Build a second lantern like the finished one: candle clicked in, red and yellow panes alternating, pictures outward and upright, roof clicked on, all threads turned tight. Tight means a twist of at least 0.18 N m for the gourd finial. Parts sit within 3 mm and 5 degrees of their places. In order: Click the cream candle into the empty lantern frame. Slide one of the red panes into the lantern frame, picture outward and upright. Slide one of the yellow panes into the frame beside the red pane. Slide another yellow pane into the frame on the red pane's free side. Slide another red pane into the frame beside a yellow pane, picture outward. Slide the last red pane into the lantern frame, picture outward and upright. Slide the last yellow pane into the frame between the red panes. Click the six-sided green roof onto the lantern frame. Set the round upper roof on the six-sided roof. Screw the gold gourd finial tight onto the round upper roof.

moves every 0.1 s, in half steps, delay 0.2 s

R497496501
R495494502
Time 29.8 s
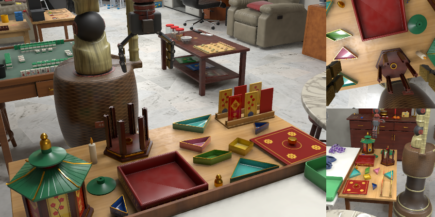C524 R482587521500600500403500475132e433467599

R488490503500502500460
R472498505500504500460
R452516504500506500460
R429538505500510500460
R414550505500512500460
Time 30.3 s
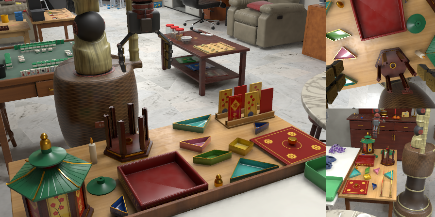C524 R479587521500600500403500476119e431467600

R406558508500512500460
R405558510500512500460
R405558510498514499460
R406558508497514501466
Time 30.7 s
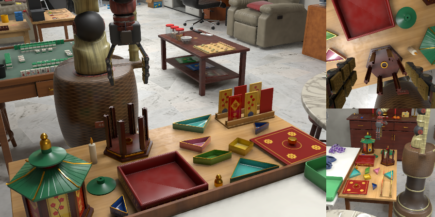C524 R462598522501600500401501484082e427467599

R408562509499512502500
R411566508501512503500
R421576506499512502500
R431586506499510502500
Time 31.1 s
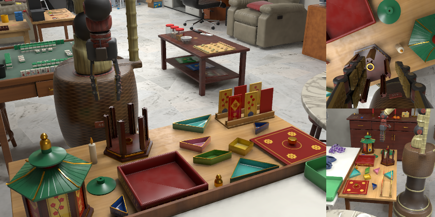C524 R444611524501600500400501493046e424469595

R449590505499506502500
R465590504499504502500
R481574502
R492552503
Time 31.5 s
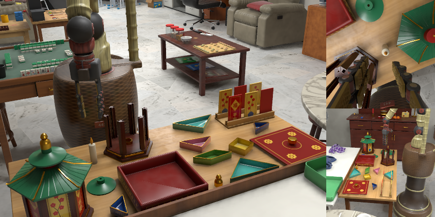C524 R431629524501600500400501500044e423476583

R497526501
hold
R499498502
hold
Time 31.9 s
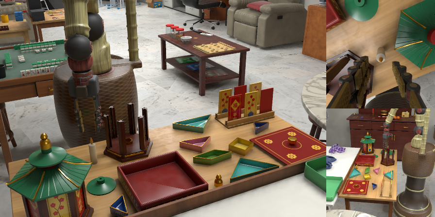C524 R430639524500600500400500500044e423479577

hold
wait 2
R497496501
hold
hold
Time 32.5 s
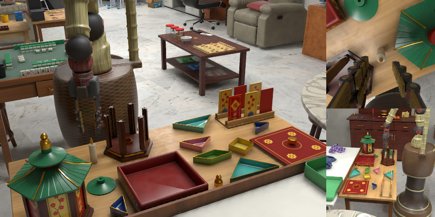C524 R429639524500600500400500500044e423479577

hold
R499508502
R497524501
R497544503
R497556503
R499562502
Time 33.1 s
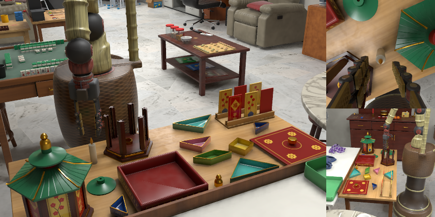C524 R429644524500600500400500500044e423482573

R500560500498500499460
R498550504498500499460
R497534503498500499460
R498516504
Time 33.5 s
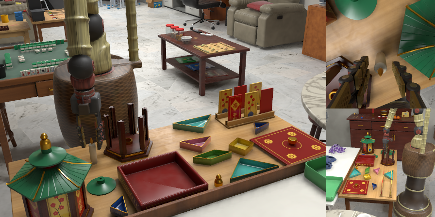C524 R429656524500600500400500501044e425490563

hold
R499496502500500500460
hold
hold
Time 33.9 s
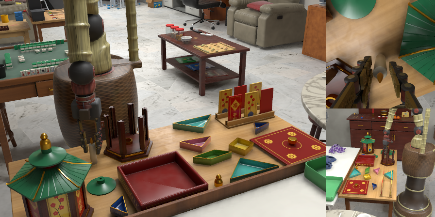C524 R429659525501600500400501500024e425492561

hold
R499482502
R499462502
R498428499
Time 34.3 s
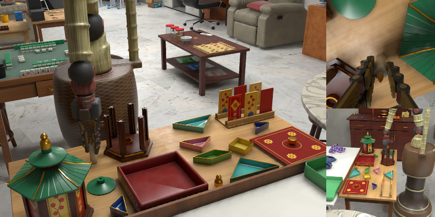C524 R429658525500600500400500500021e425491562

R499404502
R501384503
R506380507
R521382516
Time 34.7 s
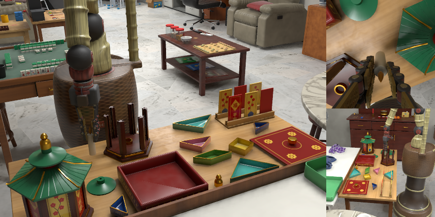C524 R429641525501600499400501500022e423480576

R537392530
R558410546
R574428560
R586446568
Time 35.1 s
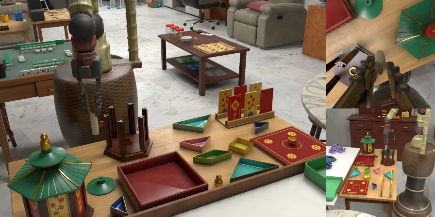C524 R436619530500600499400500501021e423470597

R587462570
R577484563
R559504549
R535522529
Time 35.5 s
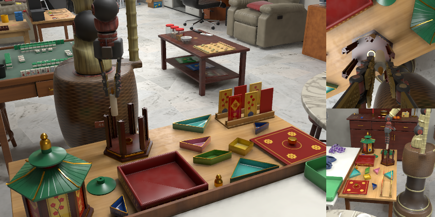C524 R454611543499600499400499500021e424467610

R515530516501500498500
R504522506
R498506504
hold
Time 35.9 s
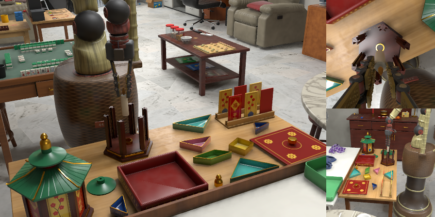C524 R459616547500600499400500500021e426468607

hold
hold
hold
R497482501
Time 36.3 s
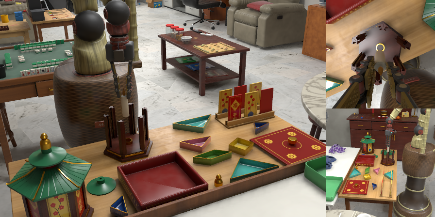C524 R459616547500600499400500500021e426468608

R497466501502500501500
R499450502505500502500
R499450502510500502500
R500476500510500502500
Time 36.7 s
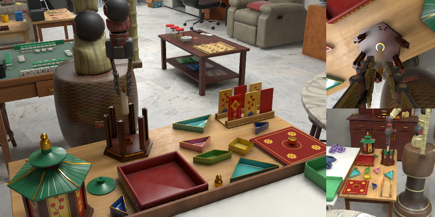C524 R459611547500600501400500500021e424467611

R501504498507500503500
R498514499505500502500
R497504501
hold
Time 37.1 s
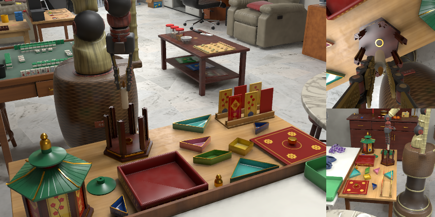C524 R459610547498600507400497500021e426467608

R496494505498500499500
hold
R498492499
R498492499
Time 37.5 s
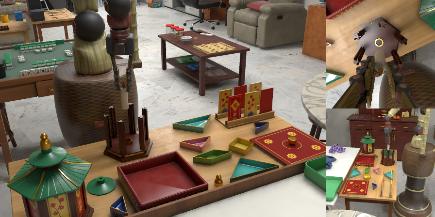C524 R459609547498600506400498500021e426467608

R497508501
R497532503
R497558503
R498574499
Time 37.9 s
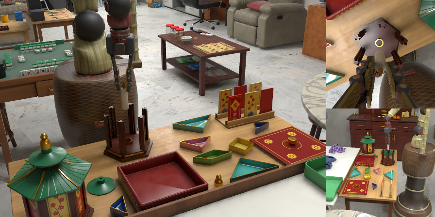C524 R459612547498600507400498500021e427467606

R497582501
R497580501
R497574503
R497568503
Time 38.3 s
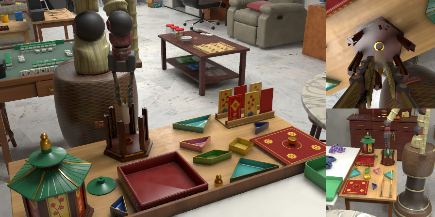C524 R459628546498600507400498500021e433473594

R497552503
R497532501
R497514501
hold
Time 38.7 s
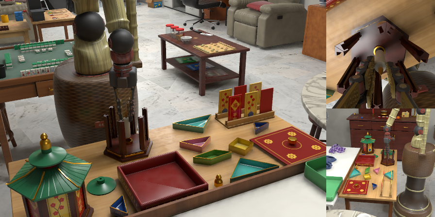C524 R459640547498600507400498500021e438478585

hold
hold
hold
R499502502
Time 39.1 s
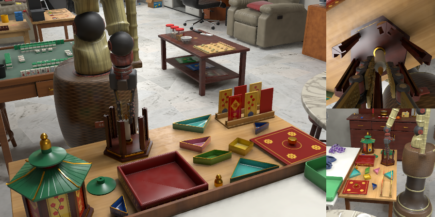C524 R459641547498600506400498500021e438479585

R499508502
R499514502
R499516502
R497516501
R497516501
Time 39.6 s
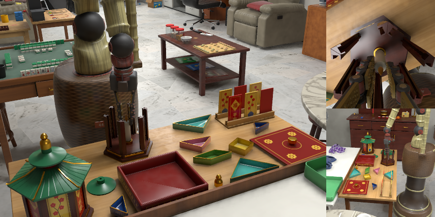C524 R459643547498600506400498500021e439480582

R497514501
R499516502
hold
hold
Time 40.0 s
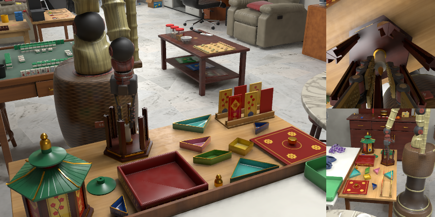C524 R459645547498600506400498500021e440482581

R499510502
R499504502
R499498502
R499494502
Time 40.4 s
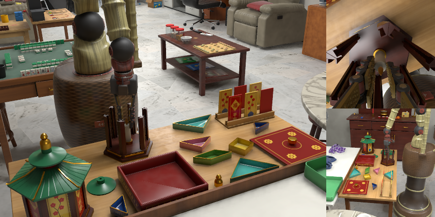C524 R459645547498600506400498500021e440482581

R499492502
hold
hold
R499492502500500500510
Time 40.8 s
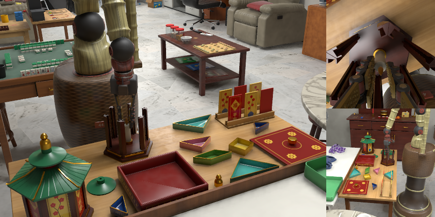C524 R459645547498600506400498500021e440481581

R499492502500500500509
hold
hold
hold
hold
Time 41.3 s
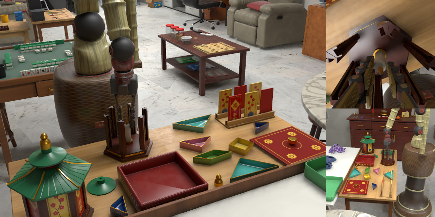C524 R459645547498600506400498500029e440481582

R496490500500500500507
R497476501
R497450501
R497422503
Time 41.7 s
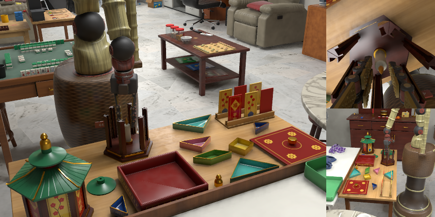C524 R459644547498600506400498500030e439480583

R500410504
R506416505500502500500
R525442512500508500484
R552470521500518500500
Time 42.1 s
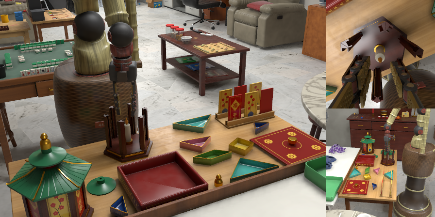C524 R459629547498600506400498501037e433472596

R579492534500524500500
R596500540500530500500
R605502545499532497500
R606502546498534495500
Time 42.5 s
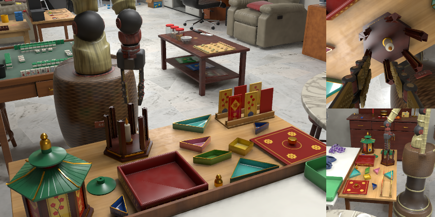C524 R472624552498600505401497513037e437471599

R606502548498534495500
R606502546499534497500
R609502545499534497500
R609504545499534497500
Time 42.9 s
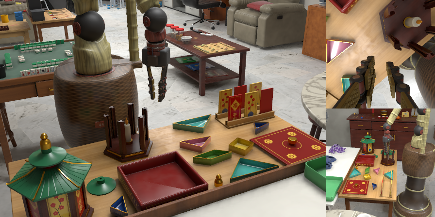C524 R494625561499600503407498536021e446473600

R609504545499534497500
R608502547499534497500
R608502547499534497500
R608502547499534497500
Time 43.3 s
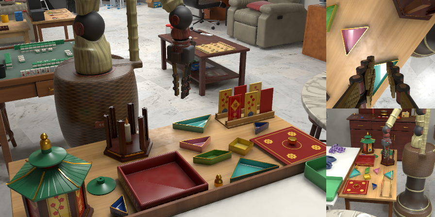C524 R516626569500600502418499557021e459477602

R607502544499534497500
R609502545499534497500
R607502544498534499500
R609502545498534499500
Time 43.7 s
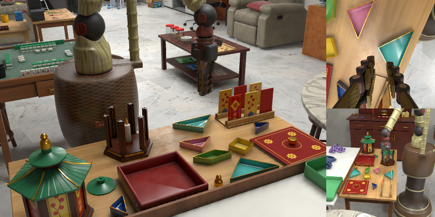C524 R539627578500600501434500575021e472482604

R603506545499532497500
R591512541499530497500
R570518530499524497500
R538524517501514498500
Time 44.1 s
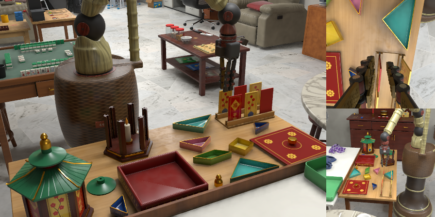C524 R560628587500600499453500588021e485490607

R513522506
R501510503
hold
hold
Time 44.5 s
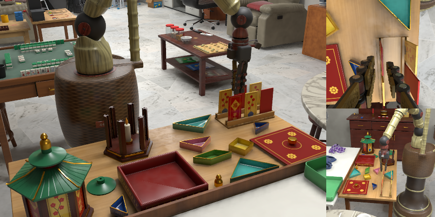C524 R568633590500600500461500592021e490494608

hold
hold
R496504500
R494514499
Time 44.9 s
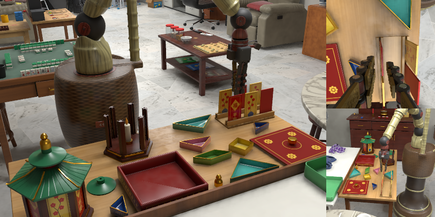C524 R568633590500600500461500592021e490495608

R492528499
R496536500500500500478
R497532501
R497522501
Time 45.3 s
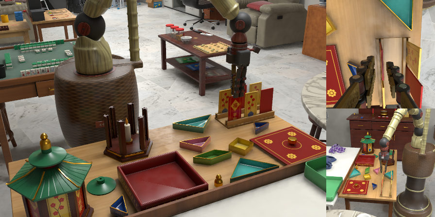C524 R568639590500600500461500592021e492497607

R497508501
hold
hold
hold
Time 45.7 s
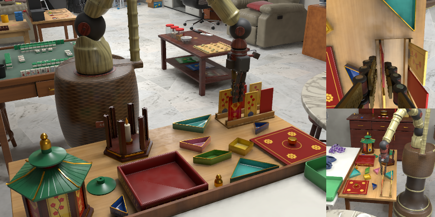C524 R568642590500600500461500592006e494499607

hold
hold
hold
hold
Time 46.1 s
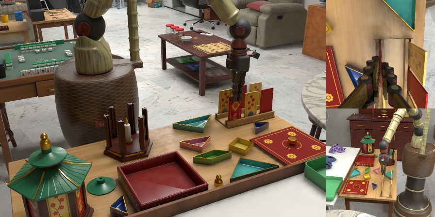C524 R568642590500600500461500592003e494499607

hold
R497494503
hold
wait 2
R497482501
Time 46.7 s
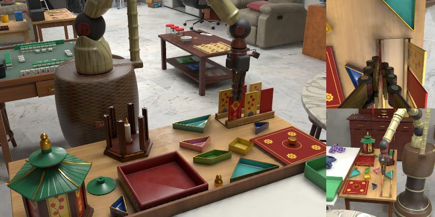C524 R568642590500600500461500592002e494499607

R496464500
R496430500
R488408497500498500500
R471398487500490500500
R444410474500482500500
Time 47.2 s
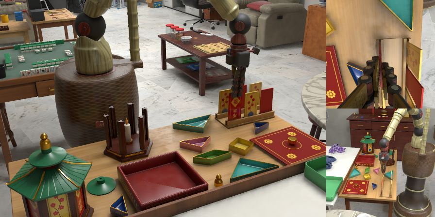C524 R567633590500600500460500592002e488492608

R418434463500476500500
R403456453499472502500
R393470449499468502500
R393474449499466502500
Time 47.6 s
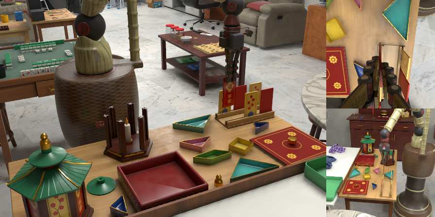C524 R555617584502600500449501586002e472481607

R393474449499466502500
R393476449499466502500
R392474448499466502500
R391474450499466502500
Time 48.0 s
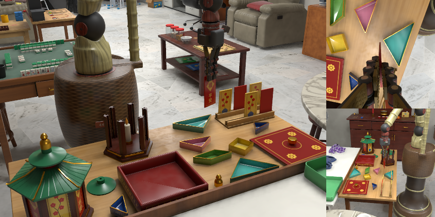C524 R534612574502600500430501571002e457474606

R392474448498466504500
R392476448498466504500
R393476449499466502500
R393474449499468502500
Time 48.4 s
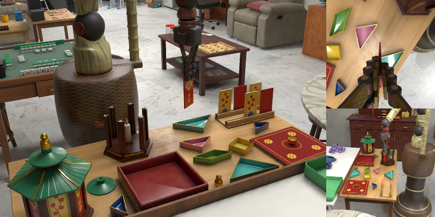C524 R512608563501600500415501553002e442470607

R392474448499468502500
R394474447498466504500
R401478453498468504500
R413482458498474504500e477488503
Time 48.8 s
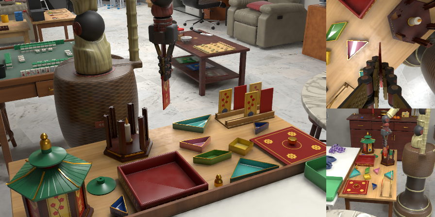C524 R491603553502600501405501532002e431467610

R438496472499482502500
R464506482499488502500
R485510495
hold
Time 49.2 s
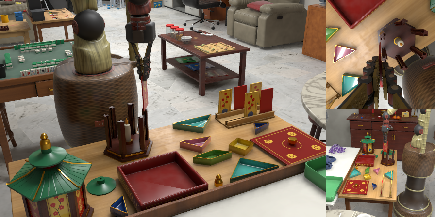C524 R476601546501600500401501516002e427466610

R497496501
hold
hold
R497498501
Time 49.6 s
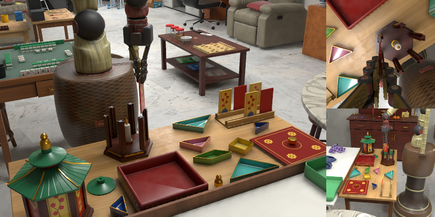C524 R475602545500600500401500515002e427466610

hold
R497500501
hold
R497498501
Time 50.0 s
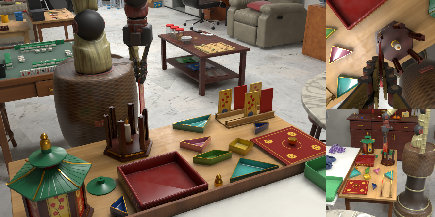C524 R475602545500600500401500515002e427466610

hold
hold
R500502500
R501506498
R499512497
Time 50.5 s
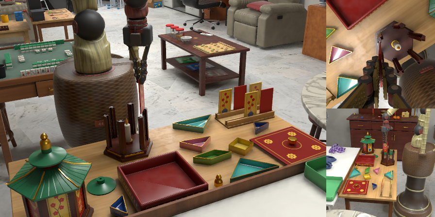C524 R475603545500600500401500515002e428466609

R498516499
R497530503498500499500
R497546503
R497562503
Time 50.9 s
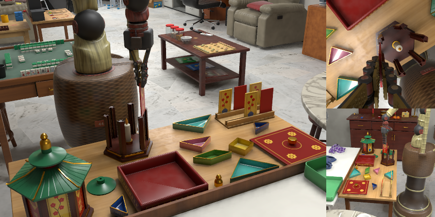C524 R475607544500600500401500515002e430467607

R497574501
R497582501
R497580501
R497568501
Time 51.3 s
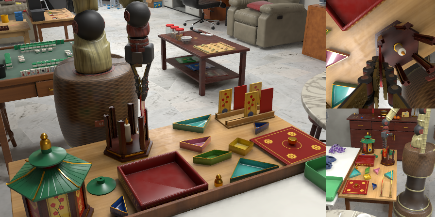C524 R475622544500600500401500515002e436471598

R497556501
R497538501
R497524501500500500510
R497508501500500500509
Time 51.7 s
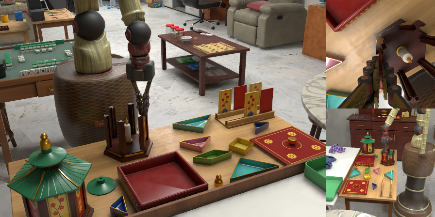C524 R475635544500600499401500515002e442477589

hold
hold
hold
hold
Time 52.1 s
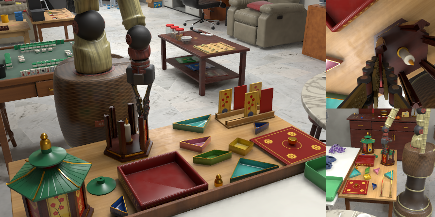C524 R475637544500600499401501515011e443478588

hold
hold
R497498501
R497496501
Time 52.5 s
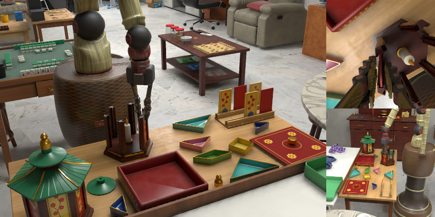C524 R475637544500600500401500515015e443478588

R497484501
R497464501
R500440504500502500500
R508424510500504500507
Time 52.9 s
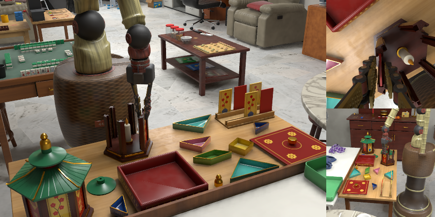C524 R475634544500600500401500515015e442476590

R530436525500510500500
R552462541500518500500
R573490557502526501500
R586504566500530500500
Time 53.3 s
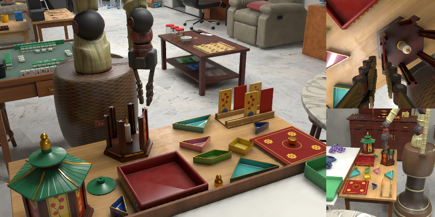C524 R481622549500600499402500522015e438471599

R592510573501532498500
R591508575501532498500
R591508575501534498500
R592508573502534496500
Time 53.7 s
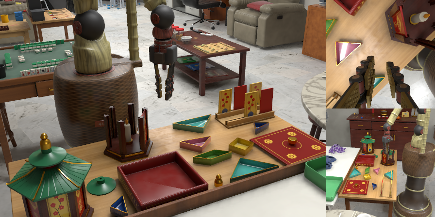C524 R499624563499600499409500542022e447473602

R591510575502534496500
R592510573502532496500
R592510573501532498500
R592510573501534498500
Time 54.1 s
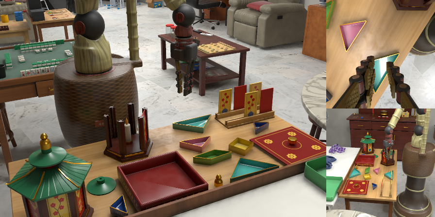C524 R518626577500600499422500562022e458476606

R593508575502534496500
R593508575502532496500
R591508575501532498500
R590510572501532498500
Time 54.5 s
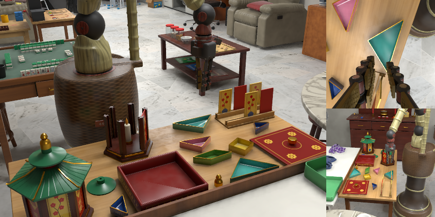C524 R538628592500600499438501578022e470481610

R587510568502532496500
R577510562502528496500
R553514544501520498500
R529518524501512498500
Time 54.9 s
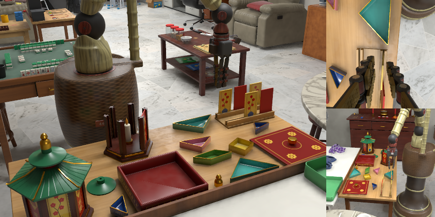C524 R556631605500600499456501590022e481487616

R509512509
hold
hold
hold
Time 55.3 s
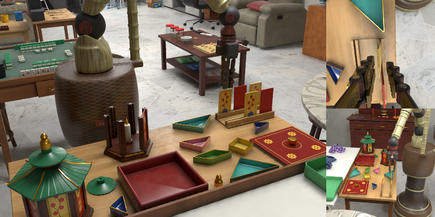C524 R560633608500600499461501592022e485490617

hold
R497506501
R497514501
R497526501
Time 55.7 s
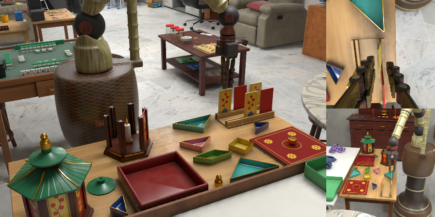C524 R560634608500600499461501592022e485490617

R497534501500500500478
R496532500
R497520501
R499506502501500498500
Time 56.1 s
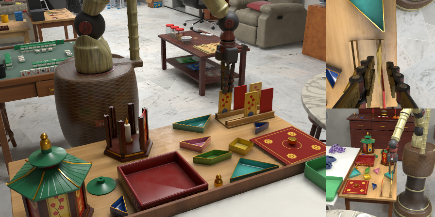C524 R559641608500600500461500592021e489494616

hold
hold
hold
hold
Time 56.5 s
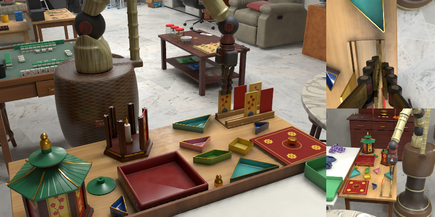C524 R560642608500600500461500592003e489494616

hold
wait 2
R497494501
hold
hold
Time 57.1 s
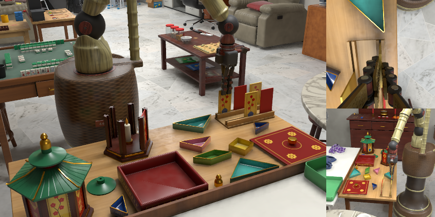C524 R560642608500600500461500592002e489494616

hold
R497482501
R497462501
R496430500
R491408496
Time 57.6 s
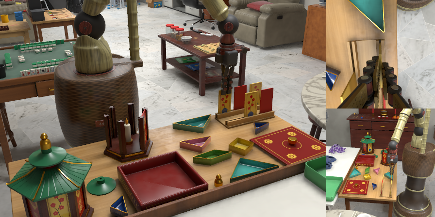C524 R560640608500600500461500592002e488492616

R473400481
R450410464
R430434446
R416456433
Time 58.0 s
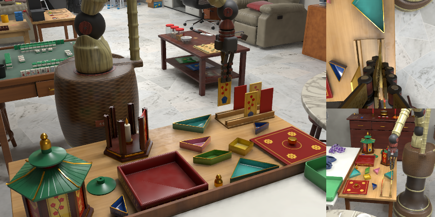C524 R556623606501600500461500592002e475482616

R410472428499502502500
R410474428
R407474429
R407474429
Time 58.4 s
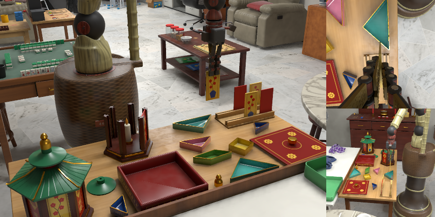C524 R540614592501600501462500592002e461475612

R408474427
R408474427
R408474427499502502500
R408474427
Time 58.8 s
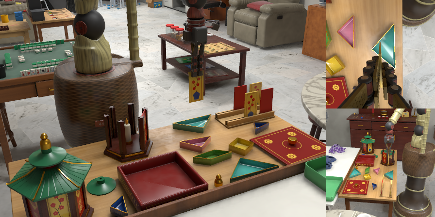C524 R521610578501600500462500592002e447470610

R408474427
R408474427
R408474427
R408474427
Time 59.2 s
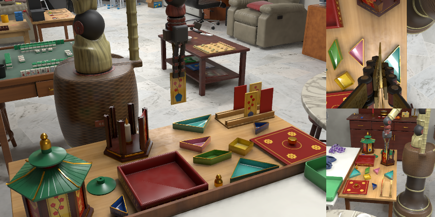C524 R503605563502600501463500593002e436468609

R408474427498502504500
R408474427
R409474425
R410478428497500501500
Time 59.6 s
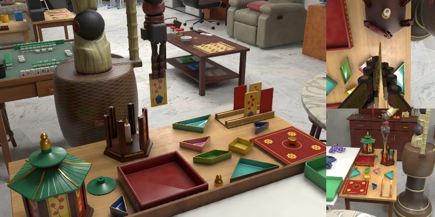C524 R485600548501600501464500593002e429466610

R422492440
R438510452
R464524473
R484530486
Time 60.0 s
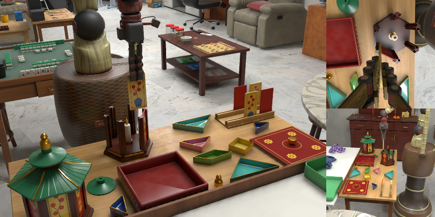C524 R468597535501600500464500593002e426466607

R495520498499500502500
hold
hold
hold
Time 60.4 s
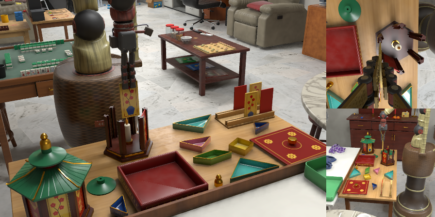C524 R465603532500600500464500593002e428467604

R496502500
R496510498
R497514501
R497516501
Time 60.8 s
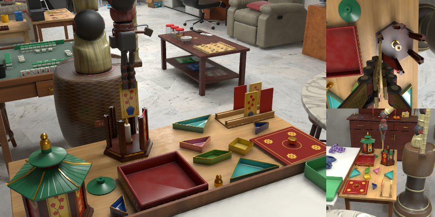C524 R465603532500600500464500593002e428467603

R497528501
R497544503
R497564503
R497576501
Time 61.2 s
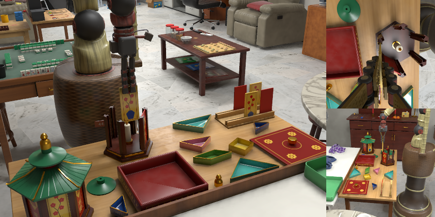C524 R465608532500600500464500593002e430469599

R497582501
R497580501
R497570503
R497558503
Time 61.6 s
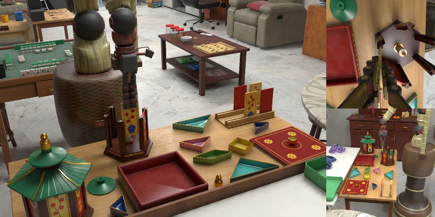C524 R465625531500600501464500593002e435475589

R497538501
R497524501500500500510
R497508501500500500509
hold
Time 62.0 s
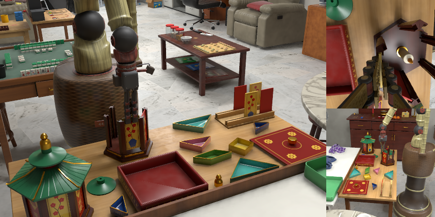C524 R465636532500600500464500593002e439479582

hold
hold
hold
hold
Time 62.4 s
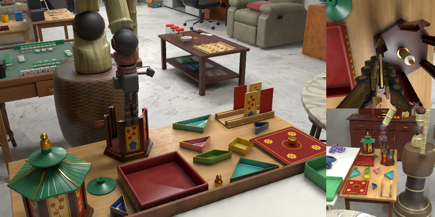C524 R465637532500600500464500593014e439480582

hold
R497484501
R499466502
R501440503
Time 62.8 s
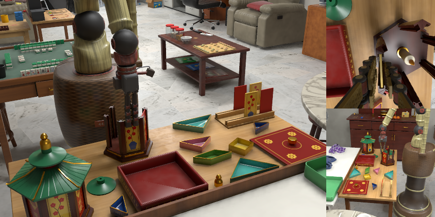C524 R465637532500600500464500593015e438479583

R507424508498500499507
R527434519
R551458532
R577484544
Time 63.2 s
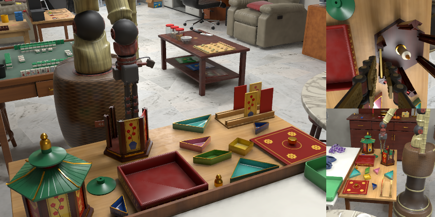C524 R466625532500600499464501593015e435473592

R591498550
R598506556
R599508558503498499500
R599506558
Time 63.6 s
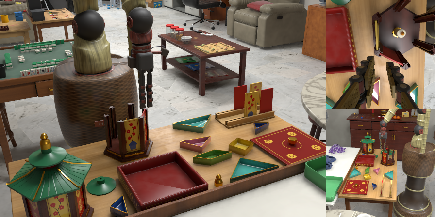C524 R482622541500600499464501593022e441474595

R597506557
R597506557
R599506558
R600506556499498497500
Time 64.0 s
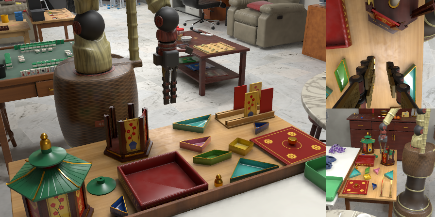C524 R503624552499600500463500593022e452476597

R599508558
R599508558
R599506558
R600506556
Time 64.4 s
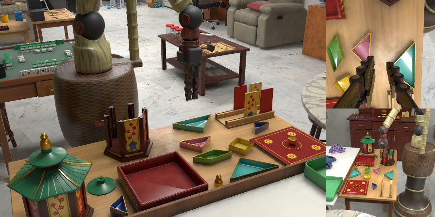C524 R524626564499600499462501593022e463480600

R600506556
R600506556
R599506558501498498500
R599506558
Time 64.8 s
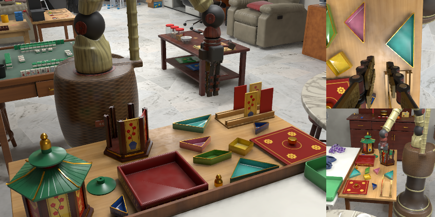C524 R544627575499600499462501593022e476485603

R599506558
R598508556
R598506556
R592506553501498498500
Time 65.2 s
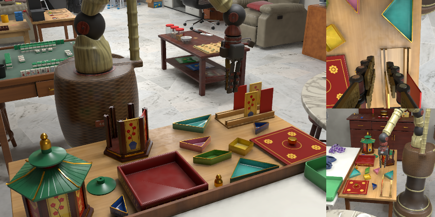C524 R565629587499600499461501592022e488493607

R583506549
R555514534
R527516517
R506510505
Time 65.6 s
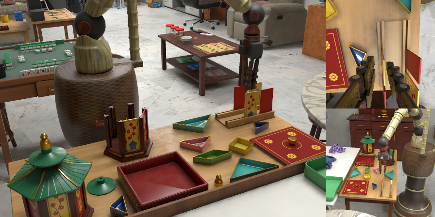C524 R584631597499600499461501592022e499502611

R499502502
hold
hold
R497504501501500498500
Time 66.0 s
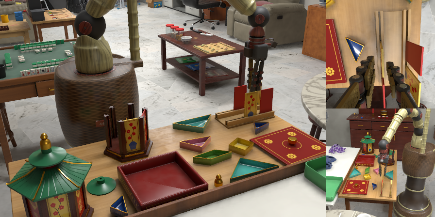C524 R586633598500600499461501592022e500503611

R497512501
R496526500
R497536501500500500478
R497532501
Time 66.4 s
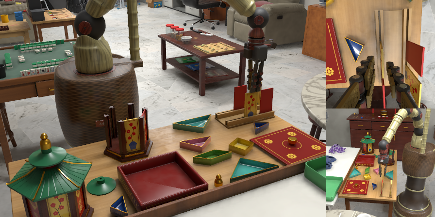C524 R586635598501600500461500592022e501505611

R497520501
hold
R495500502
hold
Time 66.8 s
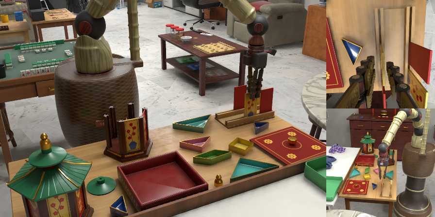C524 R586642598500600500461500592020e503508611

hold
hold
hold
R499484502
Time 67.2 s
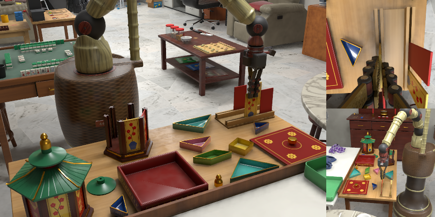C524 R586642598500600500461500592003e503508611

R497466501
R496434500
R487414499500496500500
R467416491500484500500
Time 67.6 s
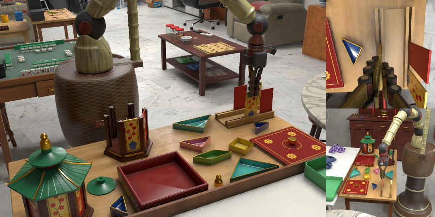C524 R586638598500600500461500592002e501504611

R438436483500470500500
R413456474500458500500
R399466467500450500500
R390474465499446502500
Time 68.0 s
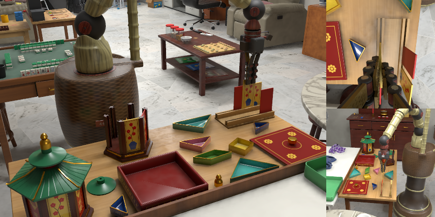C524 R578624595502600500448501585002e489492610

R390474465499444502500
R392472466499444502500
R390474465498446504500
R391474464498446504500
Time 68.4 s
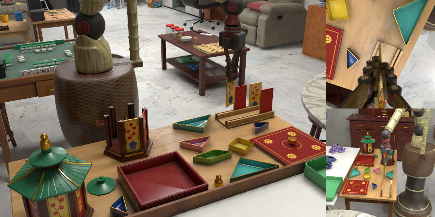C524 R556619588502600500420502560002e473482609

R390474465499446502500
R391472464499444502500
R390474465499444502500
R390474465498446504500
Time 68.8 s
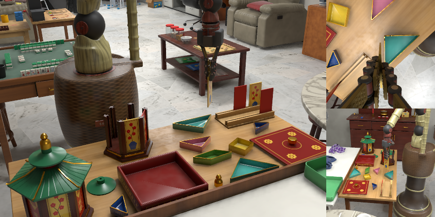C524 R534614581502600500403502525002e456474609

R390474465498446504500
R391474464499444502500
R391474464499444502500
R389474463499446502500
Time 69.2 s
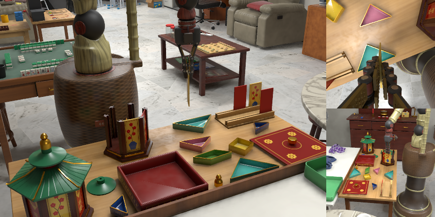C524 R512609574502600500401502487002e440469611

R390472465498446504500
R390474465498446504500
R393474464498446504500
R403478467499450502500
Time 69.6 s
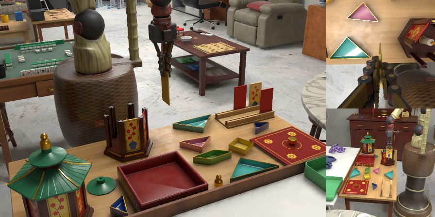C524 R490605567502600500413502450002e426466617

R416482473497458501500
R443494481497472503500
R467504490498484504500
R487506494
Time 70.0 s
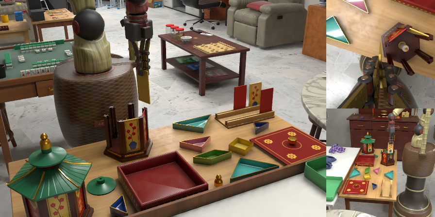C524 R472601561502600500434502425002e418466623

hold
R497498501
hold
hold
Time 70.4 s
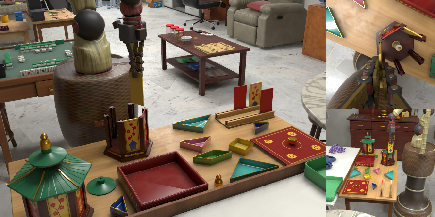C524 R469603559500600500437500422002e419466622

hold
R498502499
R497510501
R497520501
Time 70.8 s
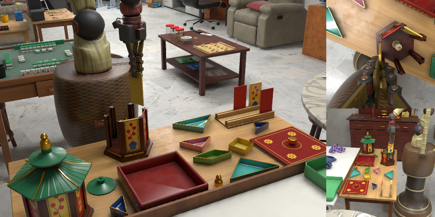C524 R469603560500600500437500422002e419466622

R497528503
R497550501
R499572502
R499588502
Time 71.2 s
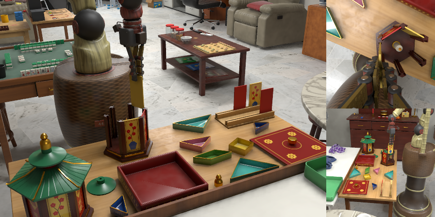C524 R469608560501600500437500422002e423467617

R497590501
R497584503
R497574503
R497554503
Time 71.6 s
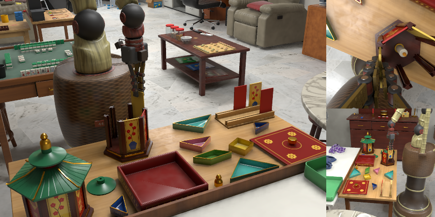C524 R470626559500600500437500422002e433472604

R497532501499500497510
R497512501498500499509
R497500503500500500500
hold
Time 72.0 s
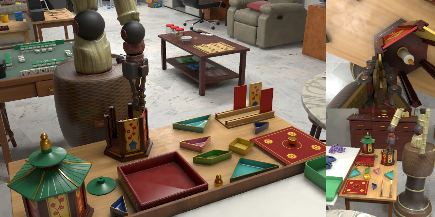C524 R470637559501600500437501422002e437476599

R497496501
hold
hold
hold
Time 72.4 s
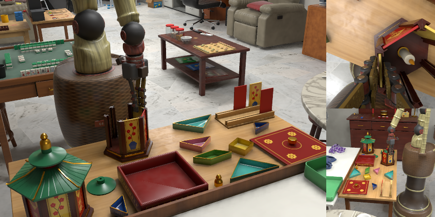C524 R469637560501600500437500422015e438476599

R497484501
R499466502
R501440503
R507424508500506500507
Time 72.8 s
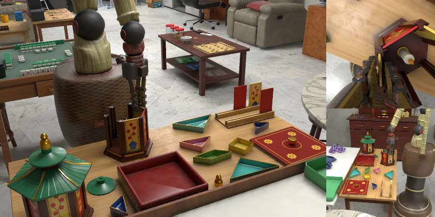C524 R470634559501600500437500422015e436474601

R529434518500518500500
R554458531500530500500
R579484543500542500500
R596496550500552500500
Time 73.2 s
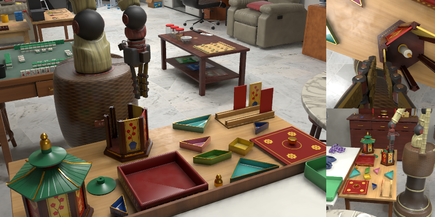C524 R475622563501600499429500430020e431470609

R600502555503556499500
R599502558503558499500
R599502558502558496500
R601502557502556496500
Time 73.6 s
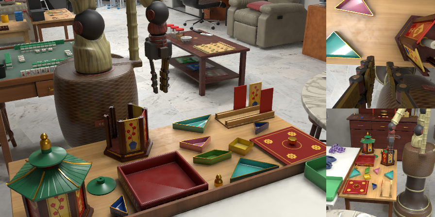C524 R495622573500600499408499461022e440471609

R601502557502556496500
R601504557501558498500
R601504557501558498500
R601502557502556496500
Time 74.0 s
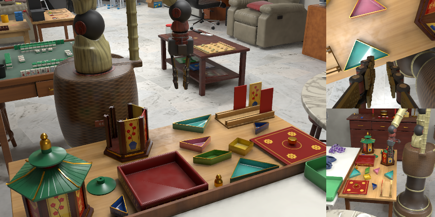C524 R516623584500600499400500500022e452475610

R601502557502556496500
R601502557501558498500
R601504557501558498500
R601502557502556496500
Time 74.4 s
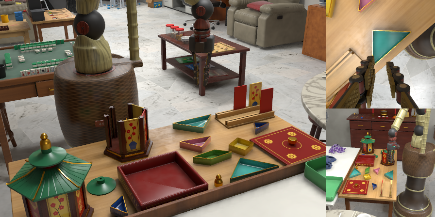C524 R537624595500600499408500538022e466479612

R600504556502556496500
R600502556501556498500
R600502556501556498500
R598504556501554498500
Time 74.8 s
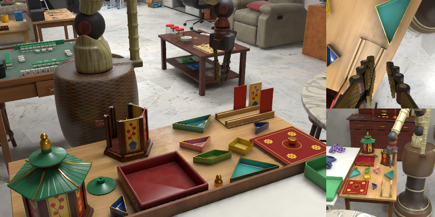C524 R558625606500600499430500571022e480486616

R582518546499548497500
R562532537499536497500
R534536522502522496500
R514530508
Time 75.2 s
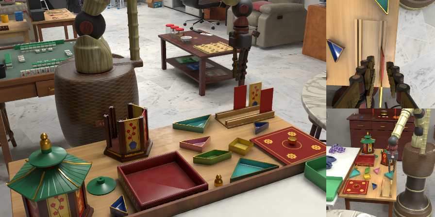C524 R576629615499600499457501590022e492495620

R498518499
hold
hold
R498496504
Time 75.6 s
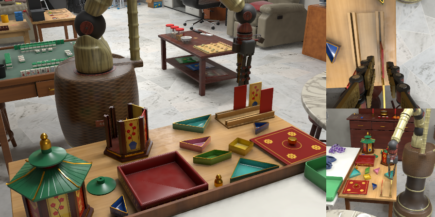C524 R578633616500600500460500592022e495498620

hold
hold
R497504501
R497512501
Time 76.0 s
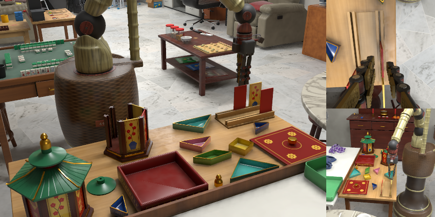C524 R578633616501600500460500592022e495498620

R497528501
R499536502500500500478
R497534503
R497520501
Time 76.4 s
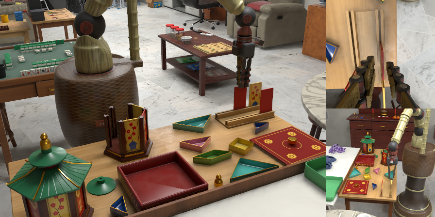C524 R578639616500600500460500592022e497501620

R497506501
R496500500
hold
hold
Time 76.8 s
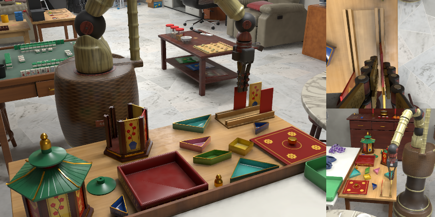C524 R578642616501600500460500592003e498503620

hold
hold
R497482503
R497464503
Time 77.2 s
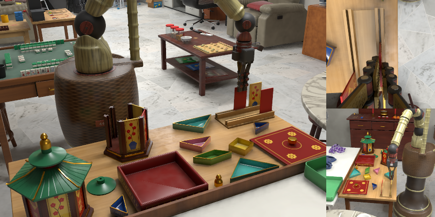C524 R578642616500600500460500592002e498503620

R497430501
R488406497
R468398488
R440410477
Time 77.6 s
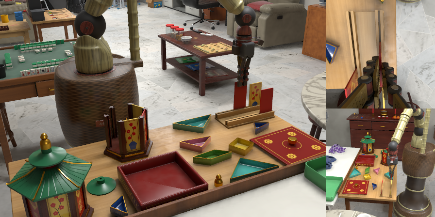C524 R578630616501600500460501592002e493496620

R415436465
R398458458499502502500
R391472455
R391474455
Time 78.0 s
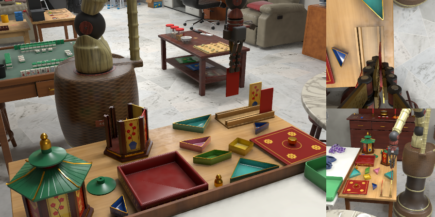C524 R562617610502600500461501592002e477484618

R389476454
R389476454
R389476454
R389476454499502502500
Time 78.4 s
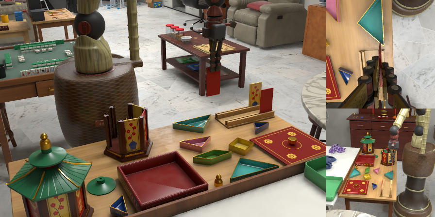C524 R540612600501600500461501592002e460475616

R392476453
R392476453
R391476455
R389476454499500502500
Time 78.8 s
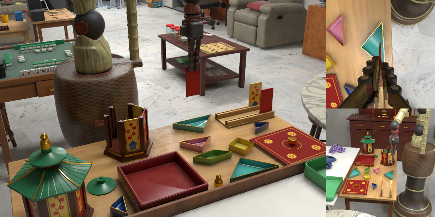C524 R518608591502600500462501593002e442470616

R389474454
R390474452
R390476452498502504500
R390476452
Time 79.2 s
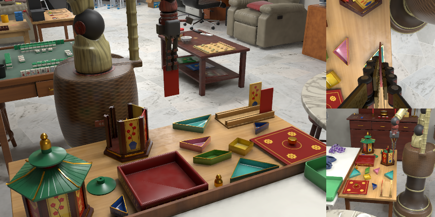C524 R496603581502600500462500593002e425467620

R392476453
R391476455499500502500
R389476454
R392478453
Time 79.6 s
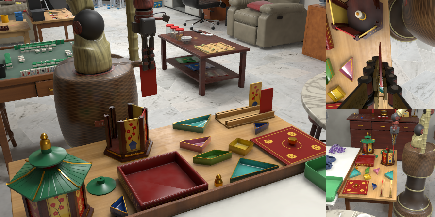C524 R474599572502600501463500593002e413466628

R406492460
R426512469
R455526482
R480530491
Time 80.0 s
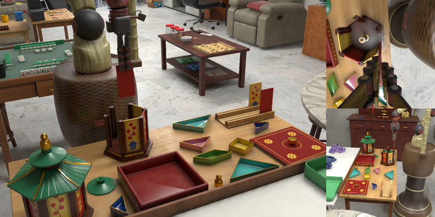C524 R456598564502600501463500593002e411466634

R493518497
hold
hold
hold
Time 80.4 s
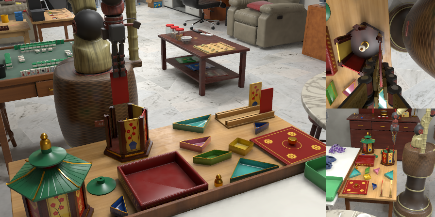C524 R453603562500600500463500593002e413466632

R497504501
R496510498
R496514498
R497516501
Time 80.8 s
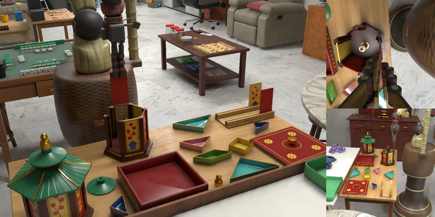C524 R453604562500600500463500593002e413466631

R497528503
R497544503
R497562501
R497574501
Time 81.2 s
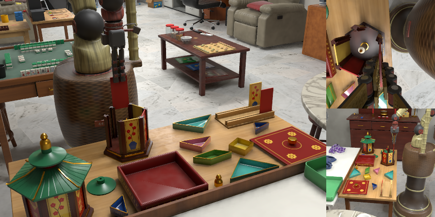C524 R453610562501600500463500593002e416467626

R497582501
R497582501
R497572503
R497560503
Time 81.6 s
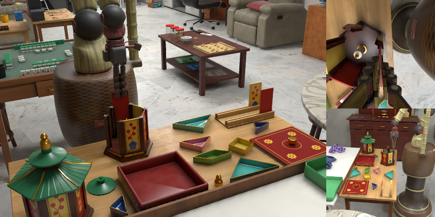C524 R453627562501600501463500593002e424471612

R497540503
R497524503498502499510
R497510501500500500509
R497502503500500500500
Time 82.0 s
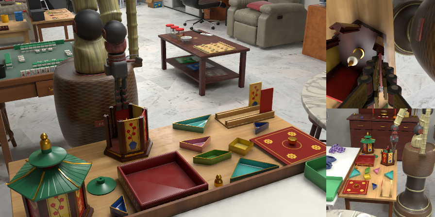C524 R453636562501600500464501593002e429474604

R497498501
hold
hold
hold
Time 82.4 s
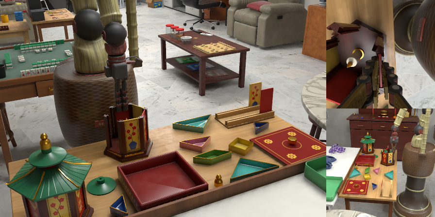C524 R453637562501600500464500593011e429475603

hold
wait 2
R497482501
R497464501
R501438503
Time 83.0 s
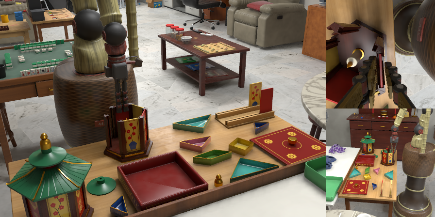C524 R453636562501600500464500593015e429474604

R511424505500500500507
R538434513
R565460521
R593486527
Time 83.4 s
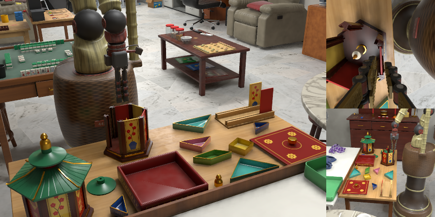C524 R456623563501600499464501593015e423470615

R609500532
R616506535
R615506537501498498500
R612504538
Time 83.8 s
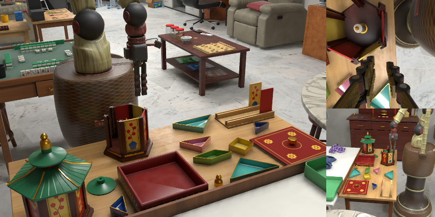C524 R477622569499600499464500593022e430470612

R612504538
R613506536
R615506537
R615506537
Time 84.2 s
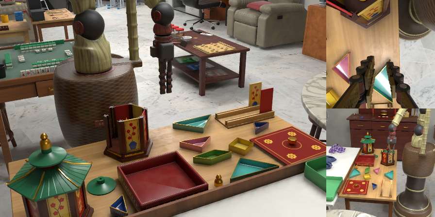C524 R500624576499600499463501593022e444473609

R615506537
R613506536501498498500
R615506537
R615506537
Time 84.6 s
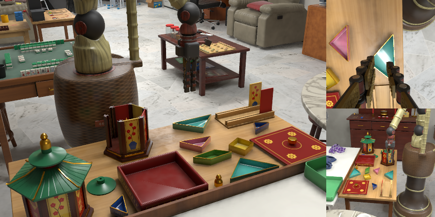C524 R524625582499600499462500593022e459478608

R615506537
R613506536
R613506536
R613506536
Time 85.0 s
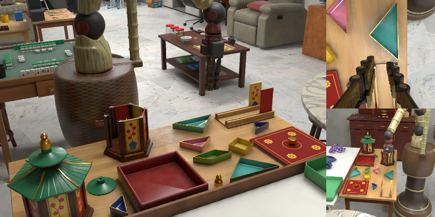C524 R548627589499600499462500593022e474485609

R615506537500498496500
R612506538
R613504536
R613504536501500498500
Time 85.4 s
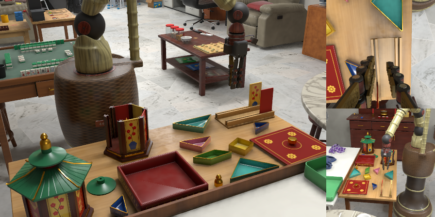C524 R571629596500600499461501592022e489494611

R613506536
R608506534
R596508531
R564512523
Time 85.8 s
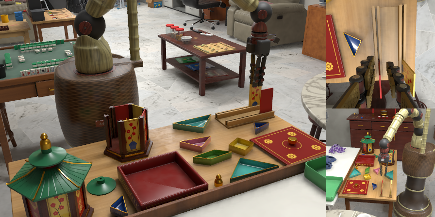C524 R595630603499600499461500592022e504508614

R534516513499498497500
R511510505
hold
R497496501501500498500
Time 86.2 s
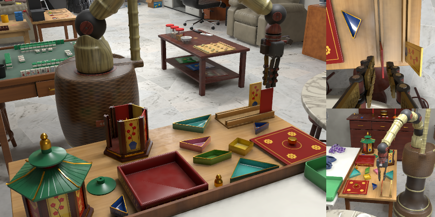C524 R604634606500600499460501592022e510516615

hold
hold
R497504501
R497512501501500498500
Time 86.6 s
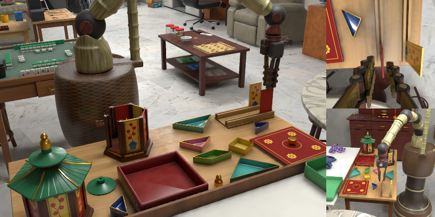C524 R604634606500600499460501592022e510516615

R497524501
R497532501500500500478
R495530502500500500500
R497520503
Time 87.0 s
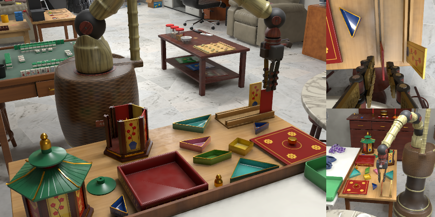C524 R604638606501600500460500592022e511518615

R497506501
hold
hold
hold
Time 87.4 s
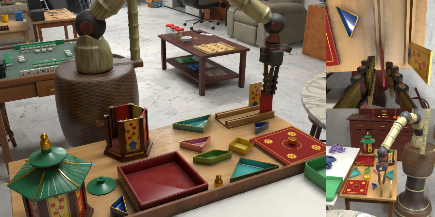C524 R604642606501600500460500592012e512520615

hold
hold
R497482503
R497462503
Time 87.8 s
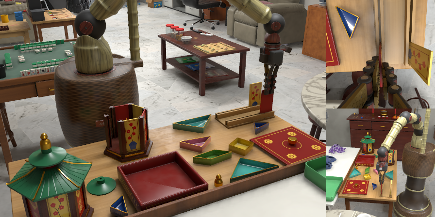C524 R604642606501600500460500592003e512520615

R496430500
R488408497500498500500
R468400488500488500500
R443412476500478500500
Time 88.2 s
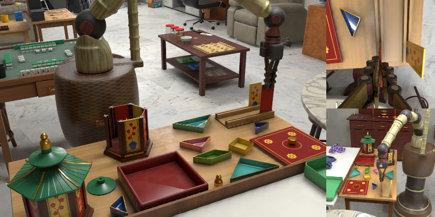C524 R604630605501600500460501592002e508513615

R415438464499470502500
R399462456501464503500
R392478453501460503500
R393480451499460502500
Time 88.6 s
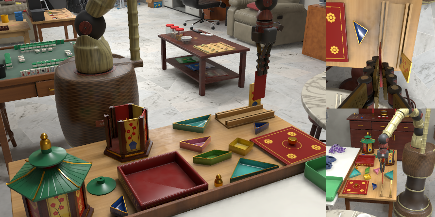C524 R589617599502600500443501582002e495498612

R393480451499460502500
R390480452499458502500
R390480452499458502500
R390480452499458502500
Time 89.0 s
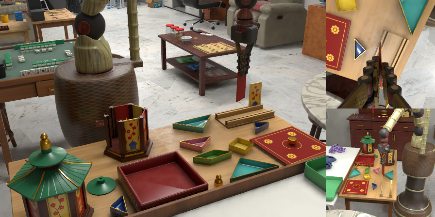C524 R567614589502600501422501563002e480487609

R393480451499460502500
R391480450499460502500
R391480450499460502500
R391480450499458502500
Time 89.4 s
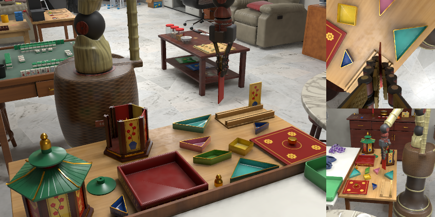C524 R546610579502600501408502538002e464478607

R393480451499458502500
R393480451497458501500
R393480451497460503500
R391480450498460504500
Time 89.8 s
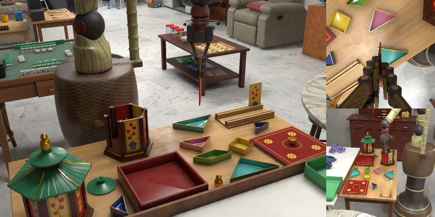C524 R524607569502600501400502510002e449473607

R391480450498460504500
R391482450499458502500
R391480450499458502500
R391480450499460502500
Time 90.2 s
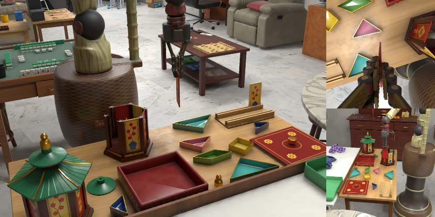C524 R502603559502600500402502481002e436469609

R391480450499460502500
R391482450497460501500
R391480450497458503500
R391480450498458504500
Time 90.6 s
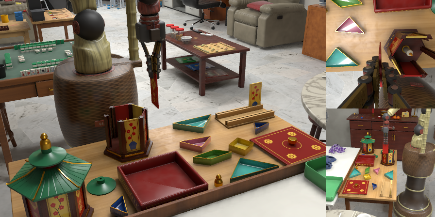C524 R480600549502600501411502454002e426467613

R393480451498460504500
R394484452499462502500
R409496459499466502500
R427514467498472504500
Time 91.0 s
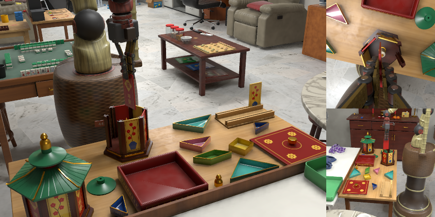C524 R459597539502600501427502431002e421466616

R456528480498484504500
R480530491
R495518498497498501500
hold
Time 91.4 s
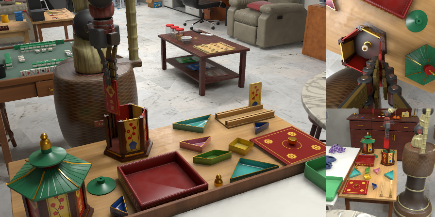C524 R449602535501600501437501422002e422467612

R497496501
hold
hold
hold
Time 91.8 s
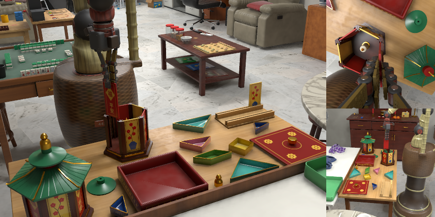C524 R449602535501600500437500422002e422467612

R497498501
R497500501
hold
hold
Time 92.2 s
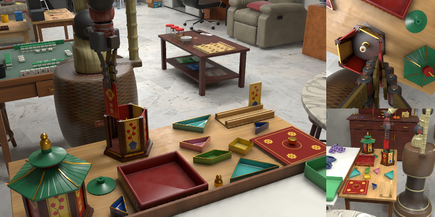C524 R449603534501600500437500422002e422468611

R497496501
hold
R497500501
R497506501
R497514501
R498520499
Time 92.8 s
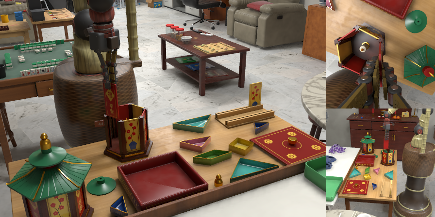C524 R449604534501600500437500422002e422468611

R498536499
R497560501
R497580501
R497590501
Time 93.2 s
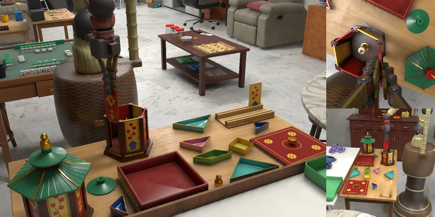C524 R449612534501600500437500422002e424470605

R497590501
R497584503
R497566503
R497542501
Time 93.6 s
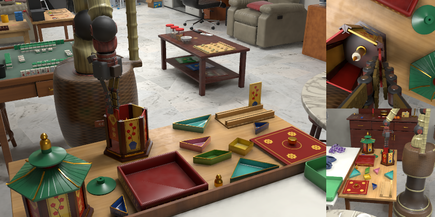C524 R449631534500600500437500422002e429476591

R497520501500500500510
R497506501500500500509
hold
hold
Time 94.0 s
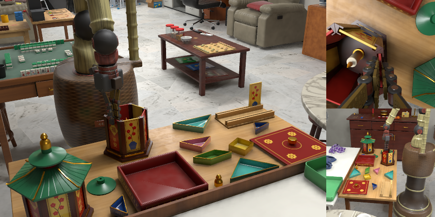C524 R449637534500600500437500422002e430479587

hold
hold
hold
hold
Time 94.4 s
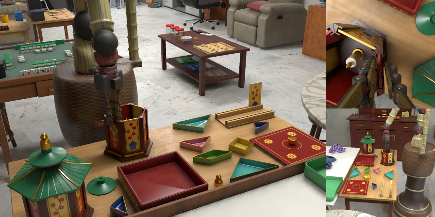C524 R449637534500600500437500422015e430479586

hold
hold
R497482501
R499462502
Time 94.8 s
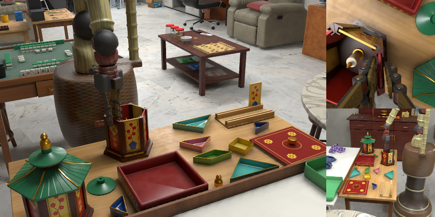C524 R449637534500600500437500422015e430479586

R502434505
R508420510500498500507
R533434524500492500500
R561462539500486500500
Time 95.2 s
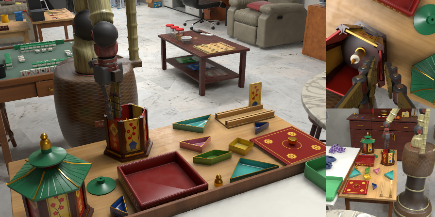C524 R450626535500600500438500422015e428474595

R585488554502482501500
R597500562503478499500
R602504566501478498500
R601504568501478498500
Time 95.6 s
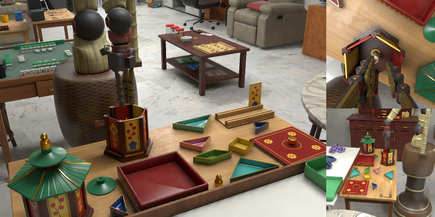C524 R465622544500600499447499415022e431472602

R603504569501478498500
R604506567502476496500
R604506567502476496500
R602504566503478497500
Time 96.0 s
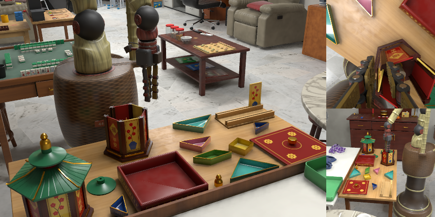C524 R487623557499600499461499408022e439473604

R601504568503478499500
R604504567501478498500
R604506567502476496500
R603506569502478496500
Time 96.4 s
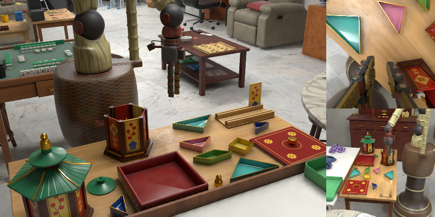C524 R508625570499600499476499403022e450476605

R601506568501478498500
R603506569501478498500
R604506567503476499500
R604504567503476497500
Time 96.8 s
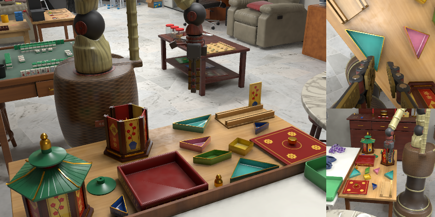C524 R529626583499600499491498400022e462480608

R602504566502478496500
R601504568501478498500
R603504569501478498500
R604506567501478498500
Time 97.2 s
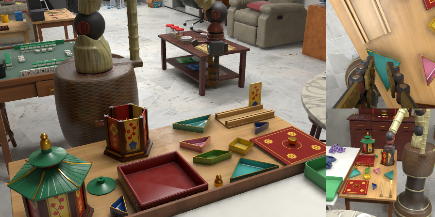C524 R550627596499600499507499400022e476486612

R602506566501478498500
R602506566501476498500
R601504568501476498500
R602504566501478498500
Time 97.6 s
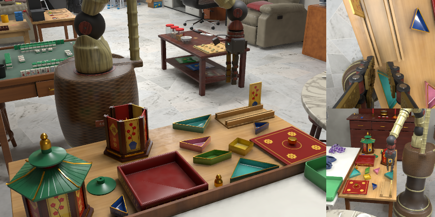C524 R572629609499600499522499403022e489494617

R596504564502480496500
R586508557502482496500
R559512540501486498500
R532516521501492498500
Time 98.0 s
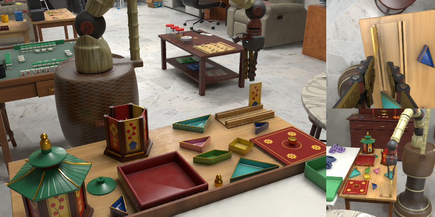C524 R592630622499600499536499407022e502505623

R509512509
hold
R497496503
hold
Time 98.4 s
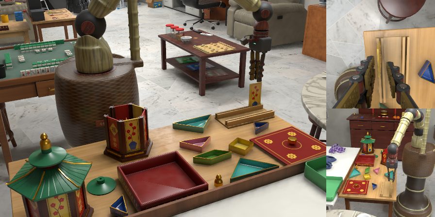C524 R596633624500600500539500408022e505509624

hold
hold
R497504501
R497512501
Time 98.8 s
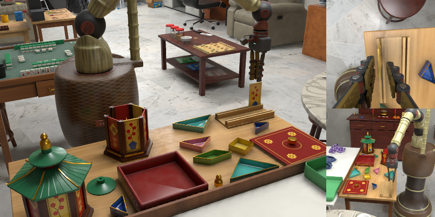C524 R596633624500600500539500408022e505509624

R497528501
R499536502500500500478
R497532501
R497520501
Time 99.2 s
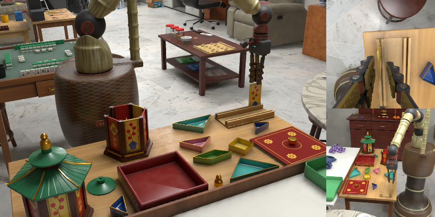C524 R597639624500600500539500408022e507513624

R497506501
hold
hold
R497496501
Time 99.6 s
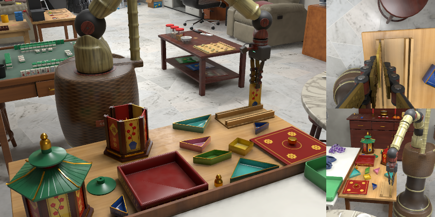C524 R597642624500600500539500408003e508514624

hold
hold
hold
hold
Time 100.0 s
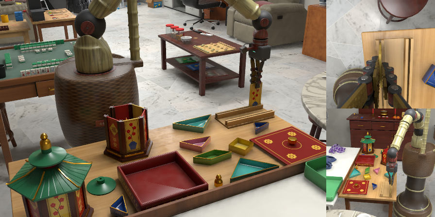C524 R597642624500600500539500408002e508514624

R497494503
hold
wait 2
R497482501
R497462501
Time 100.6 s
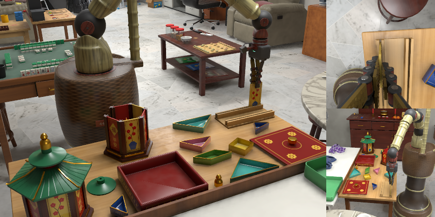C524 R597642625500600500539500408002e508514624

R496430500
R487408499500502500500
R468400488500512500500
R444412474500522500500
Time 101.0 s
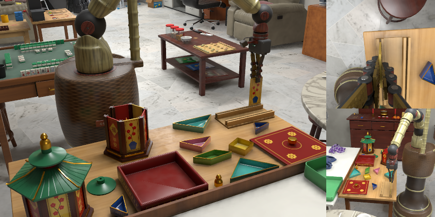C524 R596630624501600500539500408002e504507624

R418438463500532500500
R403462453499538502500
R392478448499540502500
R393480449499542502500
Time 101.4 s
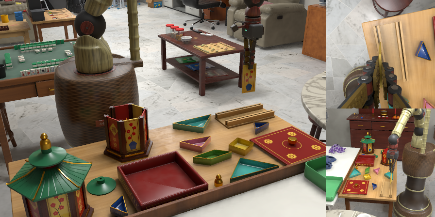C524 R581617617501600500519500402002e490493621

R393480449499542502500
R393480449501542503500
R392480448501542503500
R392480448499544502500
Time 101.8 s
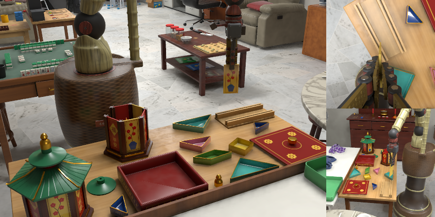C524 R560613607501600500490500400002e474483617

R392480448499542502500
R393480449499542502500
R393482449499542502500
R393482449498542504500
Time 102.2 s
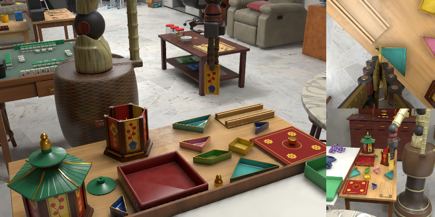C524 R538610596502600500461501408002e457475615

R393480449499542502500
R392480447499544502500
R392480447499544502500
R392480448498542504500
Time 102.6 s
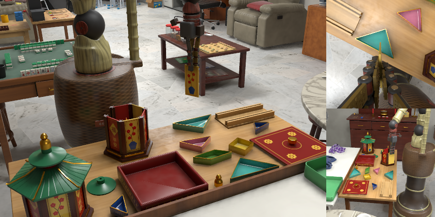C524 R517607586502600500436501423002e441470615

R393480449498542504500
R393480449499542502500
R394480447499542502500
R392480447498542504500
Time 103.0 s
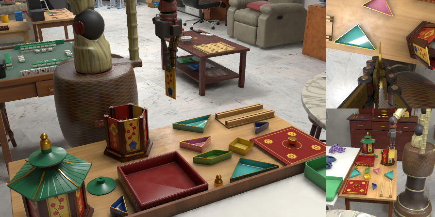C524 R496603575501600501416502446002e426468618

R392480447498542504500
R392480448498542504500
R392480447499542502500
R392480448498542504500
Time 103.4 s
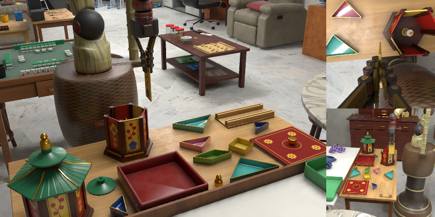C524 R474600565501600501404502472002e417467625

R392480447498542504500
R396484448498542504500
R411498455498536504500
R430514466498528504500
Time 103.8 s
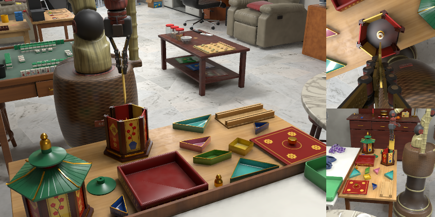C524 R453597554502600501400502502002e414466630

R456526480498516504500
R478528490
R492520499
hold
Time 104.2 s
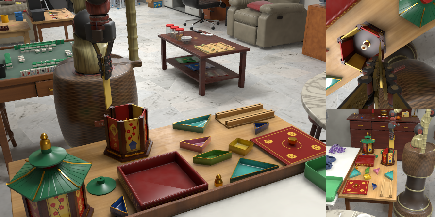C524 R443601550500600500401500515002e416467627

hold
hold
R498502499
R499508497
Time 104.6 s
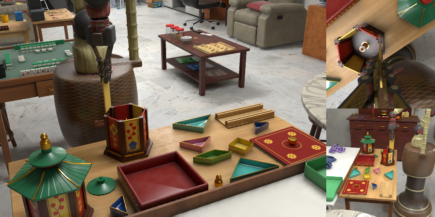C524 R443602550500600500401500515002e417467626

R498514499
R497516501
R498528504
R498544504
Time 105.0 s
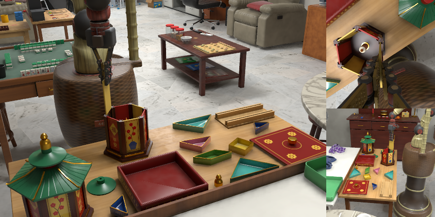C524 R443605549500600500401500515002e418467623

R497564501
R498576499
R497582501
R497580503
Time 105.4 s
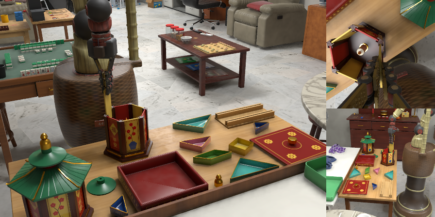C524 R443618549500600500401500515002e421470613

R498570504
R498558504
R497540501
R497524501498500499510
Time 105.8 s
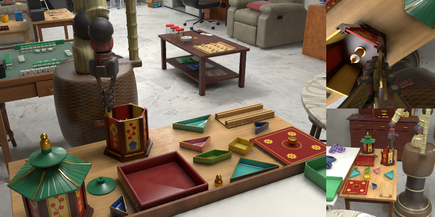C524 R443633549500600500401500515002e426475600

R499510502500502500509
hold
hold
hold
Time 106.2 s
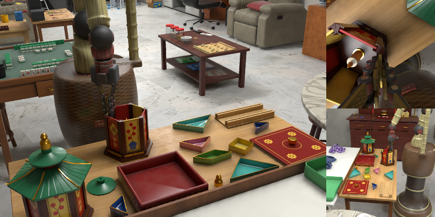C524 R443637549500600500401500516002e427476597

hold
hold
hold
hold
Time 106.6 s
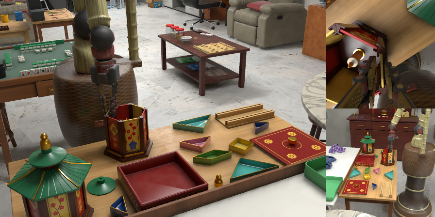C524 R443637549500600500401500516015e427476597

R497484501
R497468501
R494444499
R488432497501500498540
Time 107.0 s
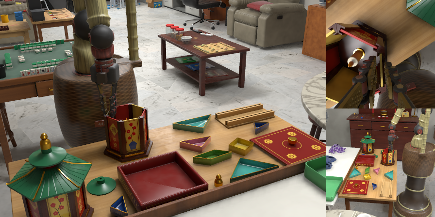C524 R443634549500600500401500516015e426475600

R472444480499500497540
R451472467500498500540
R430500451502500501540
R417516440502500501540
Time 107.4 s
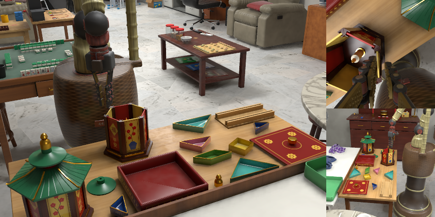C524 R438624546501600499401501515019e422471607

R408526436499500502537
R406526437
R407526438
R407526438
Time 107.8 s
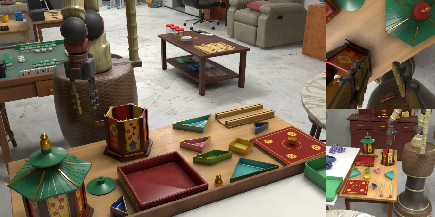C524 R421629533501600500401501515053e418475594

R408526436
R410526437
R418528443
R431528453
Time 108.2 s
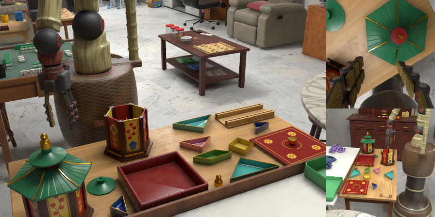C524 R403634520501600500401501515063e411480581

R456528471
R479526488
R496518500
hold
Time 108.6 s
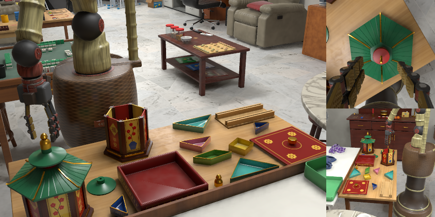C524 R392640513501600500401501515063e406485572

hold
hold
hold
R502498501
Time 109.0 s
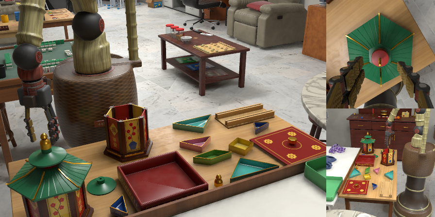C524 R392641513500600500401500515063e406486572

R504498502
R505498502
R503498503
hold
hold
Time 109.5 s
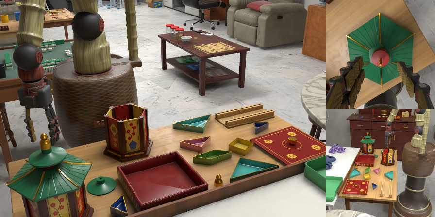C524 R393641513500600500401500515063e406486572

R501508503
R503520503
R503538503
R501550503
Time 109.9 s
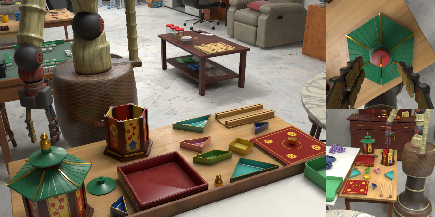C524 R393644513500600500401500515063e405487570

R500558504
R501554503498500499460
R501542503498500499460
R501528503500500500460
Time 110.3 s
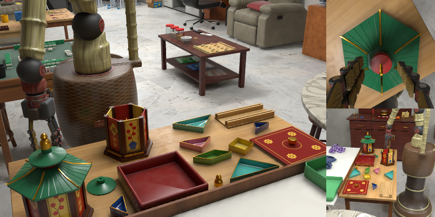C524 R393655513500600500401500515063e404494563

R500512500
R501504503500500500460
R501498503498500499460
R501496503497500501460
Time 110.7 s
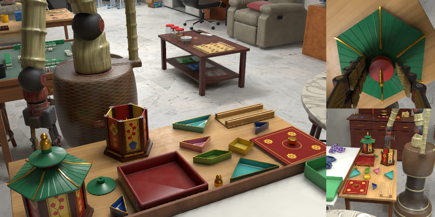C524 R393659513501600500401501515048e403497560

R501496503499500502490
R501496503500500500490
R501496503500500500490
hold
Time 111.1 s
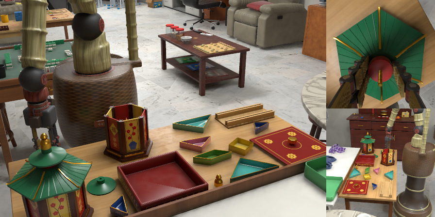C524 R393659514500600499401500516042e403497560

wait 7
R501494503
hold
hold
hold
R502482501
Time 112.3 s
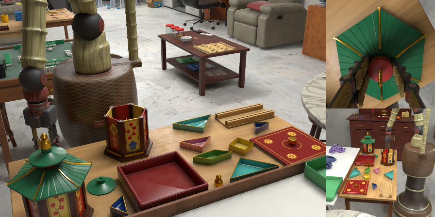C524 R393659514500600499401500515042e403497561

R500462500
R499430502
R502402505
R510384507
R521382512
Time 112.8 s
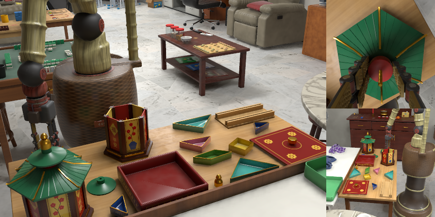C524 R393650514500600499401500515042e405489569

R541392521
R560404532
R581424544503498499500
R594442549
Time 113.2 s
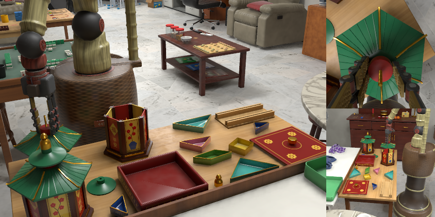C524 R399628517500600499401500516042e411477585

R600458555
R602462555
R602464555
R602464555
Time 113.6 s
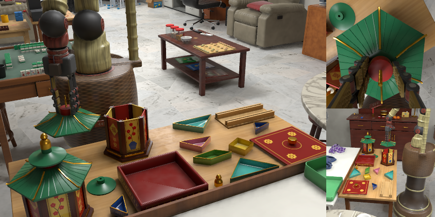C524 R418618526499600499401499515042e418471600

R600466555501498498500
R601466553
R601470553
R597480553
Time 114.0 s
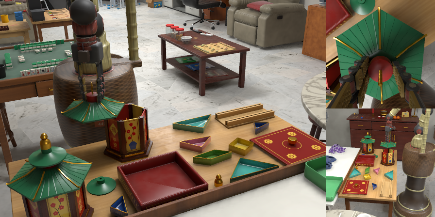C524 R438611537499600499401499514042e421469611

R578508542
R556536532
R529546518
R511538509
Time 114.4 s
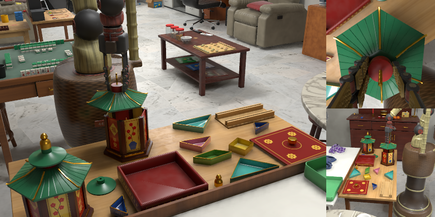C524 R457610546499600499401499514042e424469612

R501518503
hold
R497496503
hold
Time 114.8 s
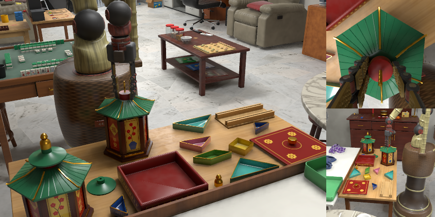C524 R460617547500600500401500514042e426470609

hold
hold
R497498501
R496498500
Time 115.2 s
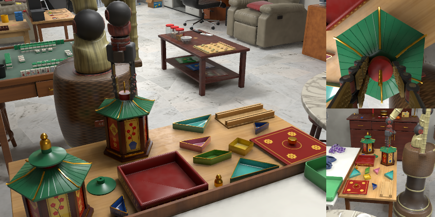C524 R459617547500600500401500514042e426470609

hold
hold
hold
R497500501
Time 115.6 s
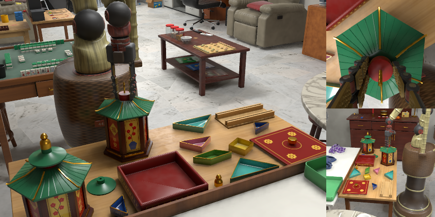C524 R459618547500600500401500514042e426470608

R496506500
R496512500
R496514498
R498514499e506510487
R497514501e506510487
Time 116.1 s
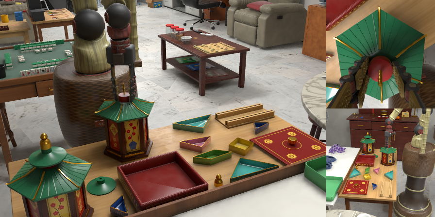C524 R459620547500600500401500514042e427471606

R497514501
R498516499
R498518499
hold
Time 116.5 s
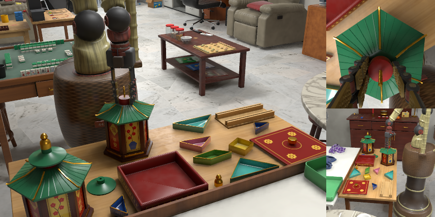C524 R459622547501600500401501514042e427472605

hold
R497510501
R497504501
R497498501
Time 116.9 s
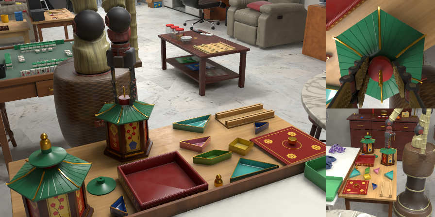C524 R459622547500600500401500514042e428472605

R497492501
hold
hold
R498492499498498499510
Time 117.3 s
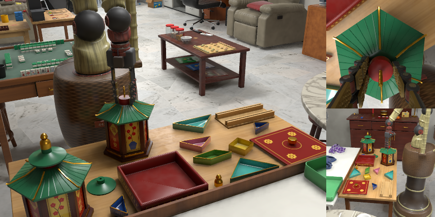C524 R459622547500600500401500514042e427472606

R498492499498498499508
hold
hold
R497498503500500500500
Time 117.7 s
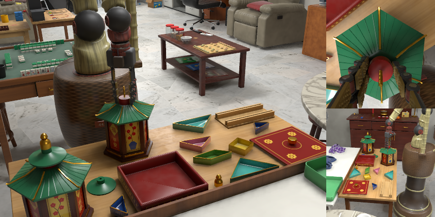C524 R459621546500600499401500513047e427472606

hold
R497496503500500500508
R497482503
R497464501
R495442496
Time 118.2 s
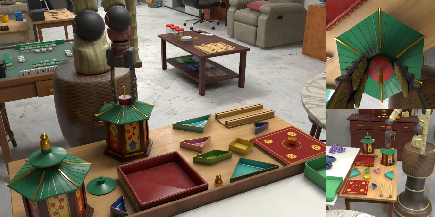C524 R459620546500600499401500513050e426472607

R492434488500500500495
R487458466
R480494443
R475528416
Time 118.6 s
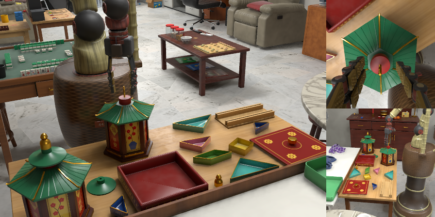C524 R458609544500600499401501513058e423469612

R470544401
R468552397
R465554398
R465554398
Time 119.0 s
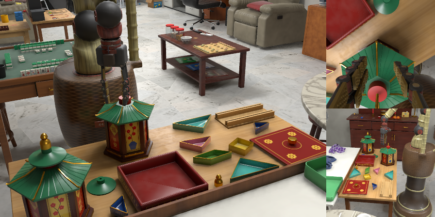C524 R453617524500600500401500513045e428474594

R468554397
R469560400
R470570407
R474584422
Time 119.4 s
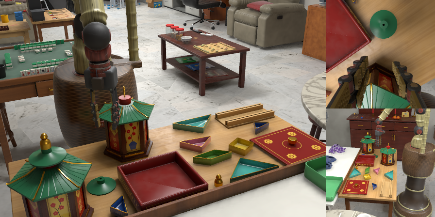C524 R446629503500600500401500513045e429483573

R480596438
R487604461
R494602480
R497580497
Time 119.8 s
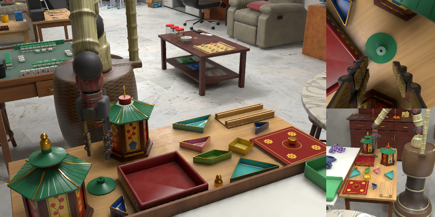C524 R442648490500600501401500513045e430497555

R499550502
R498522504
hold
hold
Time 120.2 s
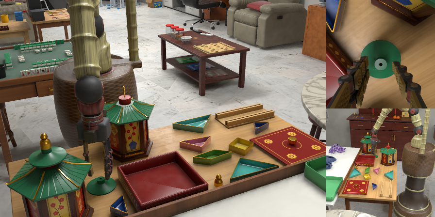C524 R442661489500600500401500513045e431505548

hold
R499508502
R499520502500500500460
R499526502500500500460
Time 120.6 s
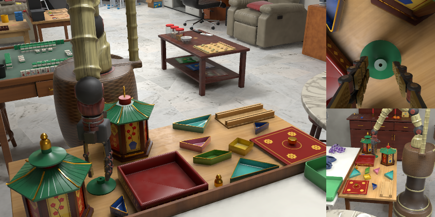C524 R442661489500600499401500513045e431505548

R500524500500500500460
R498514504
hold
R499496502498500499460
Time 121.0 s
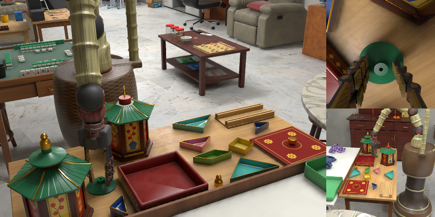C524 R442667489500600500401500513044e432509545

R499496502500500500462
hold
hold
hold
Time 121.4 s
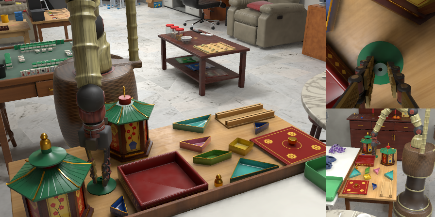C524 R442667489500600500401500513023e432509546

hold
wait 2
R498496504
hold
hold
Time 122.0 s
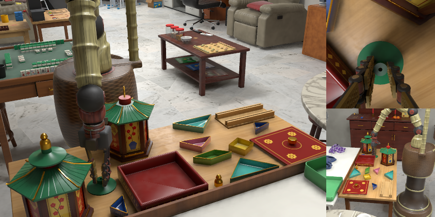C524 R442667489500600500401500513023e432509546

hold
R499482502
R499462502
R498428499
R498404504
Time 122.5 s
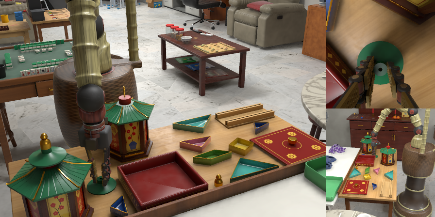C524 R442665489500600500401500513023e431507547

R501384507
R502382519
R507382532
R513390548
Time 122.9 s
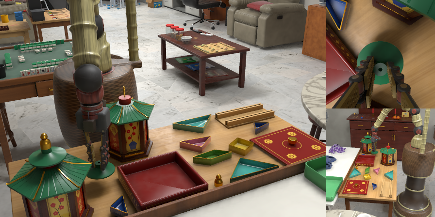C524 R442646490500600499401500513023e430493559

R518400566
R522408578
R523416590
R526422593
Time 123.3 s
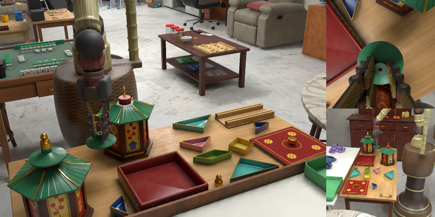C524 R445624501500600499401500513023e428480578

R526426593
R526426593
R525426595
R525426595
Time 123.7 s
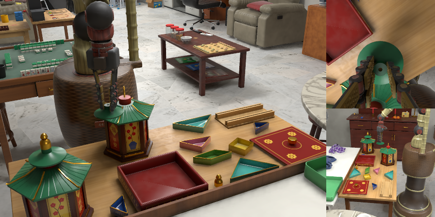C524 R451609519500600498401500513023e426471599

R526430593
R524442588
R518478572
R514514552
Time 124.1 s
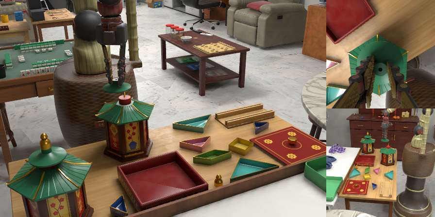C524 R456595538500600498401500513023e419467620

R507536527
R501534512
R498520504
hold
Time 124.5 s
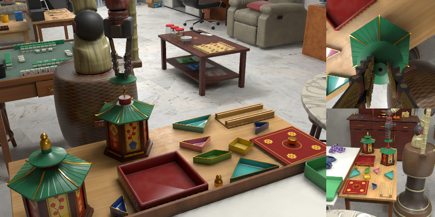C524 R459598547500600500401500513023e419467620

hold
hold
hold
R497504501
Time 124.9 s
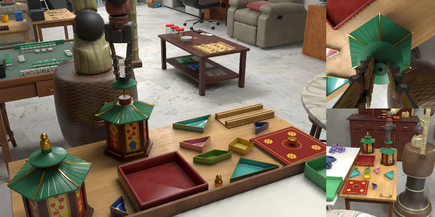C524 R459600547500600500401500513023e419467620

R497512503
R495520502
R497526503
R497536501
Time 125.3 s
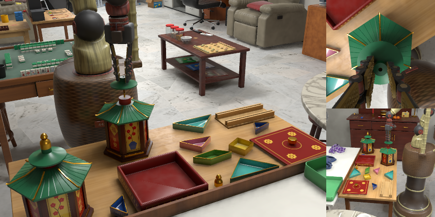C524 R459602547500600500401500513023e420468619

R498550504
R498550504
R498540504
R498530505
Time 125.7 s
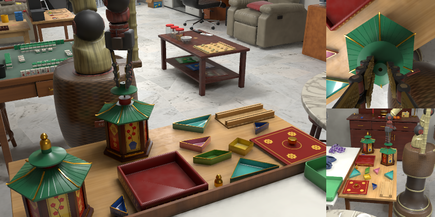C524 R459609547500600499401500513023e423469614

R498526505
R497518503
hold
hold
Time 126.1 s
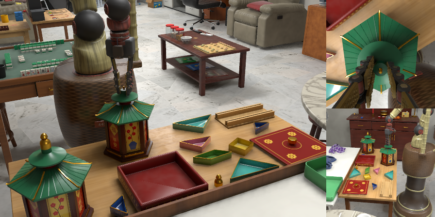C524 R459613547500600499401500513023e424470612

R498510504
R498504505
R498498505
R498494505
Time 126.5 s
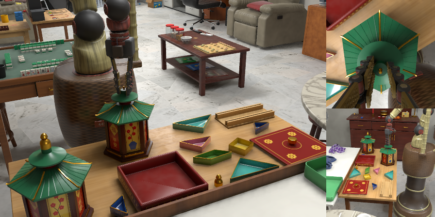C524 R459613547500600500401500513022e424470612

R498492505
hold
hold
R498492504500500500510
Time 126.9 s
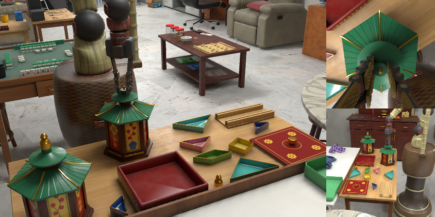C524 R459613547500600499401500513023e423470613

hold
hold
R498492504501500498500
hold
hold
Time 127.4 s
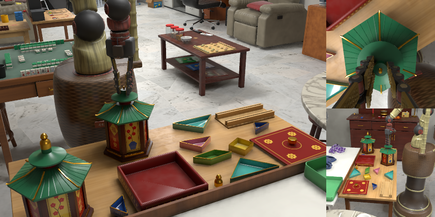C524 R459612547500600499401500513025e423470613

hold
hold
R496490500500500500507
R497476503
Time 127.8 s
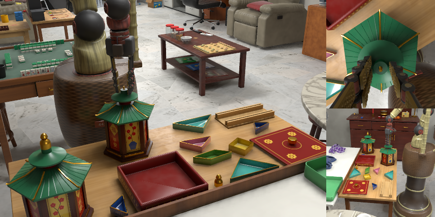C524 R459612547500600500401500513033e423469613

R499454502
R503434497500496500500
R517438486500486500505
R535468472500472500500
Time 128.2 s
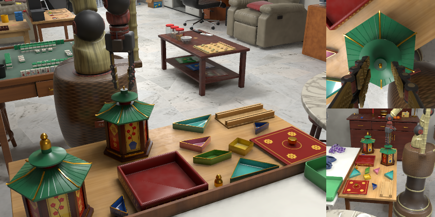C524 R459604547500600499401500512040e421468618

R558504454500458500500
R575528442500448500500
R584540437500440500500
R584544435500438500500
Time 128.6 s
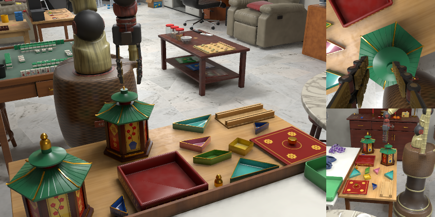C524 R470603538500600499401500486045e427469609

R586542436499436497500
R586542436499436497500
R586540436497436497500
R585542433497438497500
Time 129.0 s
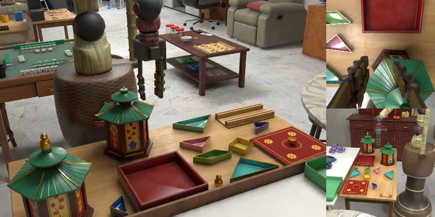C524 R488612525499600500417500445045e441476591

R585542433497438497500
R585544433499438497500
R587542434499436497500
R587542434499436497500
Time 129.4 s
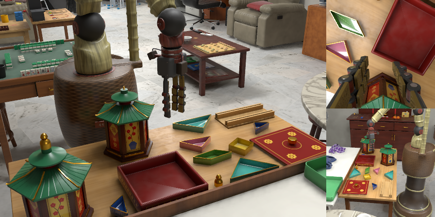C524 R506621511500600500448500415045e455487576

R587544434496438498500
R584548435496438498500
R578558441497442497500
R568574447499450497500
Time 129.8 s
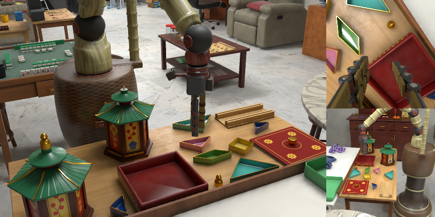C524 R524631497499600500490500401045e469501563

R551586460499462497500
R535594472497474497500
R518584484497484497500
R504560495
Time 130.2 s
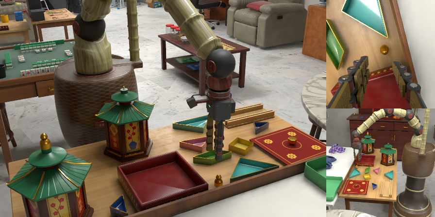C524 R536648488500600500518500402045e479519554

R500530500
R497510503
hold
hold
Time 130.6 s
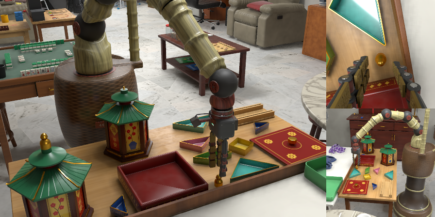C524 R537658487500600500521500402045e481525552

R498508499
R497522501
R497542501
R499550502498500499460
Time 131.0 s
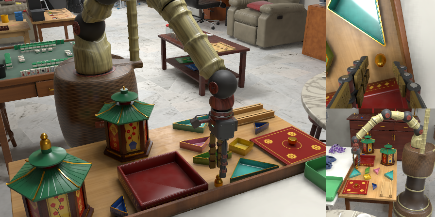C524 R537660487500600500521500402045e481526551

R497546501498500499460
R497530503500500500460
R497514503
hold
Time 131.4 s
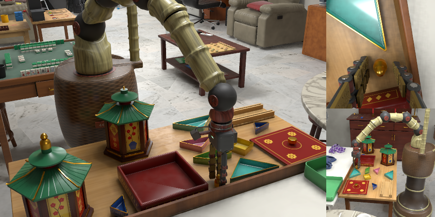C524 R537669487500600499521499402045e483532549

R497496501498500499460
R497496501498500499464
hold
hold
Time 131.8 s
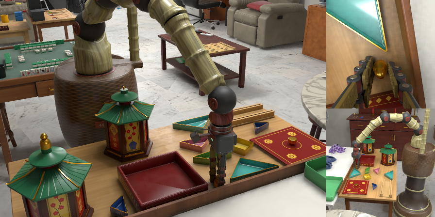C524 R537670487500600499521499402025e483533549

R499480502
R499460502
R499426502
R494400504500498500500
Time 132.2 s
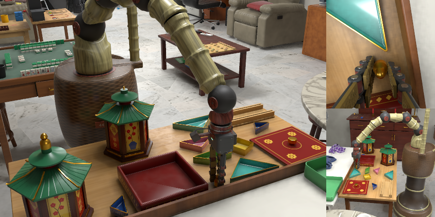C524 R537667487501600499521499402025e482531550

R488380508500494500500
R478376514502490501500
R463384529502480501500
R446396541502470501500
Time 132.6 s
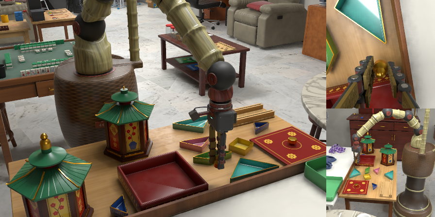C524 R535646489501600498525498403024e477516555

R427416555502460501500
R415430562502452501500
R408444568501448503500
R408446568501446503500
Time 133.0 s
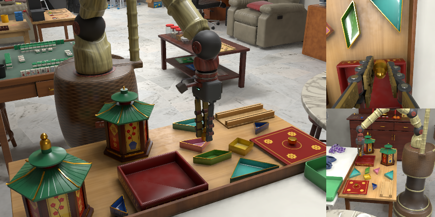C524 R522629499502600499549498413024e466498566

R409450570501446503500
R407450570501446503500
R406450571501446503500
R406450571502446501500
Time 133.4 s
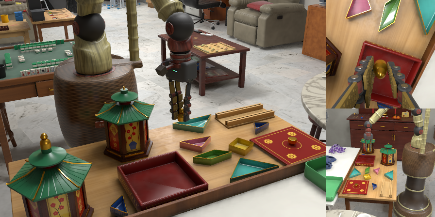C524 R504619513501600498578498437024e452484579

R407450570502446501500
R405450569501446503500
R407450570501446503500
R407450570501448503500
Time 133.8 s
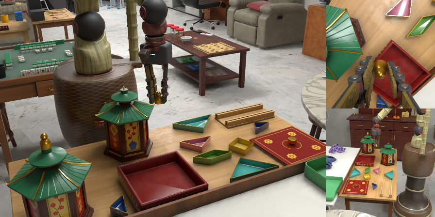C524 R486609527502600498595498470024e438474595

R407450570501448503500
R410454567501448503500
R423472557501456503500
R440494545501466503500
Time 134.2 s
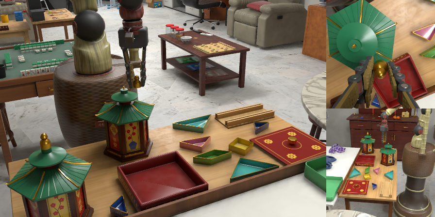C524 R468600541501600498600499506024e423468614

R462516526504478502500
R482526511
R493520501502496501500
hold
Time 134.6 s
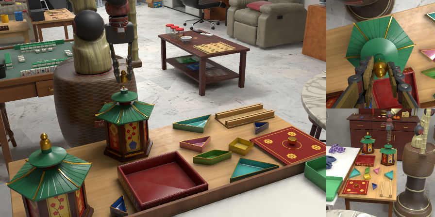C524 R459602547501600500597499523024e420468619

R496496505
hold
hold
hold
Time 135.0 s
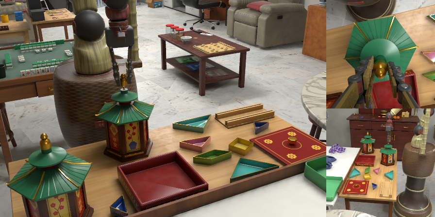C524 R459604547501600500597499524024e420468619

hold
R498498499
hold
hold
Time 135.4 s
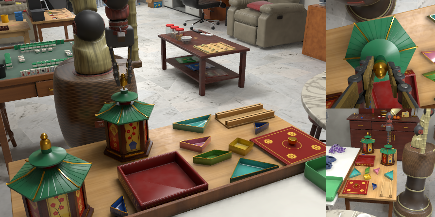C524 R459604547501600500597499524024e420468618

hold
R497502503
R497506503
R497512501
R497512501
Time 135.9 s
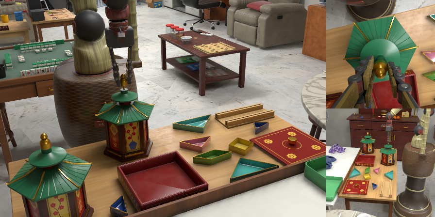C524 R459605547501600500597499524024e421468618

R497512501
R497508501498508499500
R497504501498546499500
R497502501498588499500
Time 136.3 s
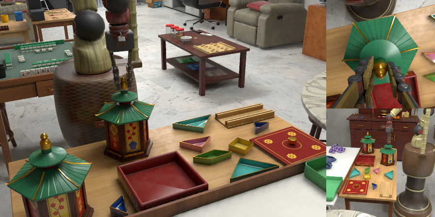C524 R459607547501600500598499522025e422469616

R497502501500614500500
R497502501500620500500
R497502501500620500500
R497502501501618498500
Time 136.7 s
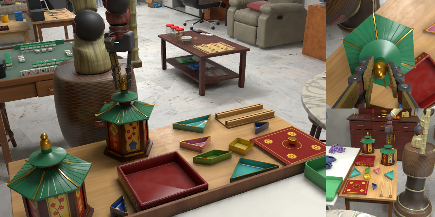C524 R459608547501600499589499454024e422469616

R497500501501618498500
R497500501501620498500
R497500501500620500500
R497500501500620500500
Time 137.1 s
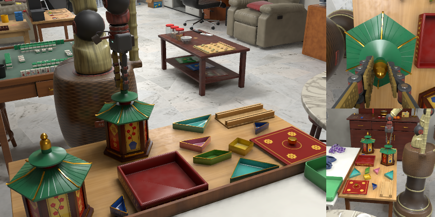C524 R459608547500600499526499404024e422469616

R496500500499618497500
R496500500499618497500
R497500501501620498500
R497500501500620500500
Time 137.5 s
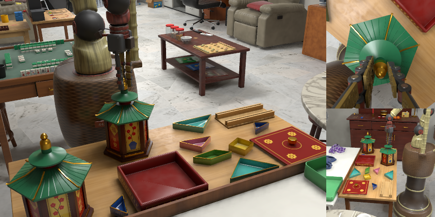C524 R459608547500600498447499415024e422469616

R497500501500618500500
R497500501499618497500
R497500501499620497500
R497500501499620497500
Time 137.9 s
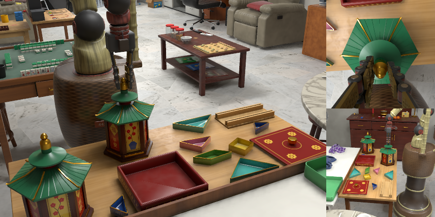C524 R459608547500600499402499482024e422469616

R497500501499620497500
R497500501499618497500
R497500501499618497500
R497500501499620497500
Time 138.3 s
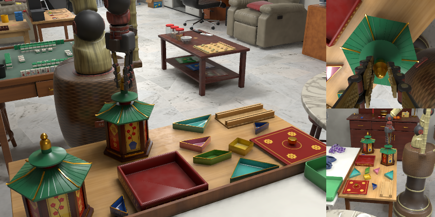C524 R459608547499600500421500561024e422469615

R497500501498620499500
R497500501498620499500
R497500501498620499500
R497500501498620499500
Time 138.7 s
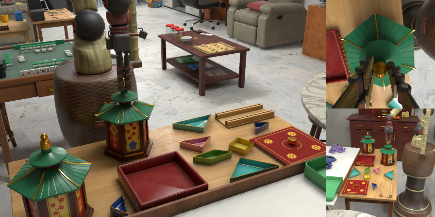C524 R459608547500600500491500600024e422469615

R497500501498618499500
R497502501498612499512
R497502501498574499500
hold
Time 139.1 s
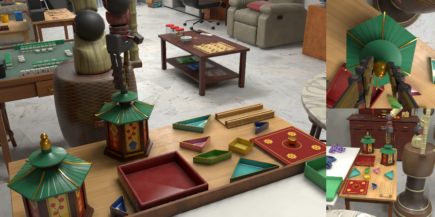C524 R459608547501600500566500575024e422468615

hold
hold
hold
R497496503500494500500
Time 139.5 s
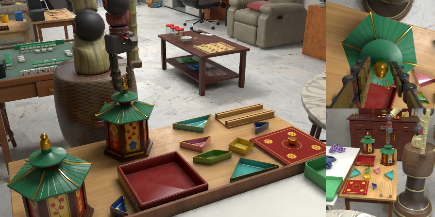C524 R459608547501600499576500565036e422469615

R497496501500454500500
R498496499500412500500
R498496499500388500500
R497498501500382500500
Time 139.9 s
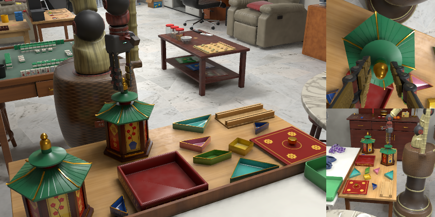C524 R459608547501600499553500585036e422469615

R497498503500380500500
R497498503500382500500
R497496501498382499500
R497496501498382499500
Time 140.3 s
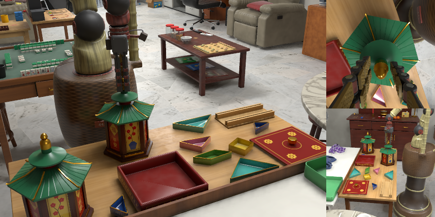C524 R459608547500600500473500596036e422469615

R497496503500382500500
R497498501499382502500
R497498501500382500500
R497498501500382500500
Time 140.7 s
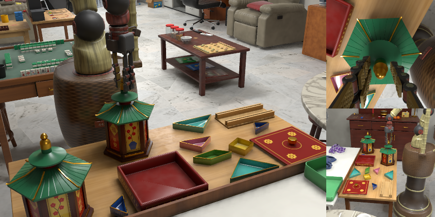C524 R459608547500600499411501545036e422468615

R497496503500382500500
R497496503500382500500
R497496501500382500500
R497498501499382502500
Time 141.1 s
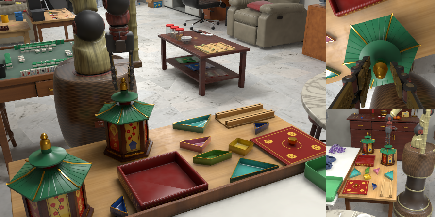C524 R459608547501600499407500464036e422468615

R497498501499382502500
R499498502500382500500
R497498501500382500500
R497498501500380500500
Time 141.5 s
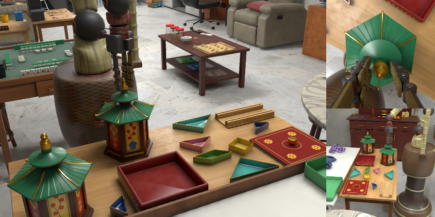C524 R459608547500600499464499407036e422468615

R497498503500380500500
R499496502500382500500
R497496501500382500500
R497496501500382500500
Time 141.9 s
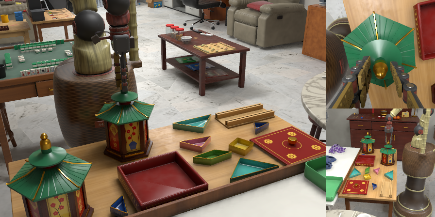C524 R459608547500600499545499411036e422468615

R497498501500382500500
R497498501500382500463
R497498501500382500500
R497496503500390500500
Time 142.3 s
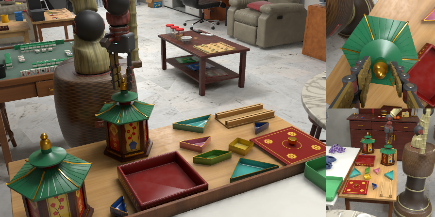C524 R459608547500600500596500473036e422468615

R497496503498428499500
R497496501498470499500
R497498501
hold
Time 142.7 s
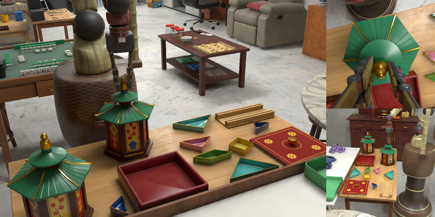C524 R459608547500600499597500526025e422468615

hold
hold
R497498501500548500500
R497498503500594500500
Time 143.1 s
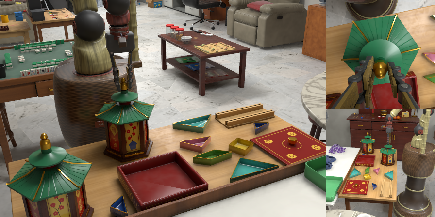C524 R459608547500600499597500526024e422468615

R497498503500616500500
R497498503503618499500
R497498503503618499500
R497498503500618500500
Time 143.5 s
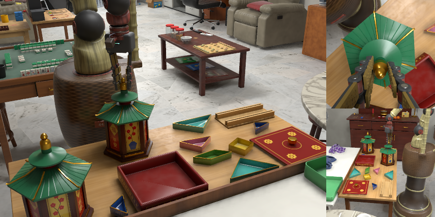C524 R459608547500600499590499456024e422468615

R497496503500618500500
R497496503500618500500
R499496502503618499500
R499496502503618499500
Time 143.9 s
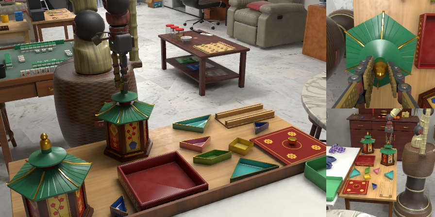C524 R459608547500600499528499404024e422468615

R499496502501620498500
R499496502501620498500
R499496502501618498500
R499496502501618498500
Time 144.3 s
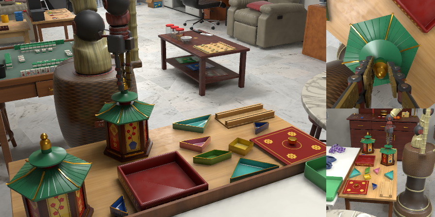C524 R459608547500600499447499415024e422468615

R500496500501618498500
R498496499501620498500
R498496499501620498500
R498496499499618497500
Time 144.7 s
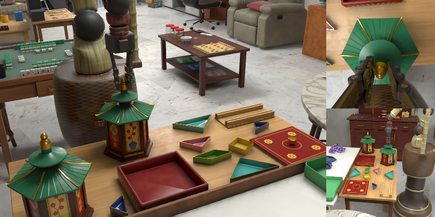C524 R459608547500600499402500482024e422468615

R498496499499618497500
R498496499499618497500
R498496499499618497500
R498496499499618497500
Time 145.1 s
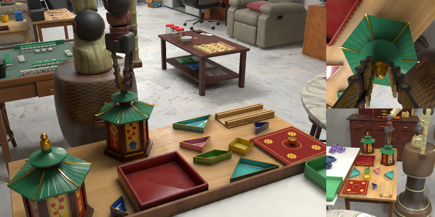C524 R459608547500600500420500560024e422468615

R498496499499620497500
R498496499498620499500
R496496498498618499500
R496496498498618499500
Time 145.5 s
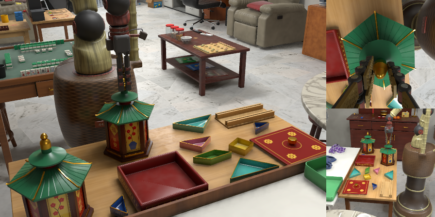C524 R459608547500600500491500600024e423468614

R496496500498618499500
R496496500498612499512
R496496500497572501500
R496496500497530501500
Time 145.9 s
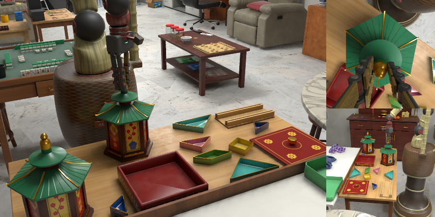C524 R459608547501600500567500574024e422468615

hold
hold
R499498502500498500500
R499498502500492500500
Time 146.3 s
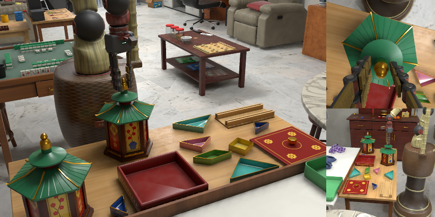C524 R459608547500600499576501565036e422468615

R499498502500454500500
R497496503500410500500
R497496503500386500500
R495496502500382500500
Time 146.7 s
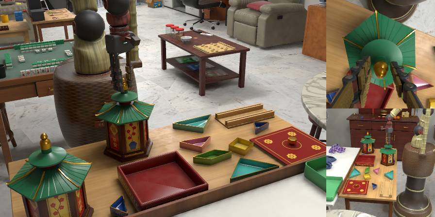C524 R459608547500600499553501585036e422468615

R497496501500382500500
R497496501500382500500
R497498501500382500500
R497498501500382500500
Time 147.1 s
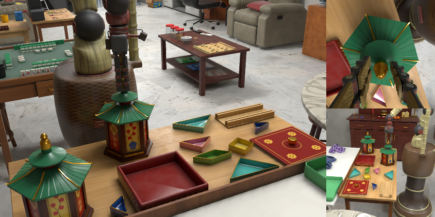C524 R459608547501600499473501596036e422468615

R497498501500382500500
R497496501500382500500
R497496503500382500500
R497496503500382500500
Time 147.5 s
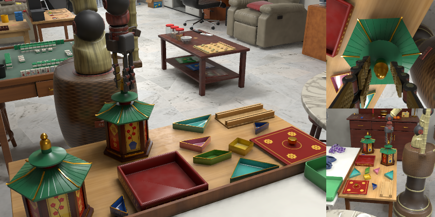C524 R459608547501600499410501545036e422468615

R497498503500382500500
R497498501498382499500
R497498501498382499500
R497496501500382500500
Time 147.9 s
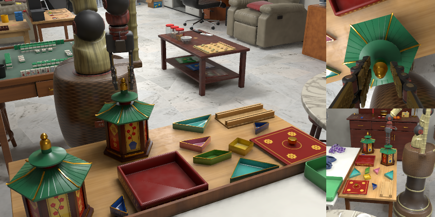C524 R459608547501600499407501464036e422468615

R497496501499382502500
R497498501499382502500
R498498504500382500500
R498498504500382500500
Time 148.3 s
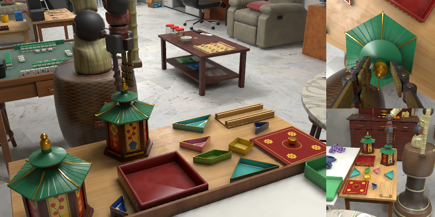C524 R459608547500600499464499407036e422468615

R497496501498382499500
R497498501498382499500
R497498501500382500500
R497498501500382500500
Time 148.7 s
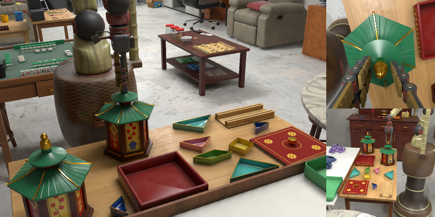C524 R459608547501600499545499411036e422468615

R497496501500382500500
R497496501500382500463
R497496503500382500500
R497498501498388499500
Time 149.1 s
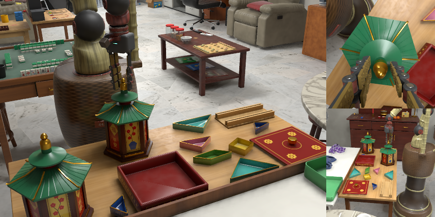C524 R459608547500600500596500473036e422468615

R497498501498428499500
R497498501500470500500
Re496508505
hold
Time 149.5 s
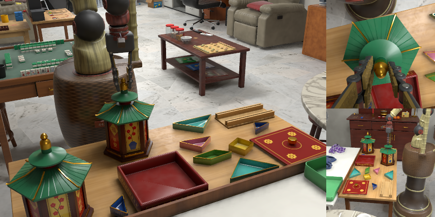C524 R459608547500600499597500526025e422468615

R497496503
hold
hold
R497496503500546500500
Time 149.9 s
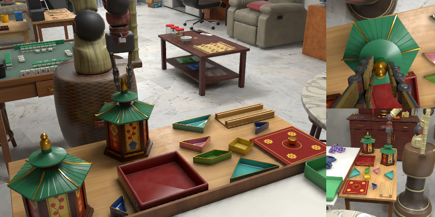C524 R459608547500600499597500526024e422469615

R497496503500594500500
R497496503500618500500
R497496503500618500500
R497496503500618500500
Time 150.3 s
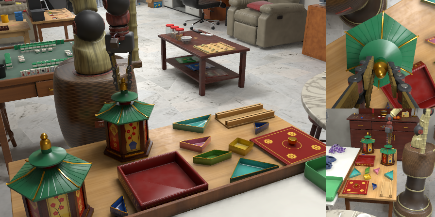C524 R459608547500600499597500475024e422468615

R497496503500618500500
R497496503500618500500
R497496501500618500500
R499496502500618500500
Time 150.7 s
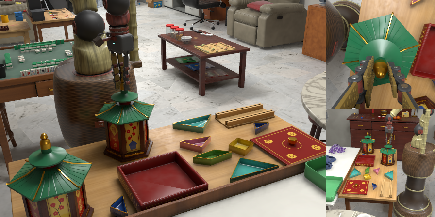C524 R459608547500600499547499411024e422468615

R499496502500618500500
R497496501500618500500
R497496501500618500500
R497496501500618500500
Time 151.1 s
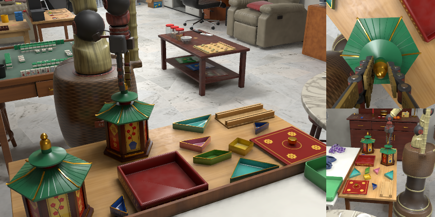C524 R459608547500600500466500406024e422468615

R497494501500620500500
R498494499500620500500
R498494499500618500500
R498494499498618499500
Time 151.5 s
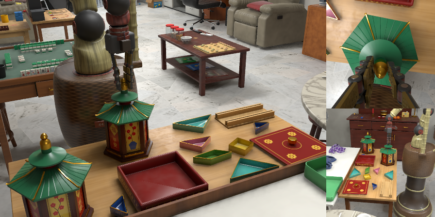C524 R459608547500600500407500462024e422468615

R496494498498618499500
R496494498498618499500
R496494498500618500500
R496494498500618500500
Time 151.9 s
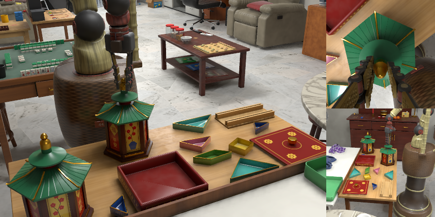C524 R459608547500600500410500543024e422468615

R496494500500618500500
R496496500500618500500
R496496500500618500500
R496496500500618500500
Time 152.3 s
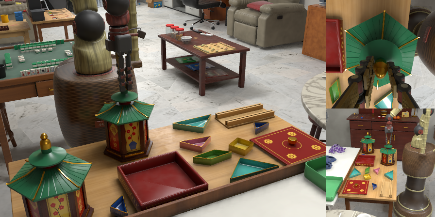C524 R459608547501600500471500596024e422468615

R496496500500618500500
R496496500500618500500
R496496500500612500512
R495496502500572500500
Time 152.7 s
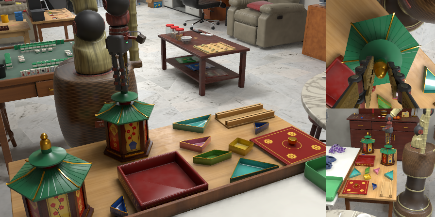C524 R459609547501600499551500586024e422468615

R495496502500530500500
hold
hold
R499496502
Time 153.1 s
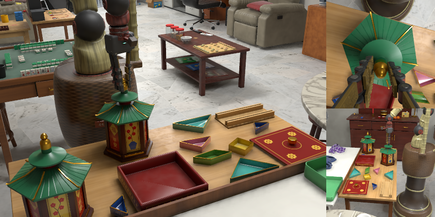C524 R459608547501600499576500565031e422468615

R499496502500492500500
R499498502500454500500
R497498501500410500500
R497496501500386500500
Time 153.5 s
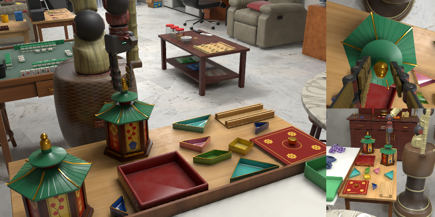C524 R459608547501600499568500573036e422468615

R497496501500382500500
R497496501500382500500
R497496501500382500500
R497496501500382500500
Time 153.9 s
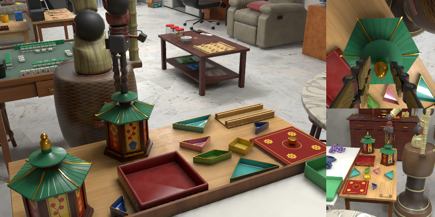C524 R459608547500600500493500600036e422468615

R497498501500382500500
R497498501500382500500
R497496501498382499500
R497496503498382499500
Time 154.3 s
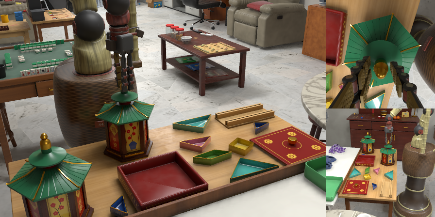C524 R459608547500600500422500562036e422468615

R497496503500382500500
R497498501500382500500
R498498499500382500500
R497498501500382500500
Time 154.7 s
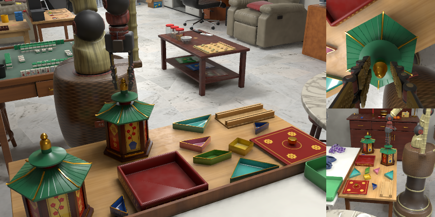C524 R459608547501600499401500484036e422468615

R497496503500382500500
R497496503500382500500
R497498503500382500500
R497498501500380500500
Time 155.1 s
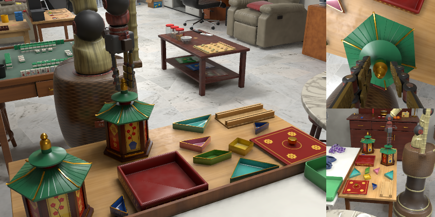C524 R459608547501600500445500416036e422468615

R499498502498380499500
R499496502498382499500
R497498503500382500500
R497498501500382500500
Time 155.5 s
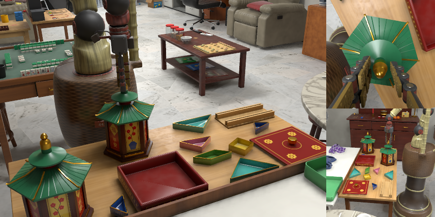C524 R459608547501600499526499403036e422468615

R497498501500382500500
R497496501498382499500
R497496501498382499463
R497496501500382500500
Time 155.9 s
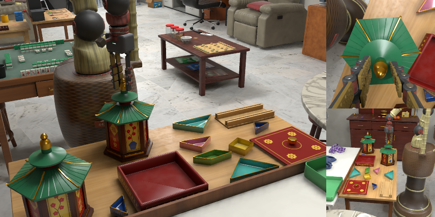C524 R459608547500600500589500454036e422468615

R497498501500390500500
R497498501500428500500
hold
R497496503500494500500
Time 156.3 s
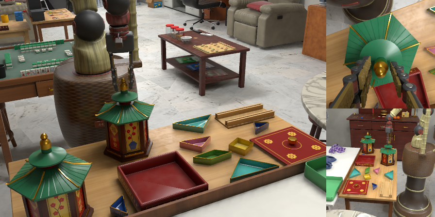C524 R459608547500600500597500523030e422468615

hold
hold
hold
R495496502500548500500
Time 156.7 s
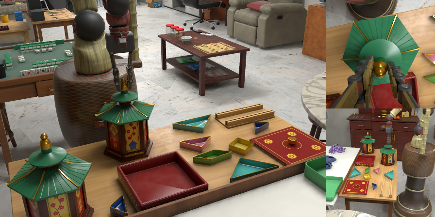C524 R459608547501600500596500526025e422468615

R497496503500594500500
R497496503500618500500
R497496503500620500500
R497496503502620501500
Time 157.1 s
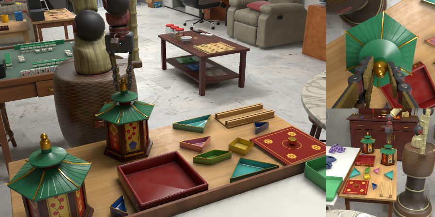C524 R459608547501600499597499476025e422468615

R497496503502620501500
R497496503502618501500
R498496504502618501500
R499496502502618501500
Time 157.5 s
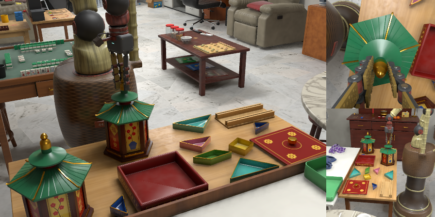C524 R459608547501600499547499412025e422468615

R499496502503618499500
R499494502501618498500
R499494502501620498500
R500494500501620498500
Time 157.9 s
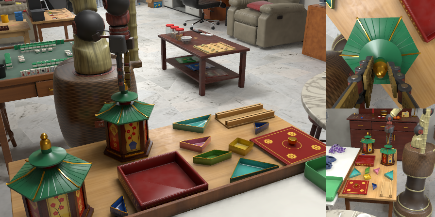C524 R459608547500600499466499406025e422468615

R500494500501618498500
R498494499501618498500
R498494499501618498500
R498494499501618498500
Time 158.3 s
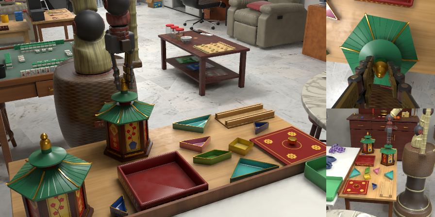C524 R459608547500600499408500462025e422468615

R499494497499620497500
R497494497499620497500
R497494497499618497500
R496494498498618499500
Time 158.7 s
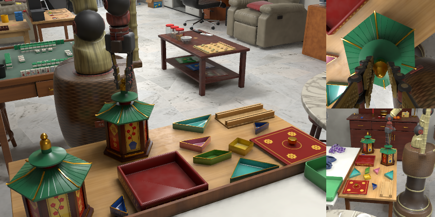C524 R459609547500600500410500543025e423468614

R496494498498618499500
R496494498498618499500
R496494498498620499500
R496494498497620501500
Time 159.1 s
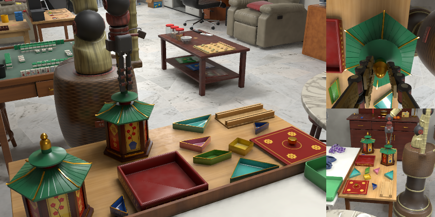C524 R459609547501600500470500596025e423468614

R494494499499618502500
R494494499500618500500
R496496500498610499512
R496496500499572502500
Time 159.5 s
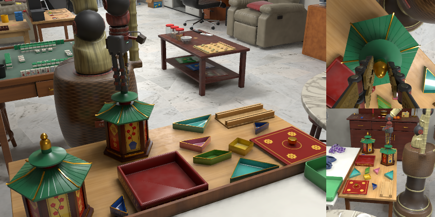C524 R459609547501600500551499586025e422468614

R496496500499530502500
hold
hold
R497496503
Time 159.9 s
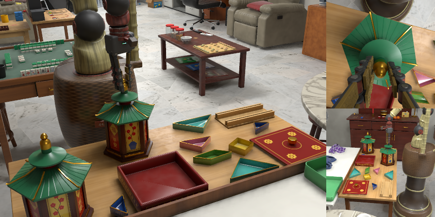C524 R459608547501600500576500565030e422468614

R497496503500492500500
R497496501500454500500
R497498501500414500500
R497498501500390500500
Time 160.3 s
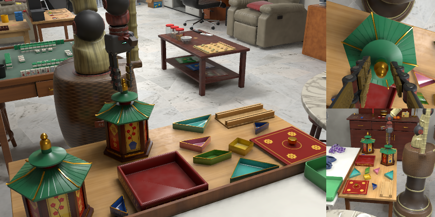C524 R459608547500600500568500574037e422468615

R497496503500384500500
R497496501498384499500
R497496501498384499500
R497496503500384500500
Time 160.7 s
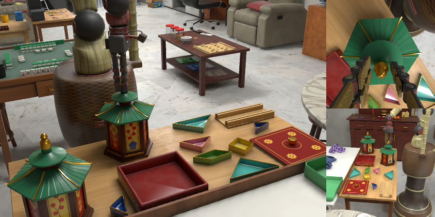C524 R459608547500600499495501600037e422468615

R497496503500384500500
R497498501500384500500
R497498501500384500463
R497498501500386500500
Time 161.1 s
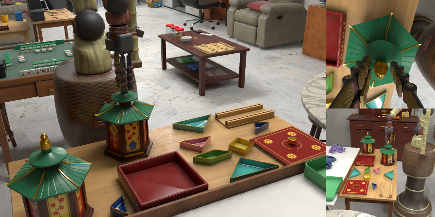C524 R459608547501600499424501565037e422468615

R497496501500392500500
R497496501500430500500
R497496501500472500500
hold
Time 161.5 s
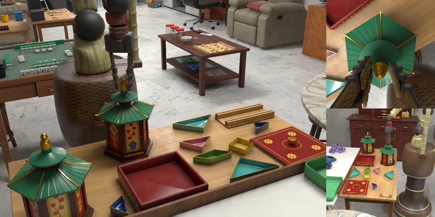C524 R459608547501600500400501500026e422468615

R497498503500500500500
hold
hold
R497498503500546500500
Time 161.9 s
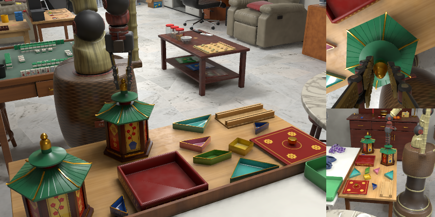C524 R459608547500600500400500498025e422468615

R497498503500592500500
R497500501500616500500
R499500502500616500500
R499502502500618500500
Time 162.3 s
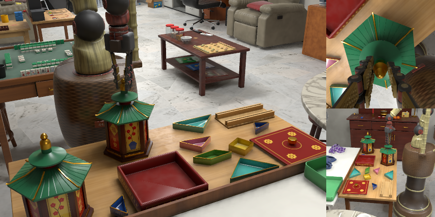C524 R459608547500600500412501547025e422468615

R499502502499618497500
R499502502499618497500
R500504500498616499500
R500504500498612499500
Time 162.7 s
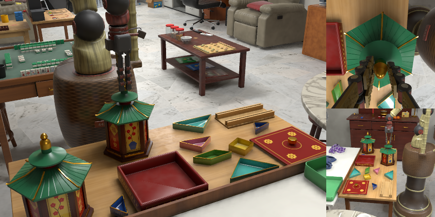C524 R459608547501600500475501597025e422468615

R498504499498604499500
R498504499498588499500
R496502498498574499500
R496502500498558499500
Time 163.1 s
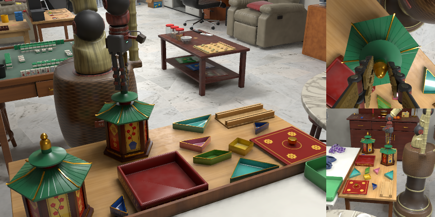C524 R459608547500600499545500589025e423468614

R495500502500546500500
R495500502502534501500
R496500500502524501500
R497500501500514500500
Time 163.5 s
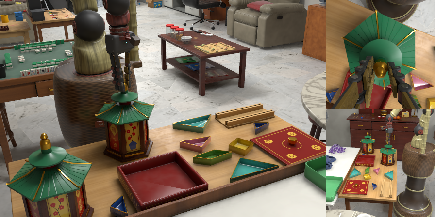C524 R459609547500600499571501570025e422468615

hold
hold
R496500498498502499512
hold
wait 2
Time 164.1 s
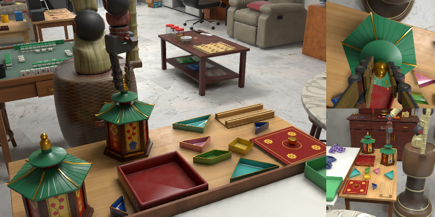C524 R459609547501600499575500566024e422468614

hold
hold
hold
R498496504
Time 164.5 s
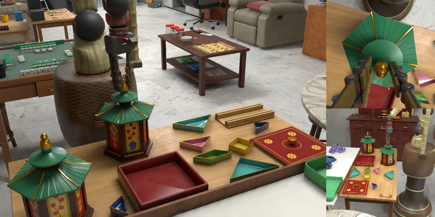C524 R459609546501600499575500566037e423468614

hold
hold
hold
R497484501500500500523
R497466501
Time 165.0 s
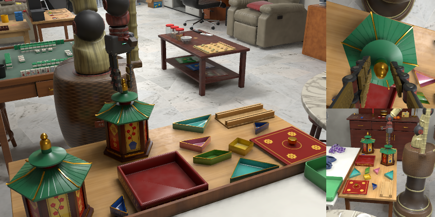C524 R459609547501600499575500566036e422468614

R497434501
R497412503
R497398503
R497400501
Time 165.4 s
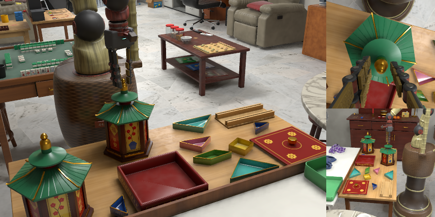C524 R459600547501600499575501566037e418466622

R498422499
R498450499
R499476502
Re498508499
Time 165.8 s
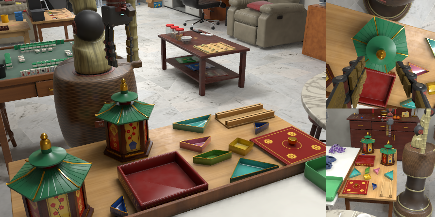C524 R459583547501600498576501566059e414465629

hold
hold
hold
hold
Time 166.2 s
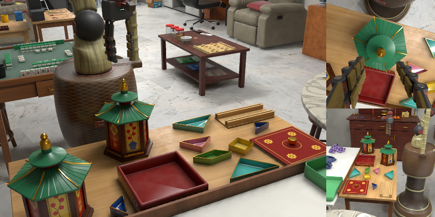C524 R459581547500600499575500566059e414465630

hold
hold
hold
hold
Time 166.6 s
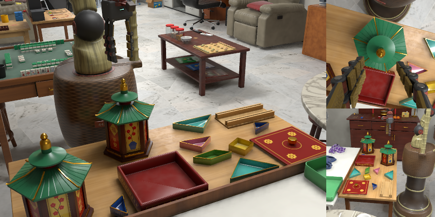C524 R459581547500600499575500566059e414465630

hold
hold
hold
hold
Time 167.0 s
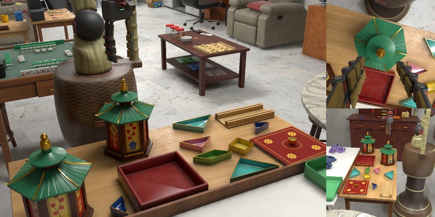C524 R459581547500600499575500566059e414465630

done
